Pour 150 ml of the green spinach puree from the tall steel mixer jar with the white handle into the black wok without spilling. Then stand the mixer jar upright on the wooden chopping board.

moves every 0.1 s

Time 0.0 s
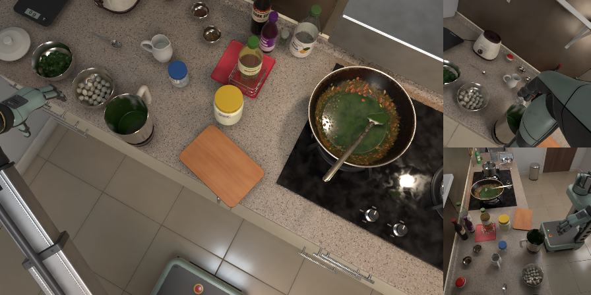C575 R388715332500600500548500588096t515488623i521606624m504606625r487607622e390675287

R502499500
Rt500499499i500502499
Rt500492497i500509496m500505498r500503499
R501499500t498485492i500516491m500514492r500510495
Rt499481487i500521486m500516488r500514491
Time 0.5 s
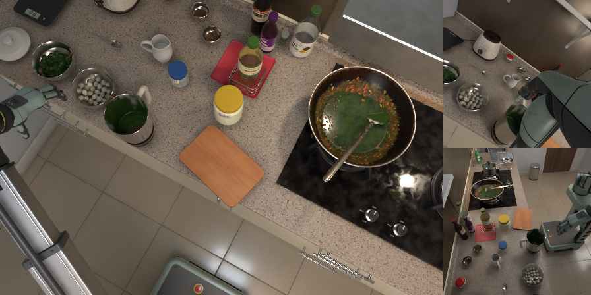C575 R388715332500600500548500588096t515480620i521612622m504612622r487611620e390675287

Rt499484487i500518485m500515488r500519485
Rt501490491i500508491m500512490
Ri500505495r500509493
Rt501498498i500502498r500504497
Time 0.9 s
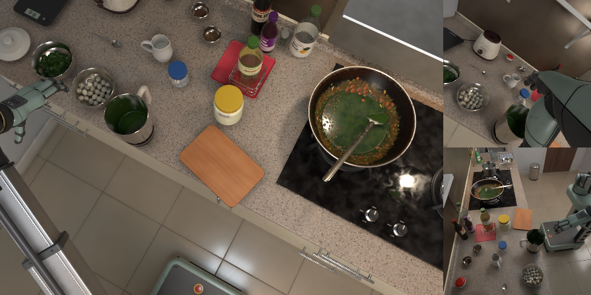C575 R388715332500600500548500588096t515464607i521628608m504629609r487629606e390675287

hold
R502502500
R502508500e500509500
R502517500e500518500
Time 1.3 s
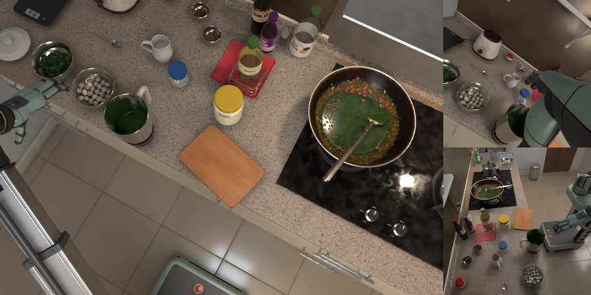C575 R388717332500600500548500588096t515463606i521630607m504630608r487631604e390676287

R501526500e500527500
R501530500e500531500
R501530500e500531500
R502529500e500530500
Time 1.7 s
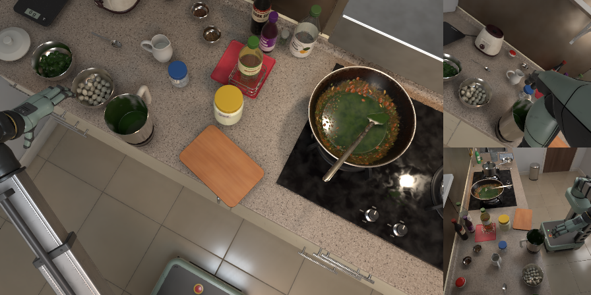C575 R388728332500600500548500588096t515463606i521630607m504630608r487631604e390686287

R502527500e500528500
R502522500e500524500
R501514500e500516501
R501505500
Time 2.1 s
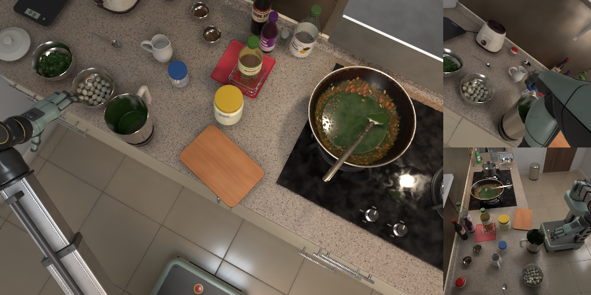C575 R388735332500600500548500588096t515463606i521630607m504630608r487631604e390694287

hold
hold
hold
hold
R503501500501499502500
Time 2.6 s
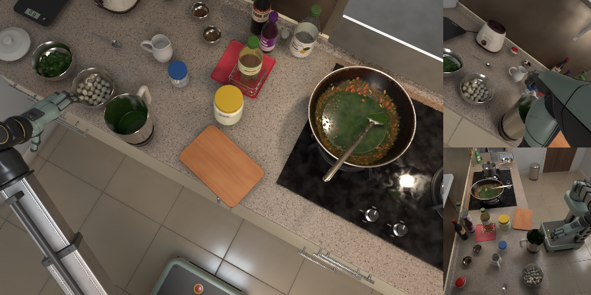C575 R388735332500600500548500588096t515463606i521630607m504630608r487631604e390695287

R511506500505493508500
R519513500510486516500
R522518498515481522500
R520520495518480524500
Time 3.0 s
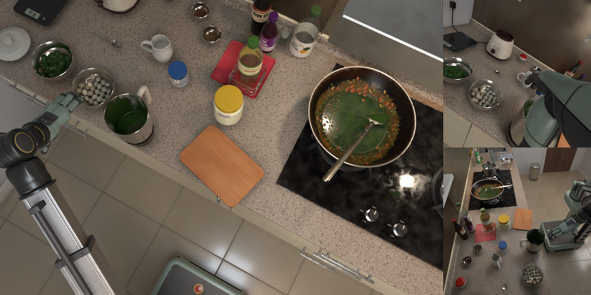C575 R392739333485599508536498593096t515463606i521630607m504630608r487631604e403700281

R513520492522481524500
R509519489524482523500
R506518486527485522500
R505516483528488521500
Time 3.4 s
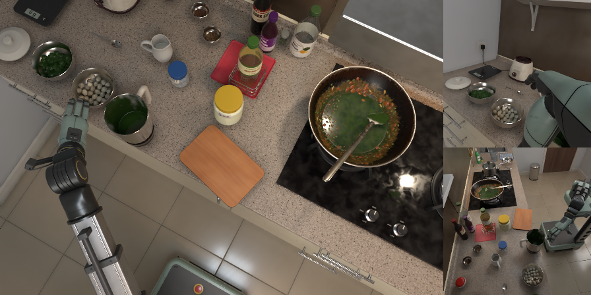C575 R393745330456586527518479596096t515463606i521630607m504630608r487631604e423718268

R504516480529492520500
R505516479529495518500
R506517477528499516500
R507519477527502515500
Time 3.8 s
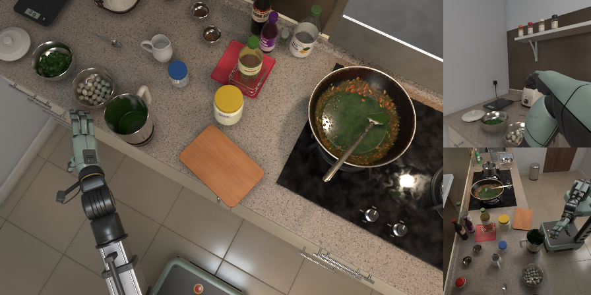C575 R394750324437561548518451585096t515463606i521630607m504630608r487631604e432741254

R507520477526506514500
R509521478524509513500
R510522480522512512500
R512524482520514512500
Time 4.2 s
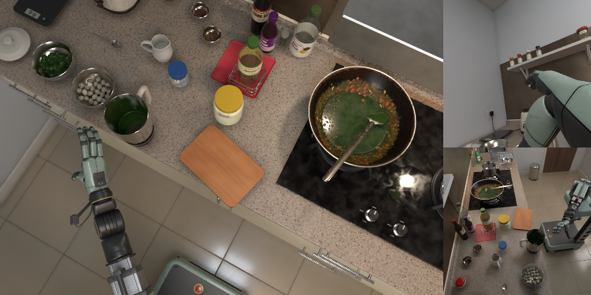C575 R396757317435533569534432565096t515463606i521630607m504630608r487631604e432761242

R513525485517517512500
R514526487515519512500
R516527491512520513500
R516529495510521514500
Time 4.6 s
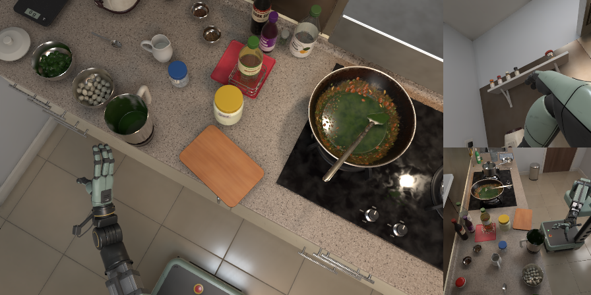C575 R401765312449509585556428541096t515463606i521630607m504630608r487631604e426778237

R517530500508523516500
R518531503506524517500
R519531507504525520500
R518531511503525522500
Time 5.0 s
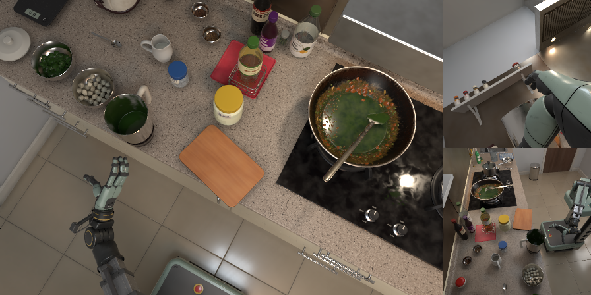C575 R408776313474493596577439516096t515463606i521630607m504630608r487631604e415791240

R517530515501526525500
R514530519500526527500
R511527521499526529500
R508524524499526530500
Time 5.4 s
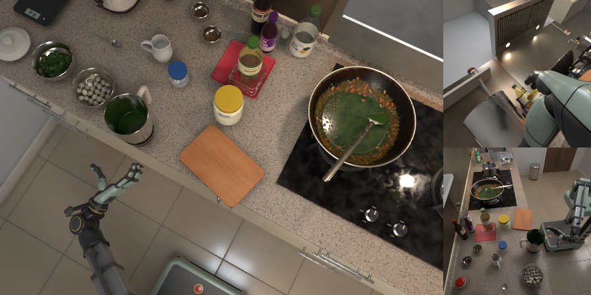C575 R415786318508490599593466489096t515463606i521630607m504630608r487631604e401797252

R503520526499525531500
R499515526498523529500
R498508519499515521500
R499503510499508511500
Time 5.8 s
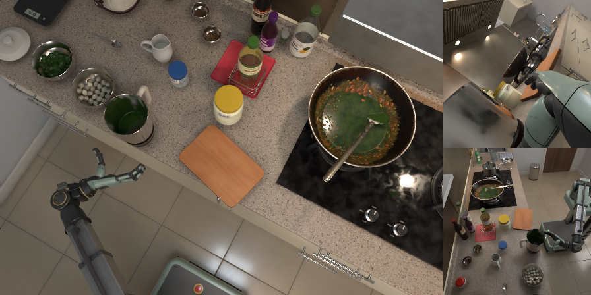C575 R417793326537499593593497463096t515463606i521630607m504630608r487631604e387793269

hold
hold
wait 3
R502498501
hold
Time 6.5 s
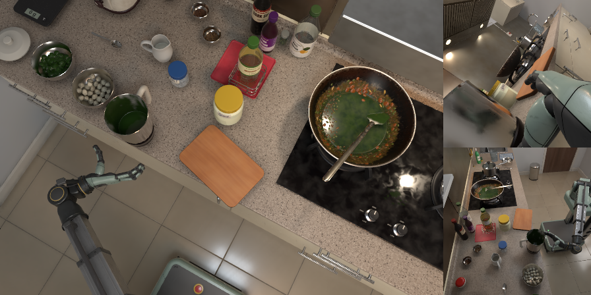C575 R417793326539500592592500461096t515463606i521630607m504630608r487631604e386792271

hold
R502499500
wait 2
R505499509
R509499518
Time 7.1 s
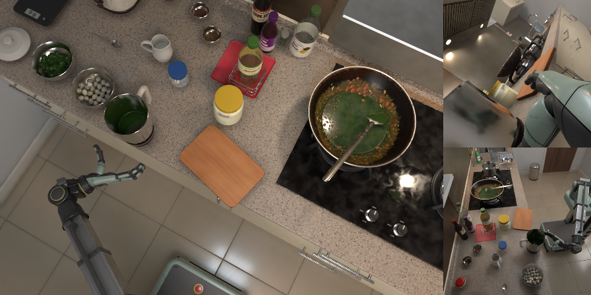C575 R417793327539500592592500461096t515463606i521630607m504630608r487631604e387791271

R513499528
R514500532
R514500533
R514500532
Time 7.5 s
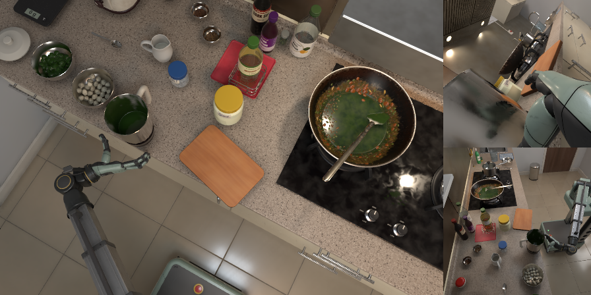C575 R422793337539500592592500461096t515463606i521630607m504630608r487631604e390792281

R513500527
R511500523
R509499518
R507499514
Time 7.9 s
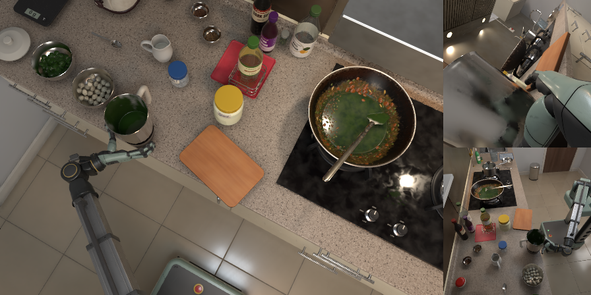C575 R425794346539500592592500461096t515463606i521630607m504630608r487631604e393792289

R505499509
R503500506
hold
hold
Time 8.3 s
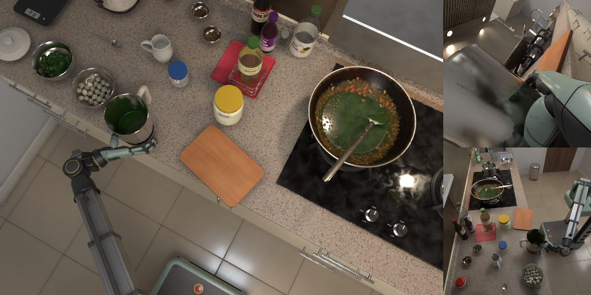C575 R426794349539500592592500461096t515463606i521630607m504630608r487631604e393792291

Rt500502502i500498502m500498502r500498502
Rt500505505i500495505m500495505r500494505
hold
Rt500504503i500494504m500495504r500494504
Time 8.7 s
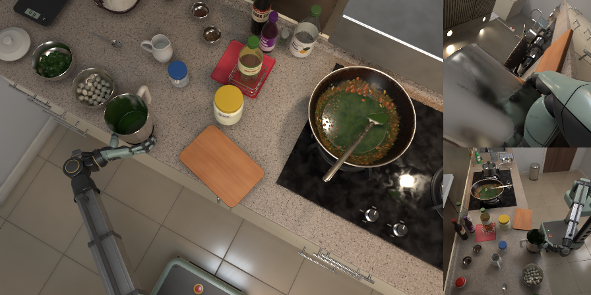C575 R426794349539500592592500461096t515468611i521625611m504626613r487626609e393792291

Rt500503502i500493505m500494504r500495504
Rt500503502m500494504r500495504
Rt500503502i500496503m500495504r500496503
Rt500503502i500495504m500496504r500495504
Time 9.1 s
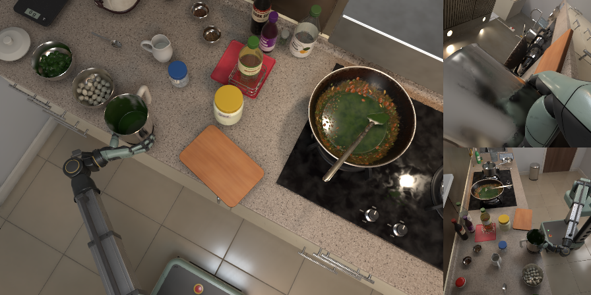C575 R426794349539500592592500461096t515472614i521618616m504619618r488620613e393792291

Rt500503502m500495503r500495503
Rt500503502i500495503m500494503r500495503
Rt500504502i500499500m500494503r500495503
Rt500504502m500496503r500496503
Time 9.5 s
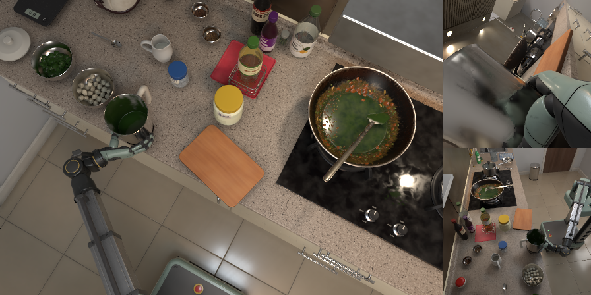C575 R427794349539500592592500461096t515477616i521616618m504613621r488613618e393792291

Rt500504503m500501500r500496503
Rt500504502r500495503
Rt500504502r500495503
Rt500503502r500499500
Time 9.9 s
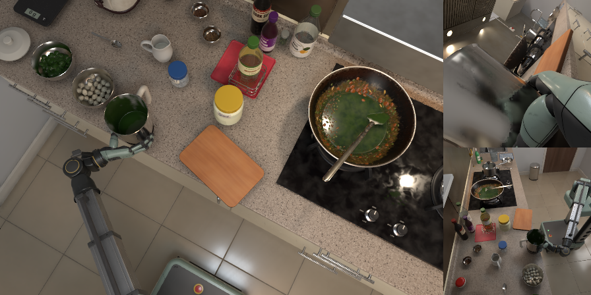C575 R426794349539500592592500461096t515481619i521617618m504615621r487610621e393792291

Rt500502502
Rt500504503
Rt500509502i500496502m500496501r500498501
R502499500t501528505i500486505m500491502r500496501
Rt502545504i499476507m500485503r500493502
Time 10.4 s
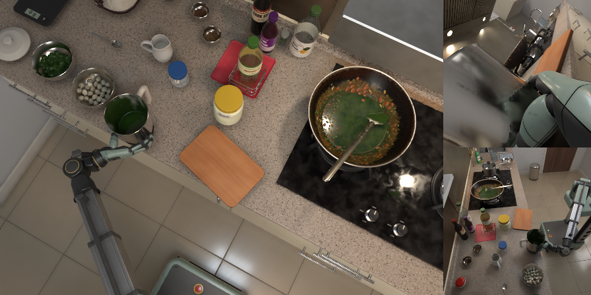C575 R426794349539500592592500461096t515485621i521615618m504613621r487609620e393792291

Rt502547502i499474506m500484502r501491502
hold
Rr501493502
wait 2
R501496500
R501492500
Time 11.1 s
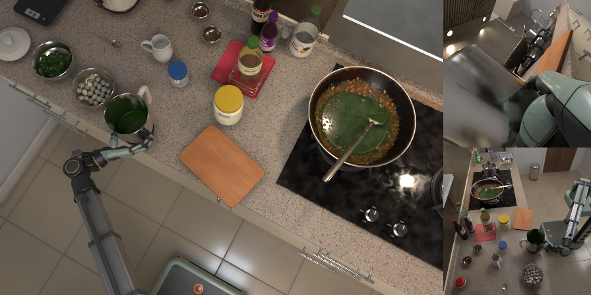C575 R426794349539500592592500461096t515485621i520613619m504612621r487608620e393792291

R502487500
R502482500
R501478499i500477506m501484502r502491502
R501476499
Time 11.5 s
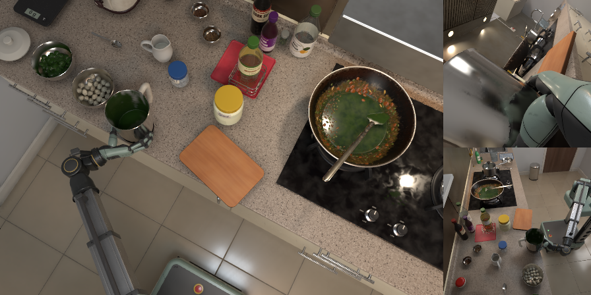C575 R427789349539501592592500461096t513487622i520614618m503613621r486610620e394788291

R501481499
hold
R501496500
Rt503543501i500475506m501482503r503490503
hold
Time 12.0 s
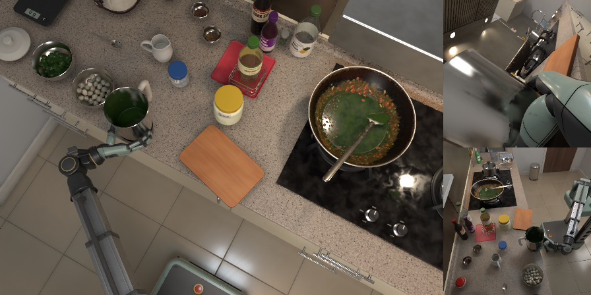C575 R427785349539501592592500461096t513487622i520615618m503614621r486610620e394784291

hold
hold
R501497499
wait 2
R501492499502500499500t504542502r503488503
R501485499503500498500
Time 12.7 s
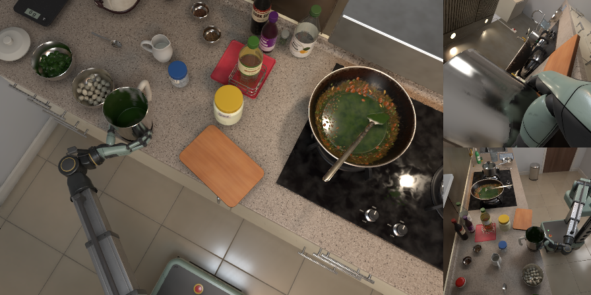C575 R427784349539500592592500461096t513487622i520615618m503614621r486610620e394784291

R503475498505501498500
R505468497506501498500
R509461496506501498500
R513457494504501498500
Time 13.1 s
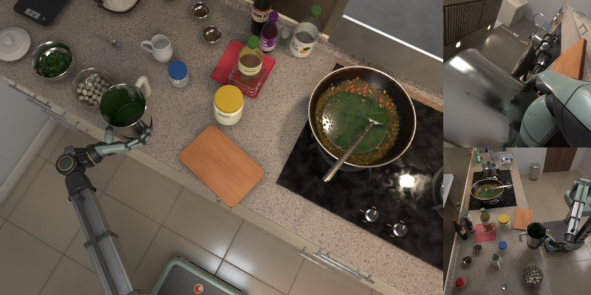C575 R428773348540493592592500460096t513487622i520614618m503614621r486610620e395779291

R520452492503502498500
R527450489
R537449486501503499500
R545449483
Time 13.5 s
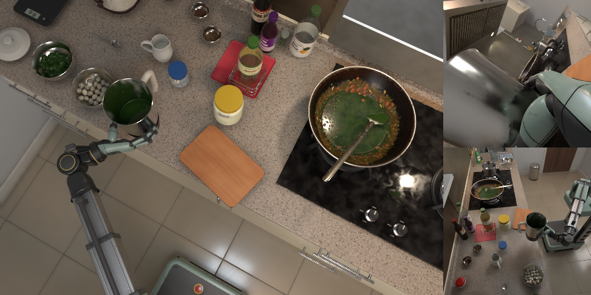C575 R438756344542492590591500458096t514487622i520614618m503614621r486610620e402766288

R555450481501503500500
R564452480501503500500t504541502i499475506
R574456479501503500500
R582460479501503500500
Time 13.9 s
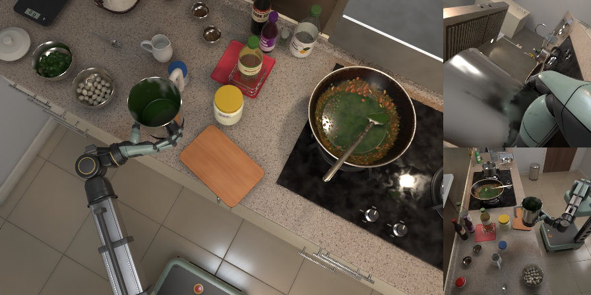C575 R461741337545492589589500455096t514487622i520614618m503613621r486610620e419752282

R590464480501503500500
R596468483501504499500
R601474488500504499500
R604478494500504499500
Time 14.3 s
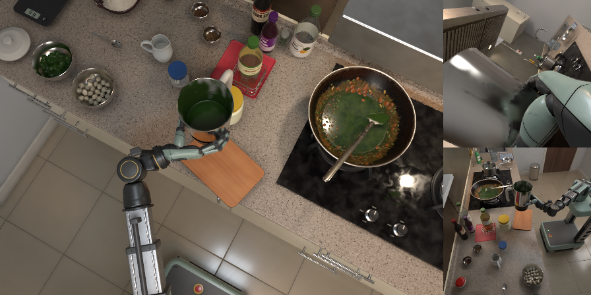C575 R494730332548492587588500452096t515487622i520614618m503613621r486609620e446743277

R606484501500504500500
R606487508501504500500
R604492516t502540502m502482503r503488503
R601495524501503500500
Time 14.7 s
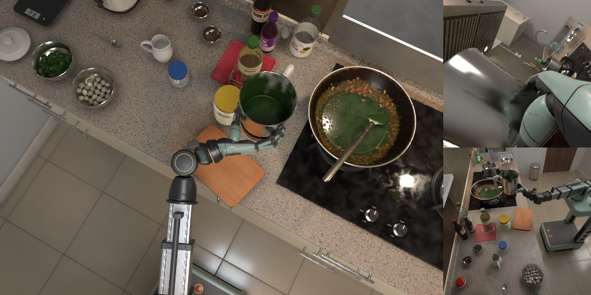C575 R530726335551491586586500449096t515487622i520614618m503613621r486609620e475739280

R596499533500503500500
R590502540501503500500
R582504547503503502500
R575505552506503504500
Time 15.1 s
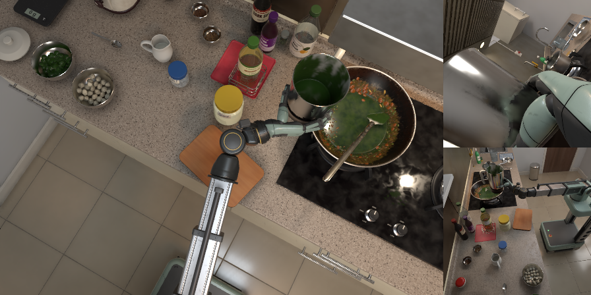C575 R561727348554490584584502446096t514487622i520614618m503613621r486609620e501739294

R565506555509503508500
R557507556512502510500t501540502r503487503
R547507554515502513500
R539506550518501514500
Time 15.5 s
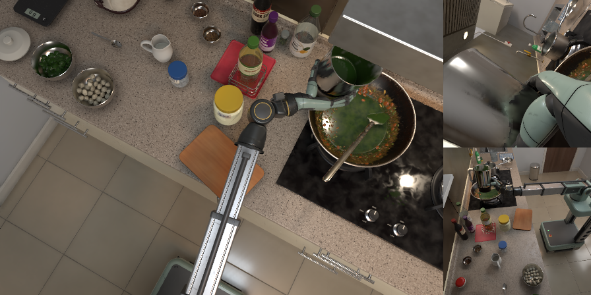C575 R581730367557485581581520446096t514487622i520614618m503614621r486609620e519739316

R529505542520501517500
R520504533521500518500t503548501i500474507m501483503r502493502
R511502520522499519500
R504500509523498520500
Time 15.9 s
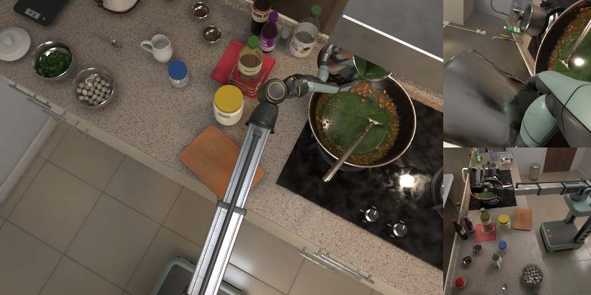C575 R588732377561478576574550455096t512487622i521615618m503614621r486611620e527736329

R501502502524497520500
R499504500525497520500
R500509500525498520500
R500511501525499519500
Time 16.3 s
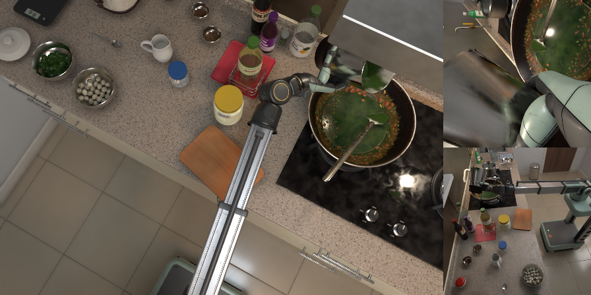C575 R588734378566472570559577476096t513487622i521615618m503614621r486611620e528733328

R500513500525500518500
R499513500525500517500
R499511500523500516500
R500509500521500515500
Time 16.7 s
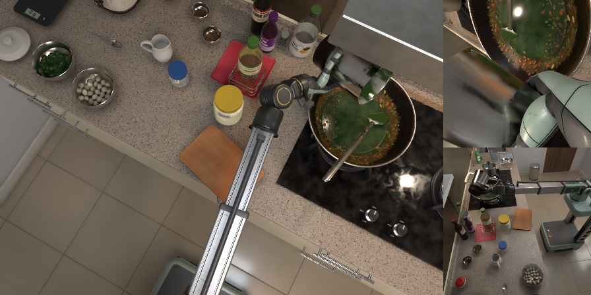C575 R588739378572467561541591501096t514488622i521615618m504614621r487610620e529735326

R500505500518500513500
R500503500516500511500
R499500500513499508500
R500499500510500506500
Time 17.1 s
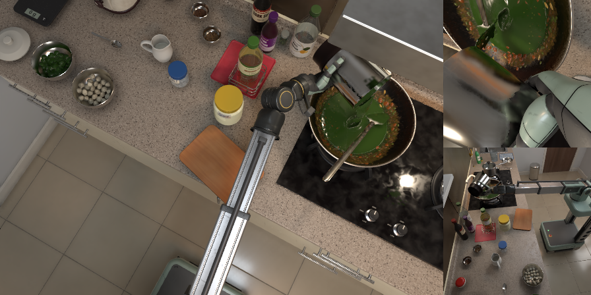C575 R588741378577466555529594519096t515488622i521616618m504614621r487610620e530736325

R500498500506500504500
hold
R500497499
hold
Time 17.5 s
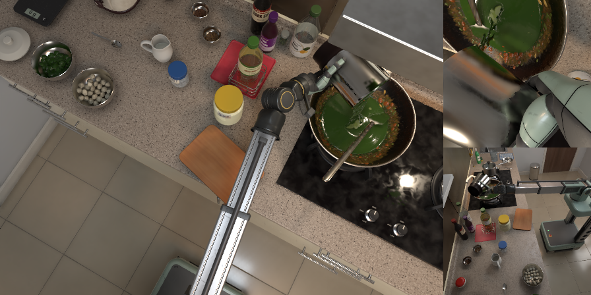C575 R588741378578466553526594522096t515488622i521616618m504614621r487610620e530736325

hold
hold
hold
R500497499
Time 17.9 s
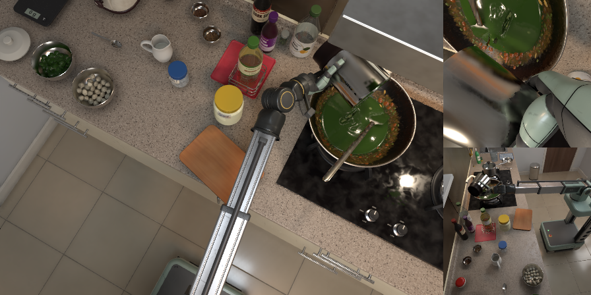C575 R588741378578466553526594522096t515488622i521615618m504614621r487610620e530736325

hold
hold
hold
R500498499
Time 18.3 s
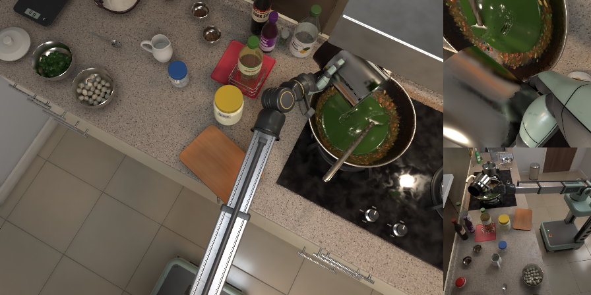C575 R588741378578466553526594522096t515488622i521615618m504614621r487610620e530736324

hold
hold
hold
hold
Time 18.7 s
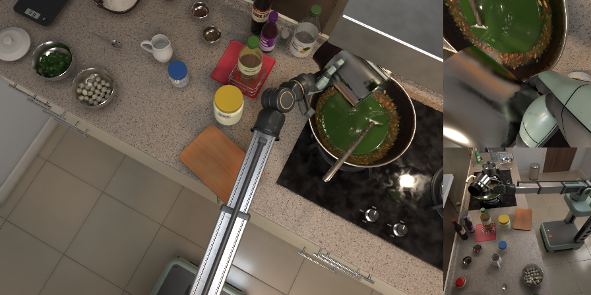C575 R588741378578466553526594522096t515488622i521615618m504614621r487610620e530736324

hold
hold
hold
hold
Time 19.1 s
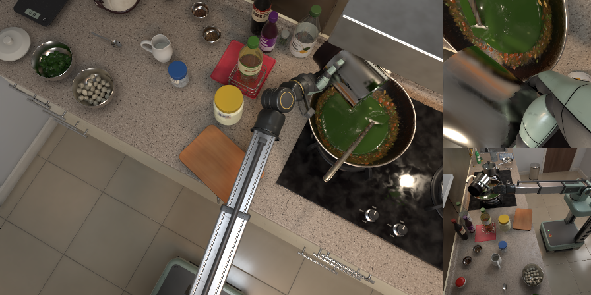C575 R588741378578466553526594522096t515488622i521615618m504614621r487610620e530736324

hold
hold
hold
hold
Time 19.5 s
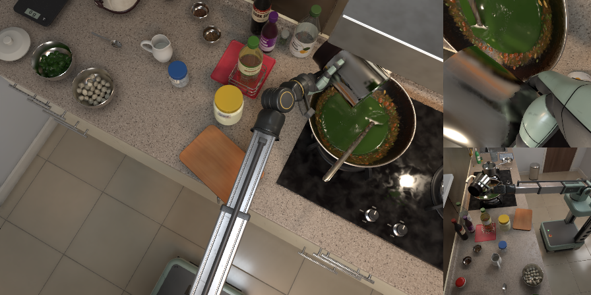C575 R588741378578466553526594522096t515488622i521615618m504614621r487610620e530736324

hold
hold
hold
hold
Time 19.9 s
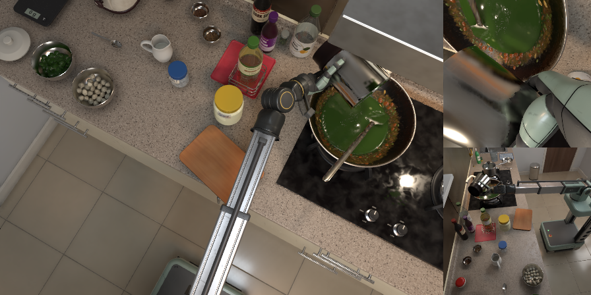C575 R588741378578466553526594522096t515488622i521615618m504614621r487610620e530736324

hold
hold
hold
hold
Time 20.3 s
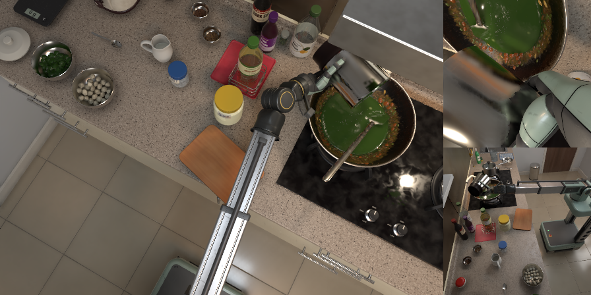C575 R588741378578466553526594522096t515488622i521615618m504614621r487610620e530736324

hold
hold
hold
hold
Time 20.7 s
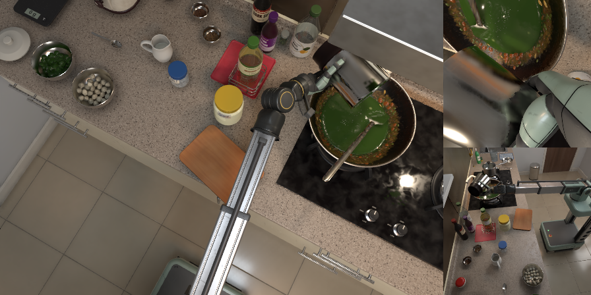C575 R588741378578466553526594522096t515488622i521615618m504614621r487610620e530736324

hold
hold
hold
hold
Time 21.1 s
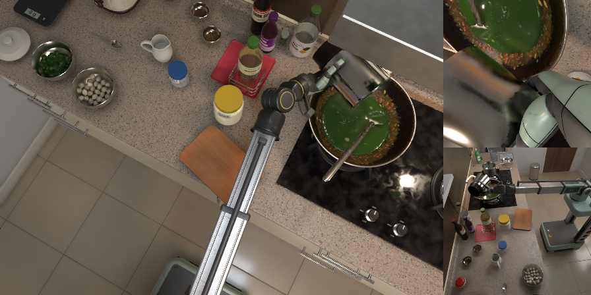C575 R588741378578466553526594522096t515488622i521615618m504614621r487610620e530736324

hold
hold
hold
hold
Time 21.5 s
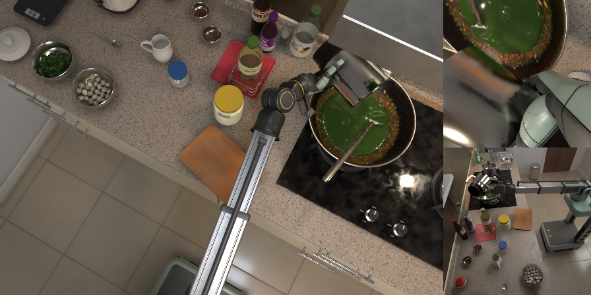C575 R588741378578466553526594522096t515488622i521615618m504614621r487610620e530736324

hold
hold
hold
hold
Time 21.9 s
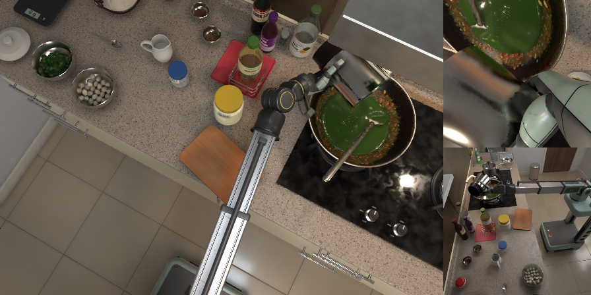C575 R588741378578466553526594522096t515488622i521615618m504614621r487610620e530736324

hold
hold
hold
hold
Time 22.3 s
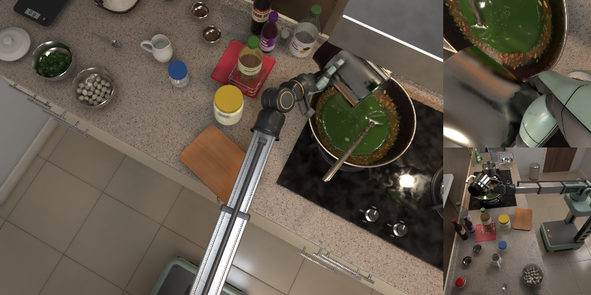C575 R588741378578466553526594522096t515488622i521615618m504614621r487610620e530736324

hold
hold
hold
hold
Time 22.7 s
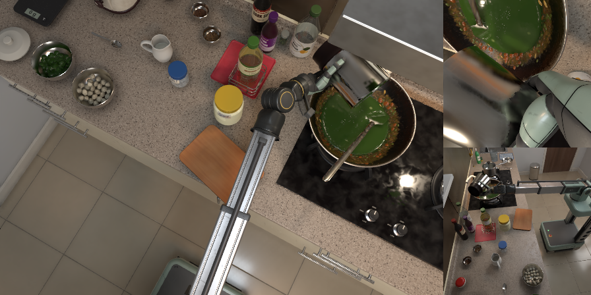C575 R588741378578466553526594522096t515488622i521615618m504614621r487610620e530736324

hold
hold
hold
hold
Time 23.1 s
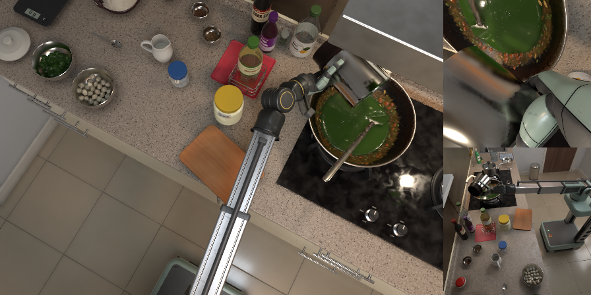C575 R588741378578466553526594522096t515488622i521615618m504614621r487610620e530736324

hold
hold
hold
hold
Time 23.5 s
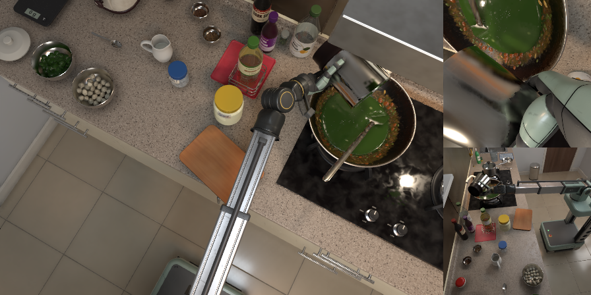C575 R588741378578466553526594522096t515488622i521615618m504614621r487610620e530736324

hold
hold
hold
hold
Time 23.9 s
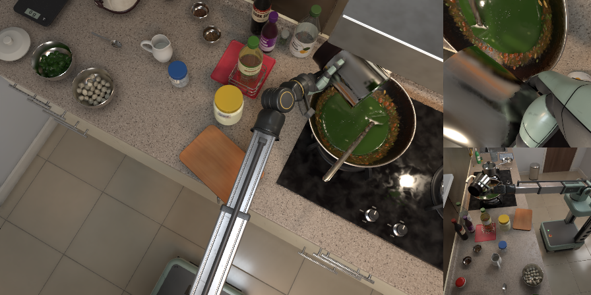C575 R588741378578466553526594522096t515488622i521615618m504614621r487610620e530736324

hold
hold
hold
hold
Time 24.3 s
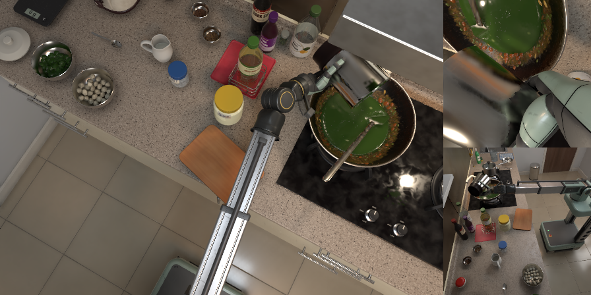C575 R588741378578466553526594522096t515488622i521615618m504614621r487610620e530736324

hold
hold
hold
hold
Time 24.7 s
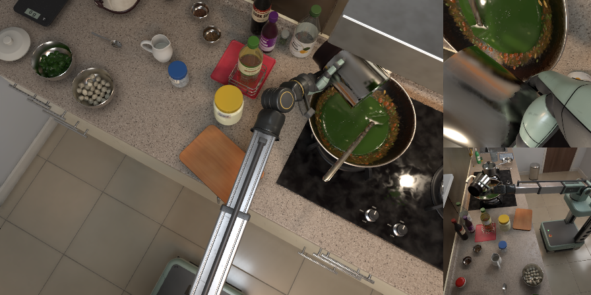C575 R588741378578466553526594522096t515488622i521615618m504614621r487610620e530736324

hold
hold
hold
hold
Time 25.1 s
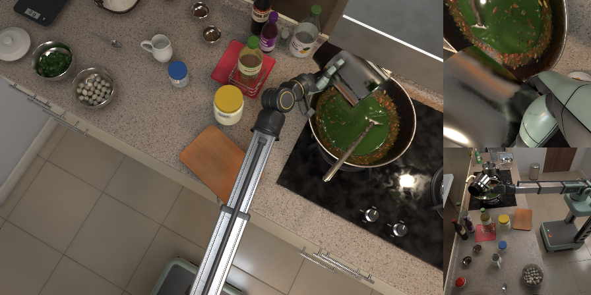C575 R588741378578466553526594522096t515488622i521615618m504614621r487610620e530736324

R500496498496500497500
R500494496492501493500
R498492492486504489500
R496490487481508487500
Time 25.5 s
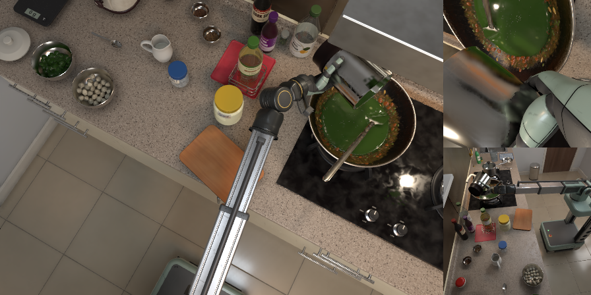C575 R587740376576466555534593510096t515488622i521615618m504614621r487610620e529735325

R494489482477512486500
R493488479475514486500
R493489479475514486500
R494489482476512488500
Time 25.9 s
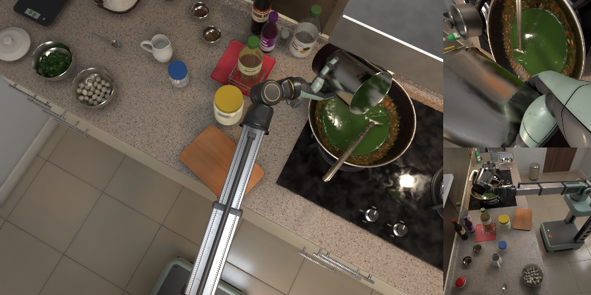C575 R585737369579470553548584476096t515488622i521615618m504614621r487610620e523734328

R497491487480508490500
R499492492484505493500
R500495496491502495500
R500496498496501498500
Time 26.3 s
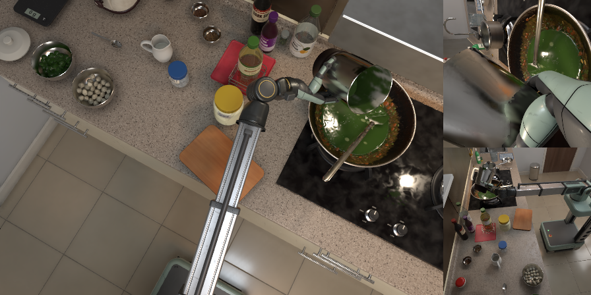C575 R584735367580473554553574459096t514488622i521615618m504614621r487610620e521734330

hold
hold
hold
hold
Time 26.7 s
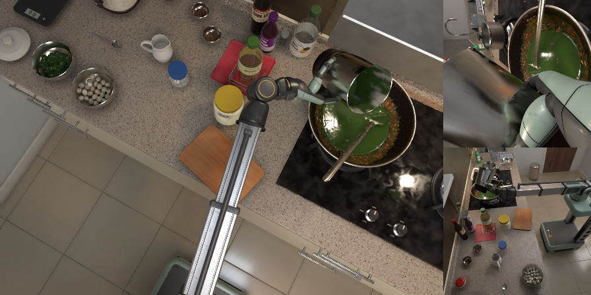C575 R584735367580473554553574459096t514488622i521615618m504614621r487610620e520734330

hold
hold
hold
hold
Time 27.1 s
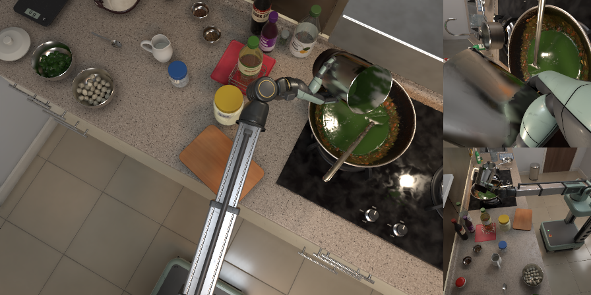C575 R584735367580473554553574459096t514488622i521615618m504614621r487610620e520734330

hold
hold
hold
hold
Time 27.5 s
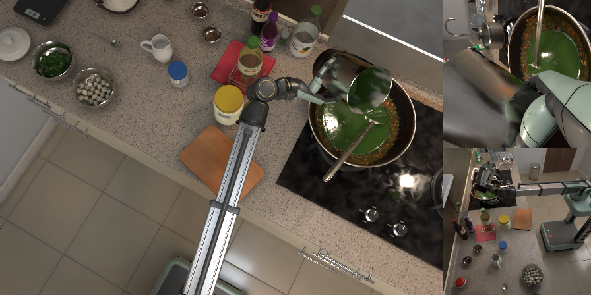C575 R584735367580473554552574459096t514488622i521615618m504614621r487610620e520734330

R500498499500500499500
hold
hold
hold
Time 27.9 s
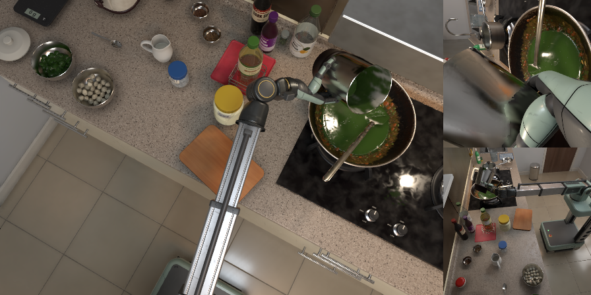C575 R584735367580473554553574458096t514488622i521615618m504614621r487610620e520734330

hold
hold
hold
hold
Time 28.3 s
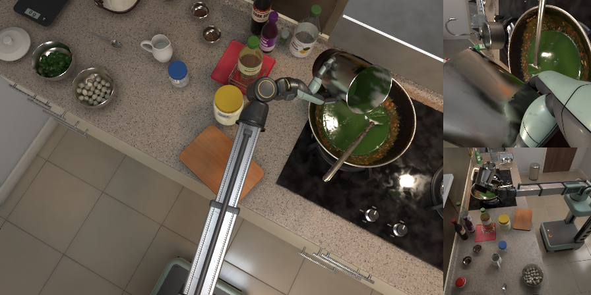C575 R584735367580473554553574458096t514488622i521615618m504614621r487610620e520734330

hold
hold
hold
hold
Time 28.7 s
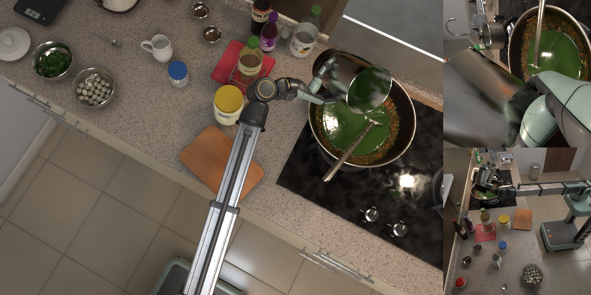C575 R584735367580473554553574458096t514488622i521615618m504614621r486610620e520734330

hold
hold
hold
hold
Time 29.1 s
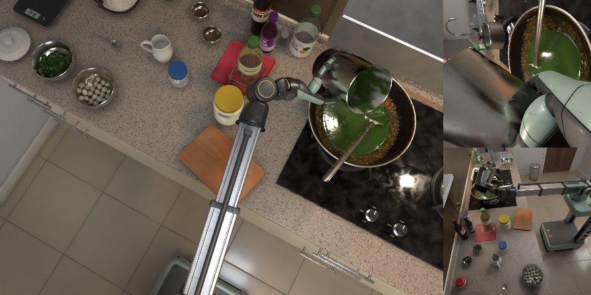C575 R584735367580473554553574458096t514488622i521615618m504614621r486610620e520734330

hold
hold
hold
hold
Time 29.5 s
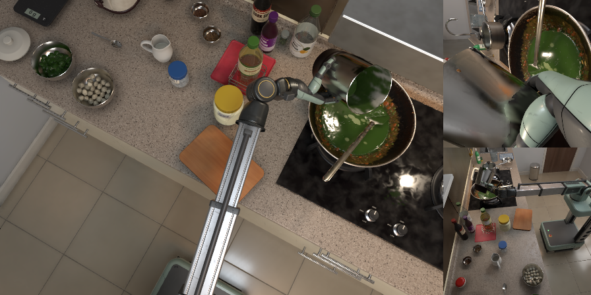C575 R584735367580473554553574458096t514488622i521615618m504614621r486610620e520734330

hold
hold
hold
hold
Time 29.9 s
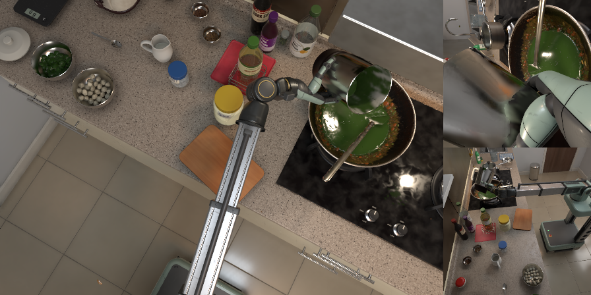C575 R584735367580473554553574458096t514488622i521615618m504614621r486610620e520734330

hold
hold
hold
hold
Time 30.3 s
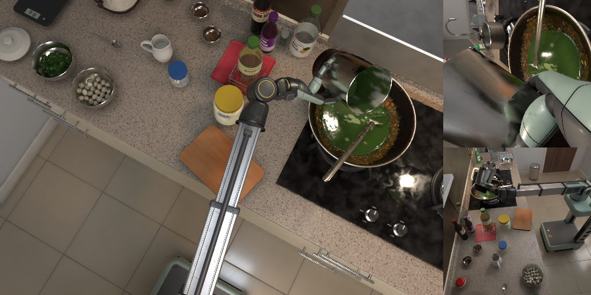C575 R584735367580473554553574458096t514488622i521615618m504614621r486610620e520734330

hold
hold
hold
hold
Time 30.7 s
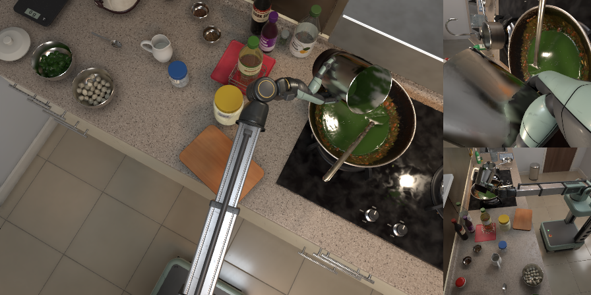C575 R584735367580473554553574458096t514488622i521615618m504614621r486610620e520734330

hold
hold
hold
hold
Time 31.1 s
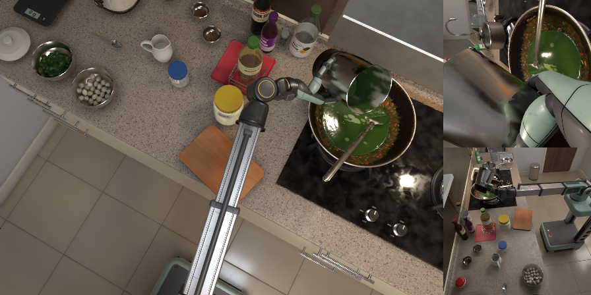C575 R584735367580473554553574458096t514488622i521615618m504614621r486610620e520734330

hold
hold
hold
hold
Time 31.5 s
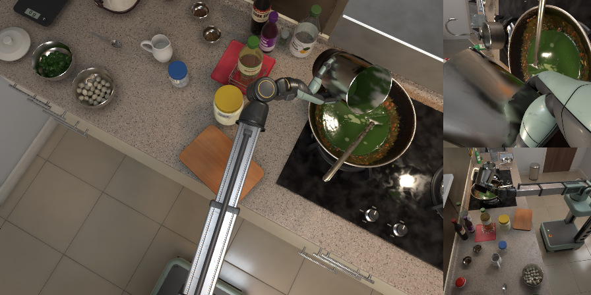C575 R584735367580473554553574458096t514488622i521615618m504614621r486610620e520734330

hold
hold
hold
hold
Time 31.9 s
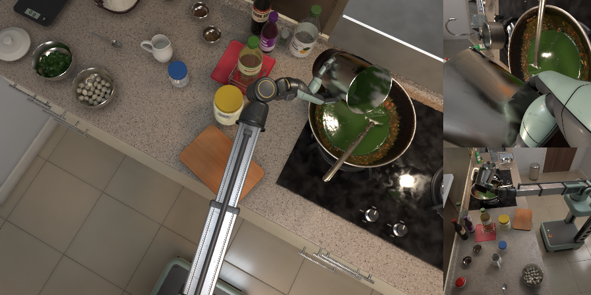C575 R584735367580473554553574458096t514488622i521615618m504614621r486610620e520734330

hold
hold
hold
hold
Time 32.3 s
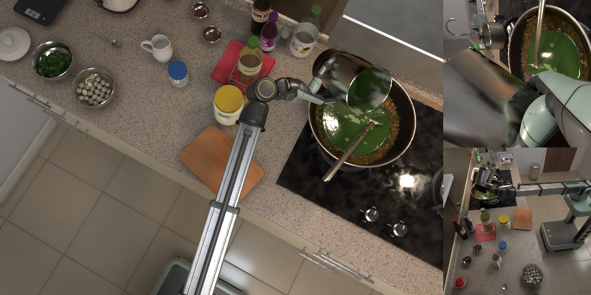C575 R584735367580473554553574458096t514488622i521615618m504614621r486610620e520734330

hold
hold
hold
hold
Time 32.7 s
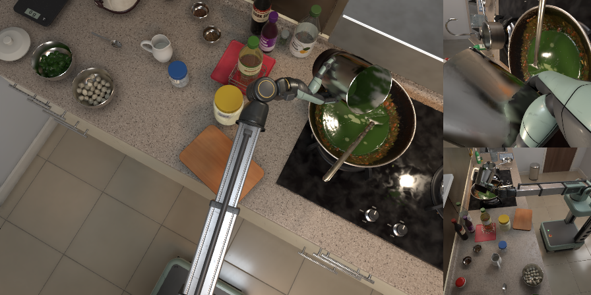C575 R584735367580473554553574458096t514488622i521615618m504614621r486610620e520734330

hold
hold
hold
hold
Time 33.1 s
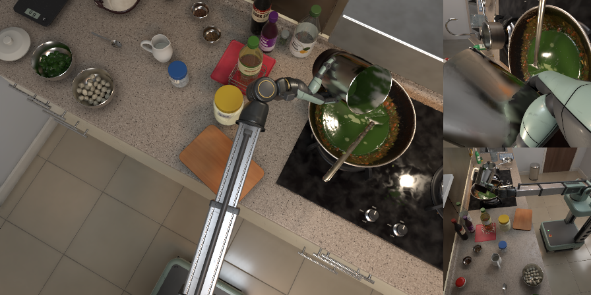C575 R584735367580473554553574458096t514488622i521615618m504614621r486610620e520734330

hold
hold
hold
hold
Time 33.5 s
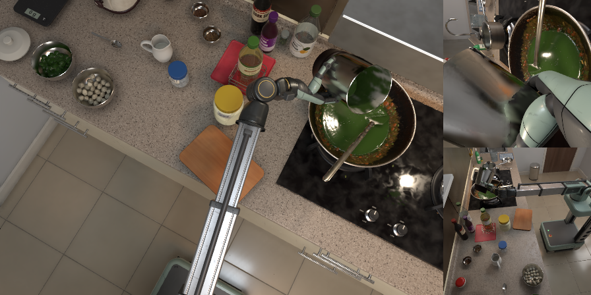C575 R584735367580473554553574458096t514488622i521615618m504614621r486610620e520734330

R501496499496500498500
R501494499491499496500
R501491499484499493500
R501489498479498491500
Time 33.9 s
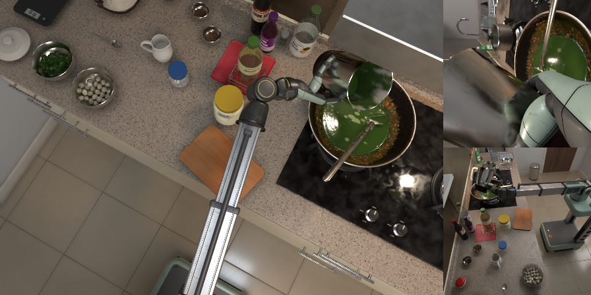C575 R584734367578476558557565450096t514488622i521615618m504614621r486610620e520734330

R501490498475497489500
R500491497472496488500
R498492493471496486500
R494492487470496486500
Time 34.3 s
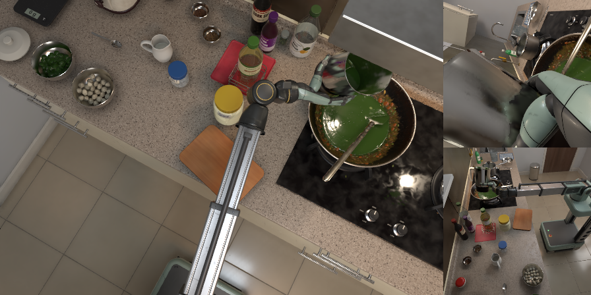C575 R584732366572487568567536435096t513488622i521615618m503614621r486610620e520735328

R489491479472496486500
R484490474475495487500
R479489469481495489500
R474488465486495491500
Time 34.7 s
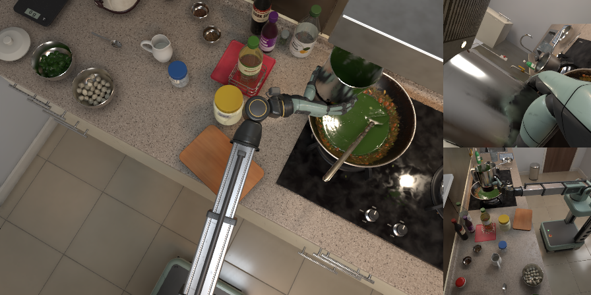C575 R578730357567498574574506433096t513488622i521615618m503614621r486610620e516737317

R469489462492495495500
R465489461497495497500
R461491460500496499500
R458492461501496499500
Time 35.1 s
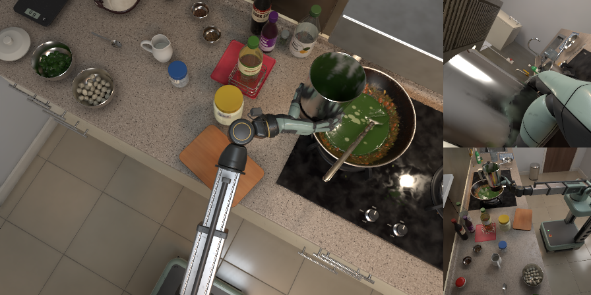C575 R565727344563499578578500437096t513488622i521615618m503614621r486610620e506735300

R454495462
R451497464501497499500
R449500467
R447503470
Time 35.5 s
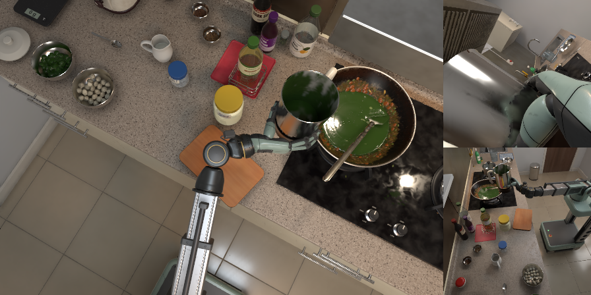C575 R547727332560498580580500440096t513488622i521615618m503614621r486610620e492736285

R446508473501499500500
R446513476
R447518480
R449523483501500499500
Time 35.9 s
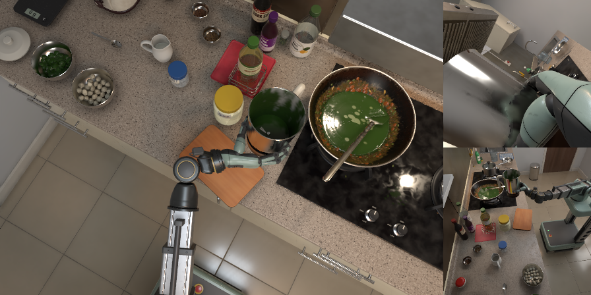C575 R528732323560498580580500440096t513488622i521615618m503614621r486610620e476740276

R452529486
R456533489
R460538491
R464542494
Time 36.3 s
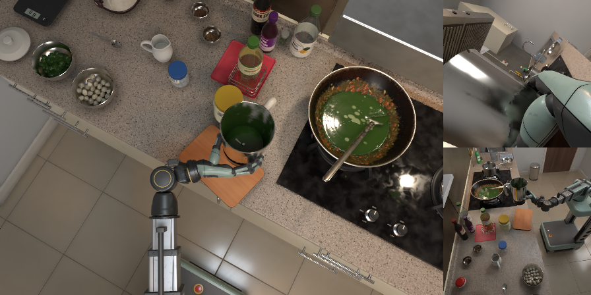C575 R512744319560497580580500440096t513488622i521615618m503614621r486610620e462750271

R469546495501500499500
R474548497
R479550498
R484550499
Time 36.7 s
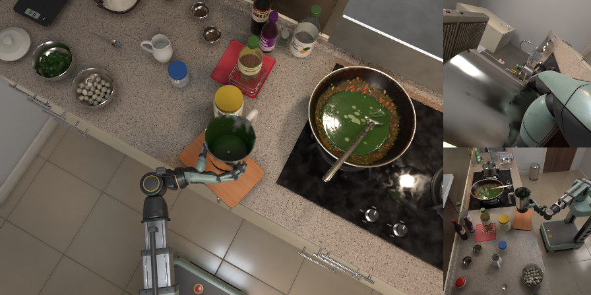C575 R503761318560496580580500440096t513488622i521615618m503614621r486610620e454764269

R488549499
R492546499
R495542499
R497537500
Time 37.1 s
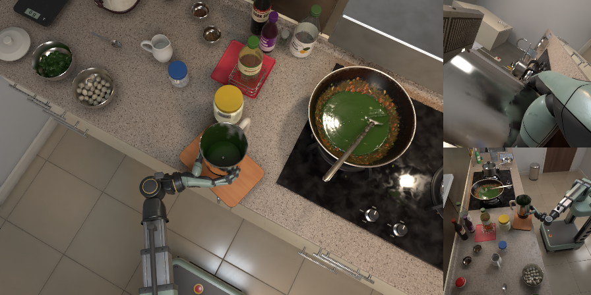C575 R500778318560496580580500440096t513488622i521615618m503614621r486610620e451778270

R499530500
R500523500
R501515499501500500500
R501510499
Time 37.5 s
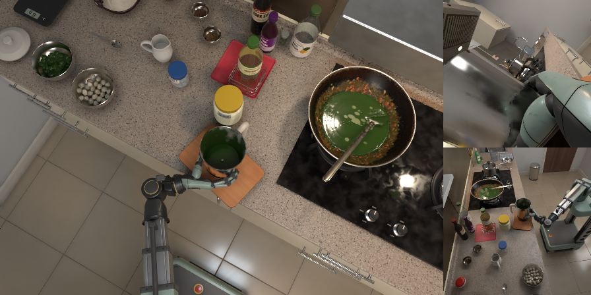C575 R499786318560495580580500440096t513488622i521615618m503614621r486610620e450786270

R501507499
R501506500
R501505500
R501503500
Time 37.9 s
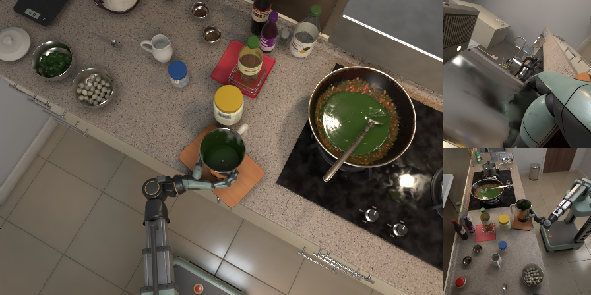C575 R499789318560495580580500440096t514487622i521615618m503614621r486610620e450789270

R501502500
hold
hold
hold
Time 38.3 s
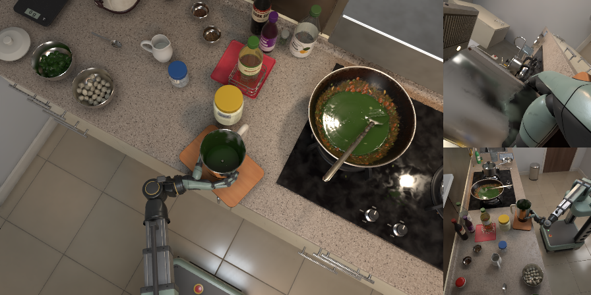C575 R499789318560495580580500440096t516487622i521615618m504614621r487610620e450789270

hold
hold
hold
hold
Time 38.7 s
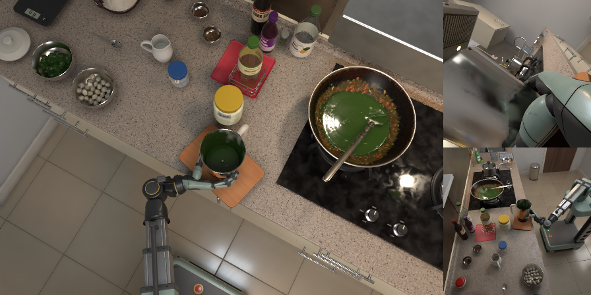C575 R499789318560495580580500440096t516487622i521615618m504614622r487610620e450789270

hold
hold
hold
hold
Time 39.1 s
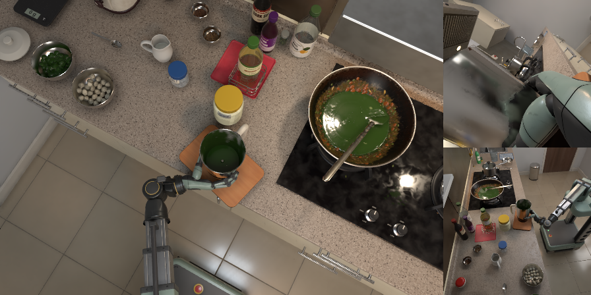C575 R499789318560495580580500440096t516487622i521615618m504614622r487610620e450789270

hold
hold
hold
hold
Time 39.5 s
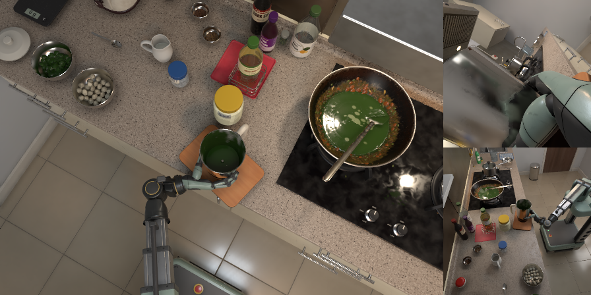C575 R499789318560495580580500440096t516487622i521615618m504614622r487610620e450789270

hold
hold
hold
hold
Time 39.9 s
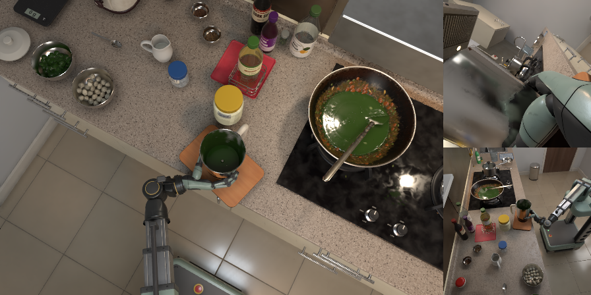C575 R499789318560495580580500440096t516487622i521615618m504614622r487610620e450789270

hold
hold
hold
hold
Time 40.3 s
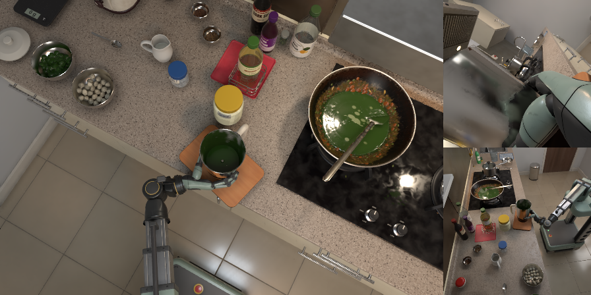C575 R499789318560495580580500440096t516487622i521615618m504614622r487610620e450789270

hold
hold
hold
hold
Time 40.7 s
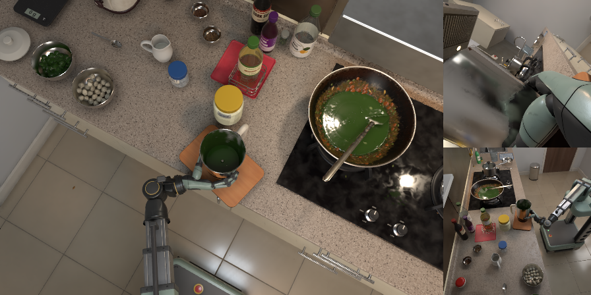C575 R499789318560495580580500440096t516487622i521615618m504614622r487610620e450789270

hold
hold
hold
hold
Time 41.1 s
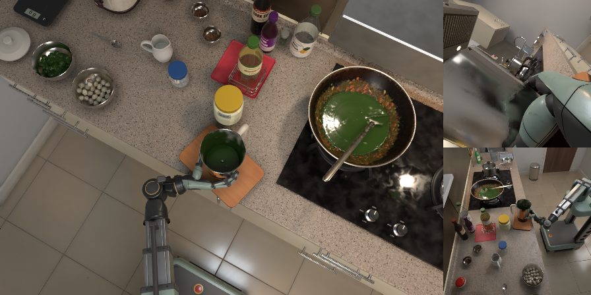C575 R499789318560495580580500440096t516487622i521615618m504614622r487610620e450789270

hold
hold
hold
hold
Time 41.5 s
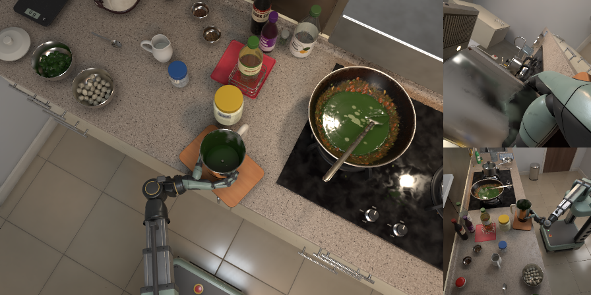C575 R499789318560495580580500440096t516487622i521615618m504614622r487610620e450789270

hold
hold
hold
hold
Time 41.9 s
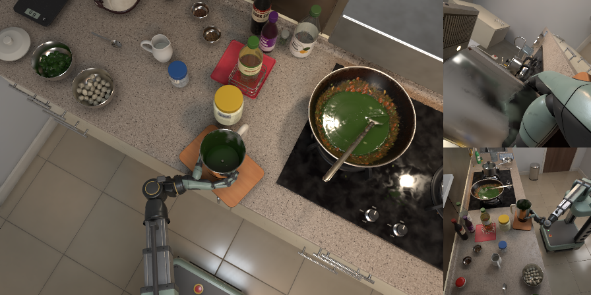C575 R499789318560495580580500440096t516487622i521615618m504614622r487610620e450789270

hold
hold
hold
hold
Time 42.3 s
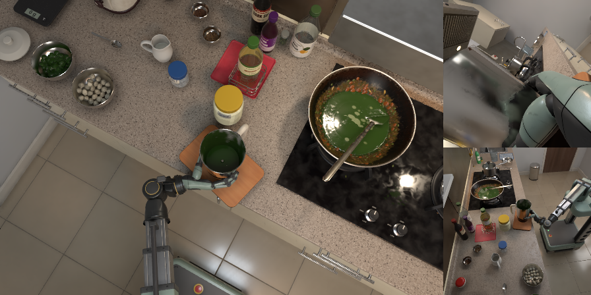C575 R499789318560495580580500440096t516487622i521615618m504614622r487610620e450789270

hold
hold
hold
hold
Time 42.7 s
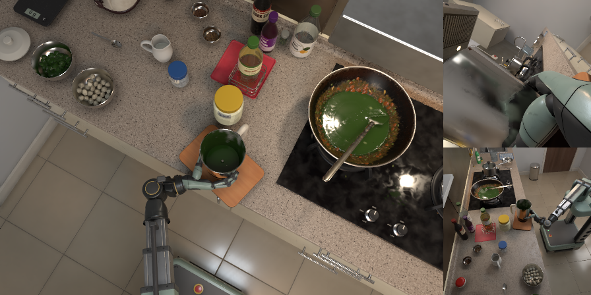C575 R499789318560495580580500440096t516487622i521615618m504614622r487610620e450789270

hold
hold
hold
hold
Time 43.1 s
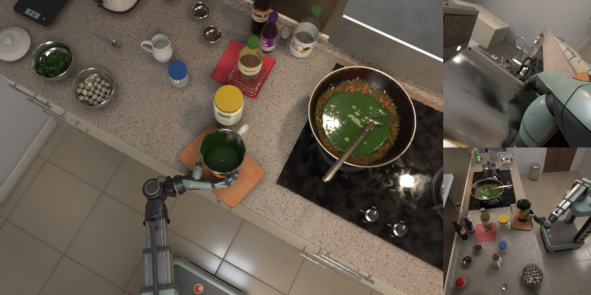C575 R499789318560495580580500440096t516487622i521615618m504614622r487610620e450789270

hold
hold
hold
hold
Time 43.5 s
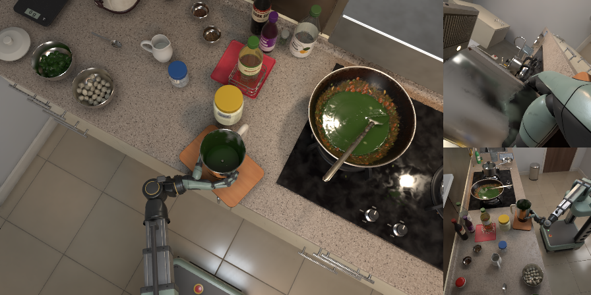C575 R499789318560495580580500440096t516487622i521615618m504614622r487610620e450789270

hold
hold
hold
hold
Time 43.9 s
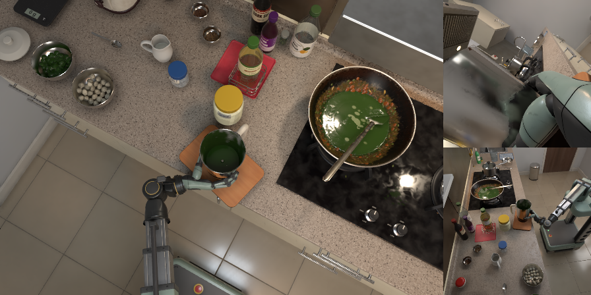C575 R499789318560495580580500440096t516487622i521615618m504614622r487610620e450789270

hold
hold
hold
hold
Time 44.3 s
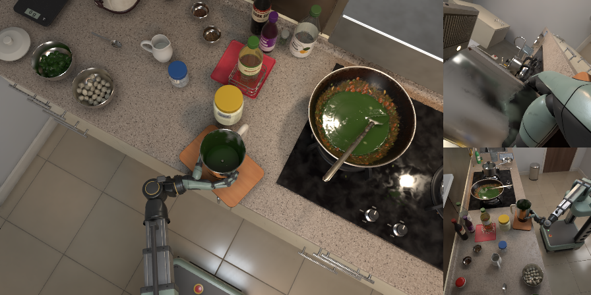C575 R499789318560495580580500440096t516487622i521615618m504614622r487610620e450789270

hold
hold
hold
hold
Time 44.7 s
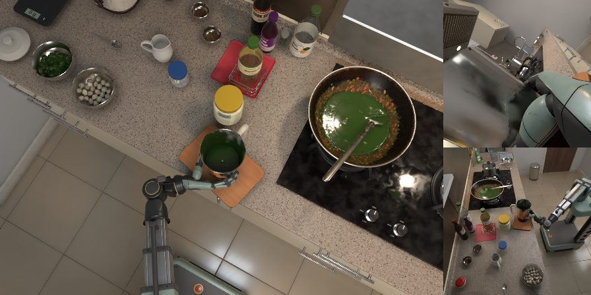C575 R499789318560495580580500440096t516487622i521615618m504614622r487610620e450789270

hold
hold
hold
hold
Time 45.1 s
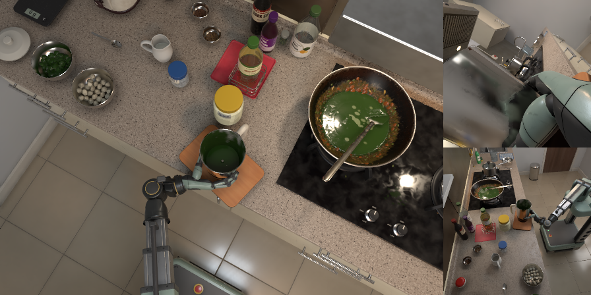C575 R499789318560495580580500440096t516487622i521615618m504614622r487610620e450789270

R501500500t500524504i500487505m500491502r501496501
Rt499500500i500500501m500500501r500500501
Rt500499500i500501500m500501500r500501500
Ri500500499m500501499r500501499
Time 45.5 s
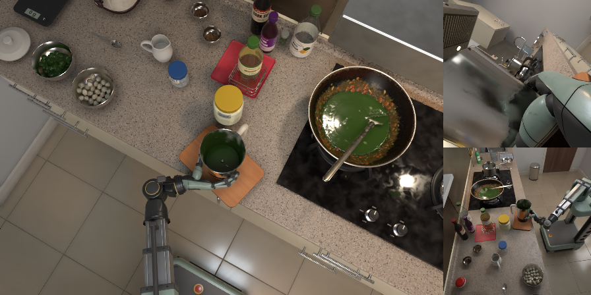C575 R499789318560495580580500440096t516484621i521617618m504615622r486611620e450789270

Rt500501500i500500499
Rt500501500m500501499r500502499
Rt500497497i500505496m500504496r500505497
Rt499489493i500508493m500507494r501511493
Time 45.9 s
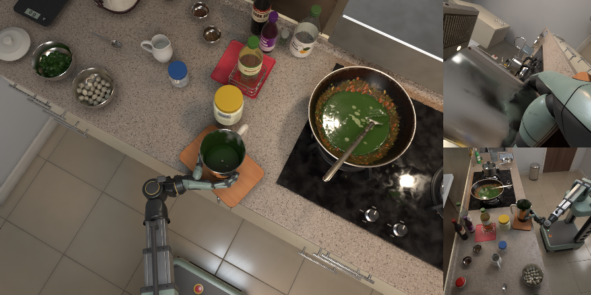C575 R499789318560495580580500440096t516483620i522620615m504618618r486615618e450790270

Rt502484490i500511491m500509492r501509493
Rt498485490m500510492r501509492
Rt499491492m500508493r500510491
Rt499495495
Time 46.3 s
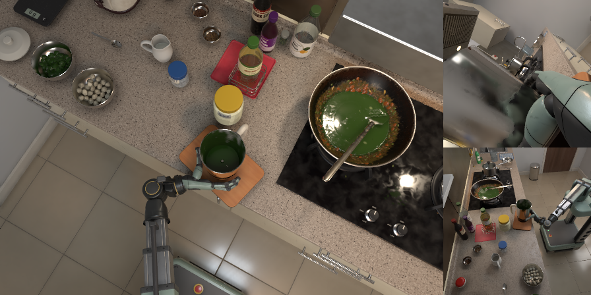C575 R499789318560495580580500440096t515465608i522629607m504630609r487628607e450790270

Rr500505496
hold
R499499497
R495497493
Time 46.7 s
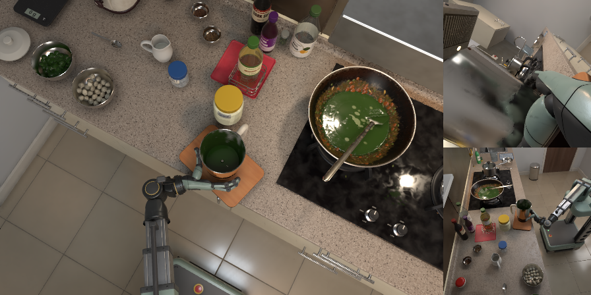C575 R499789318560495580580500440096t515464607i522629607m504631608r487631604e450790270

R490494485
R485491478
R481489472
R478487469
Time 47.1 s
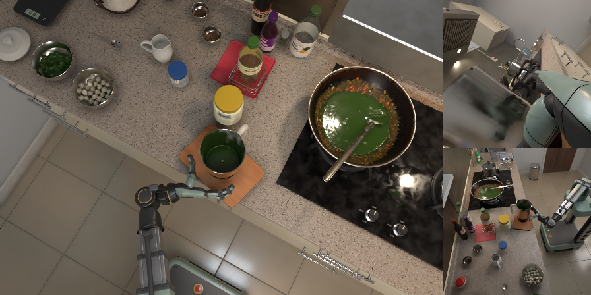C575 R493786310560495580580500440096t515464607i522629607m504631608r487631604e446787263

R479488470
R481489474
R487493482
R494496491499500500500
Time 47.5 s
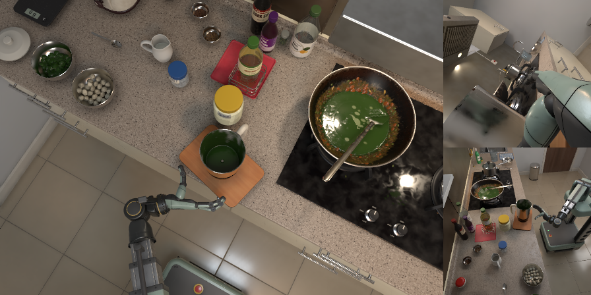C575 R487783301560495580580500440096t516464607i522629607m504631608r487631604e441784254

hold
R501499500
hold
hold
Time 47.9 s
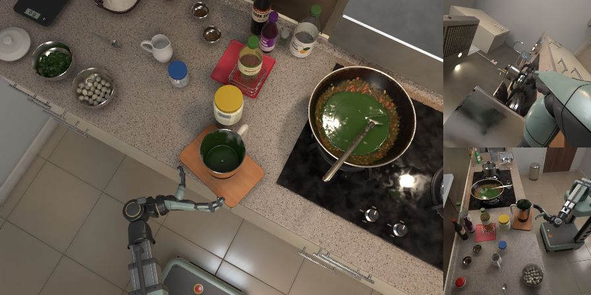C575 R486783301560496580580500440096t516464607i522629607m504631608r487631604e441783253

hold
hold
R502500501
hold
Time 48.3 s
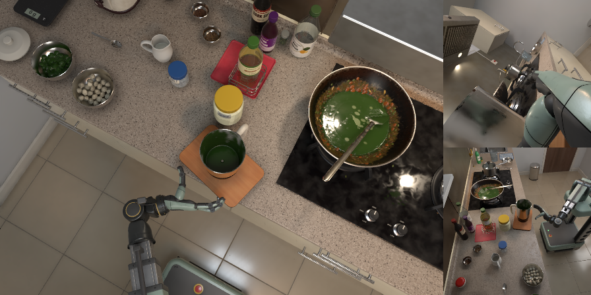C575 R487783301560496580580500440096t516464607i522629607m504631608r487631604e441783253

hold
R501500501
hold
hold
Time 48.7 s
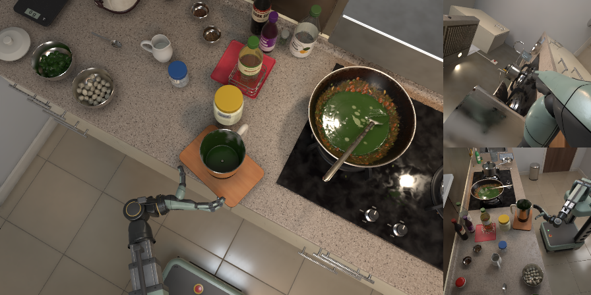C575 R487783301560496580580500440096t516464607i522629607m504631608r487631604e441784254

hold
hold
hold
hold
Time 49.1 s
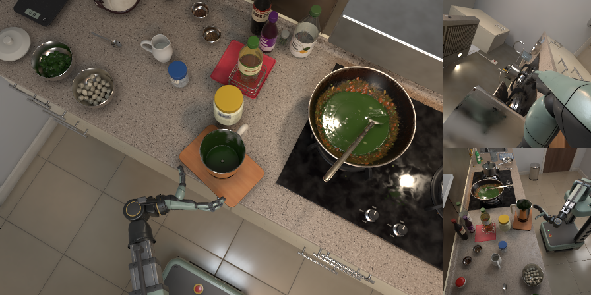C575 R487783301560496580580500440096t516464607i522629607m504631608r487631604e441784254

hold
hold
hold
hold
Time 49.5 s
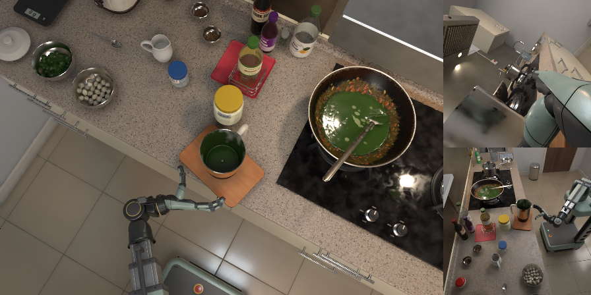C575 R487783301560496580580500440096t516464607i522629607m504631608r487631604e441784254

hold
hold
hold
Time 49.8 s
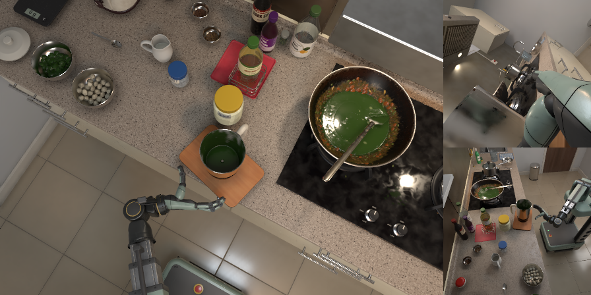C575 R487783301560496580580500440096t516464607i522629607m504631608r487631604e441784254

hold
hold
hold
hold
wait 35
done
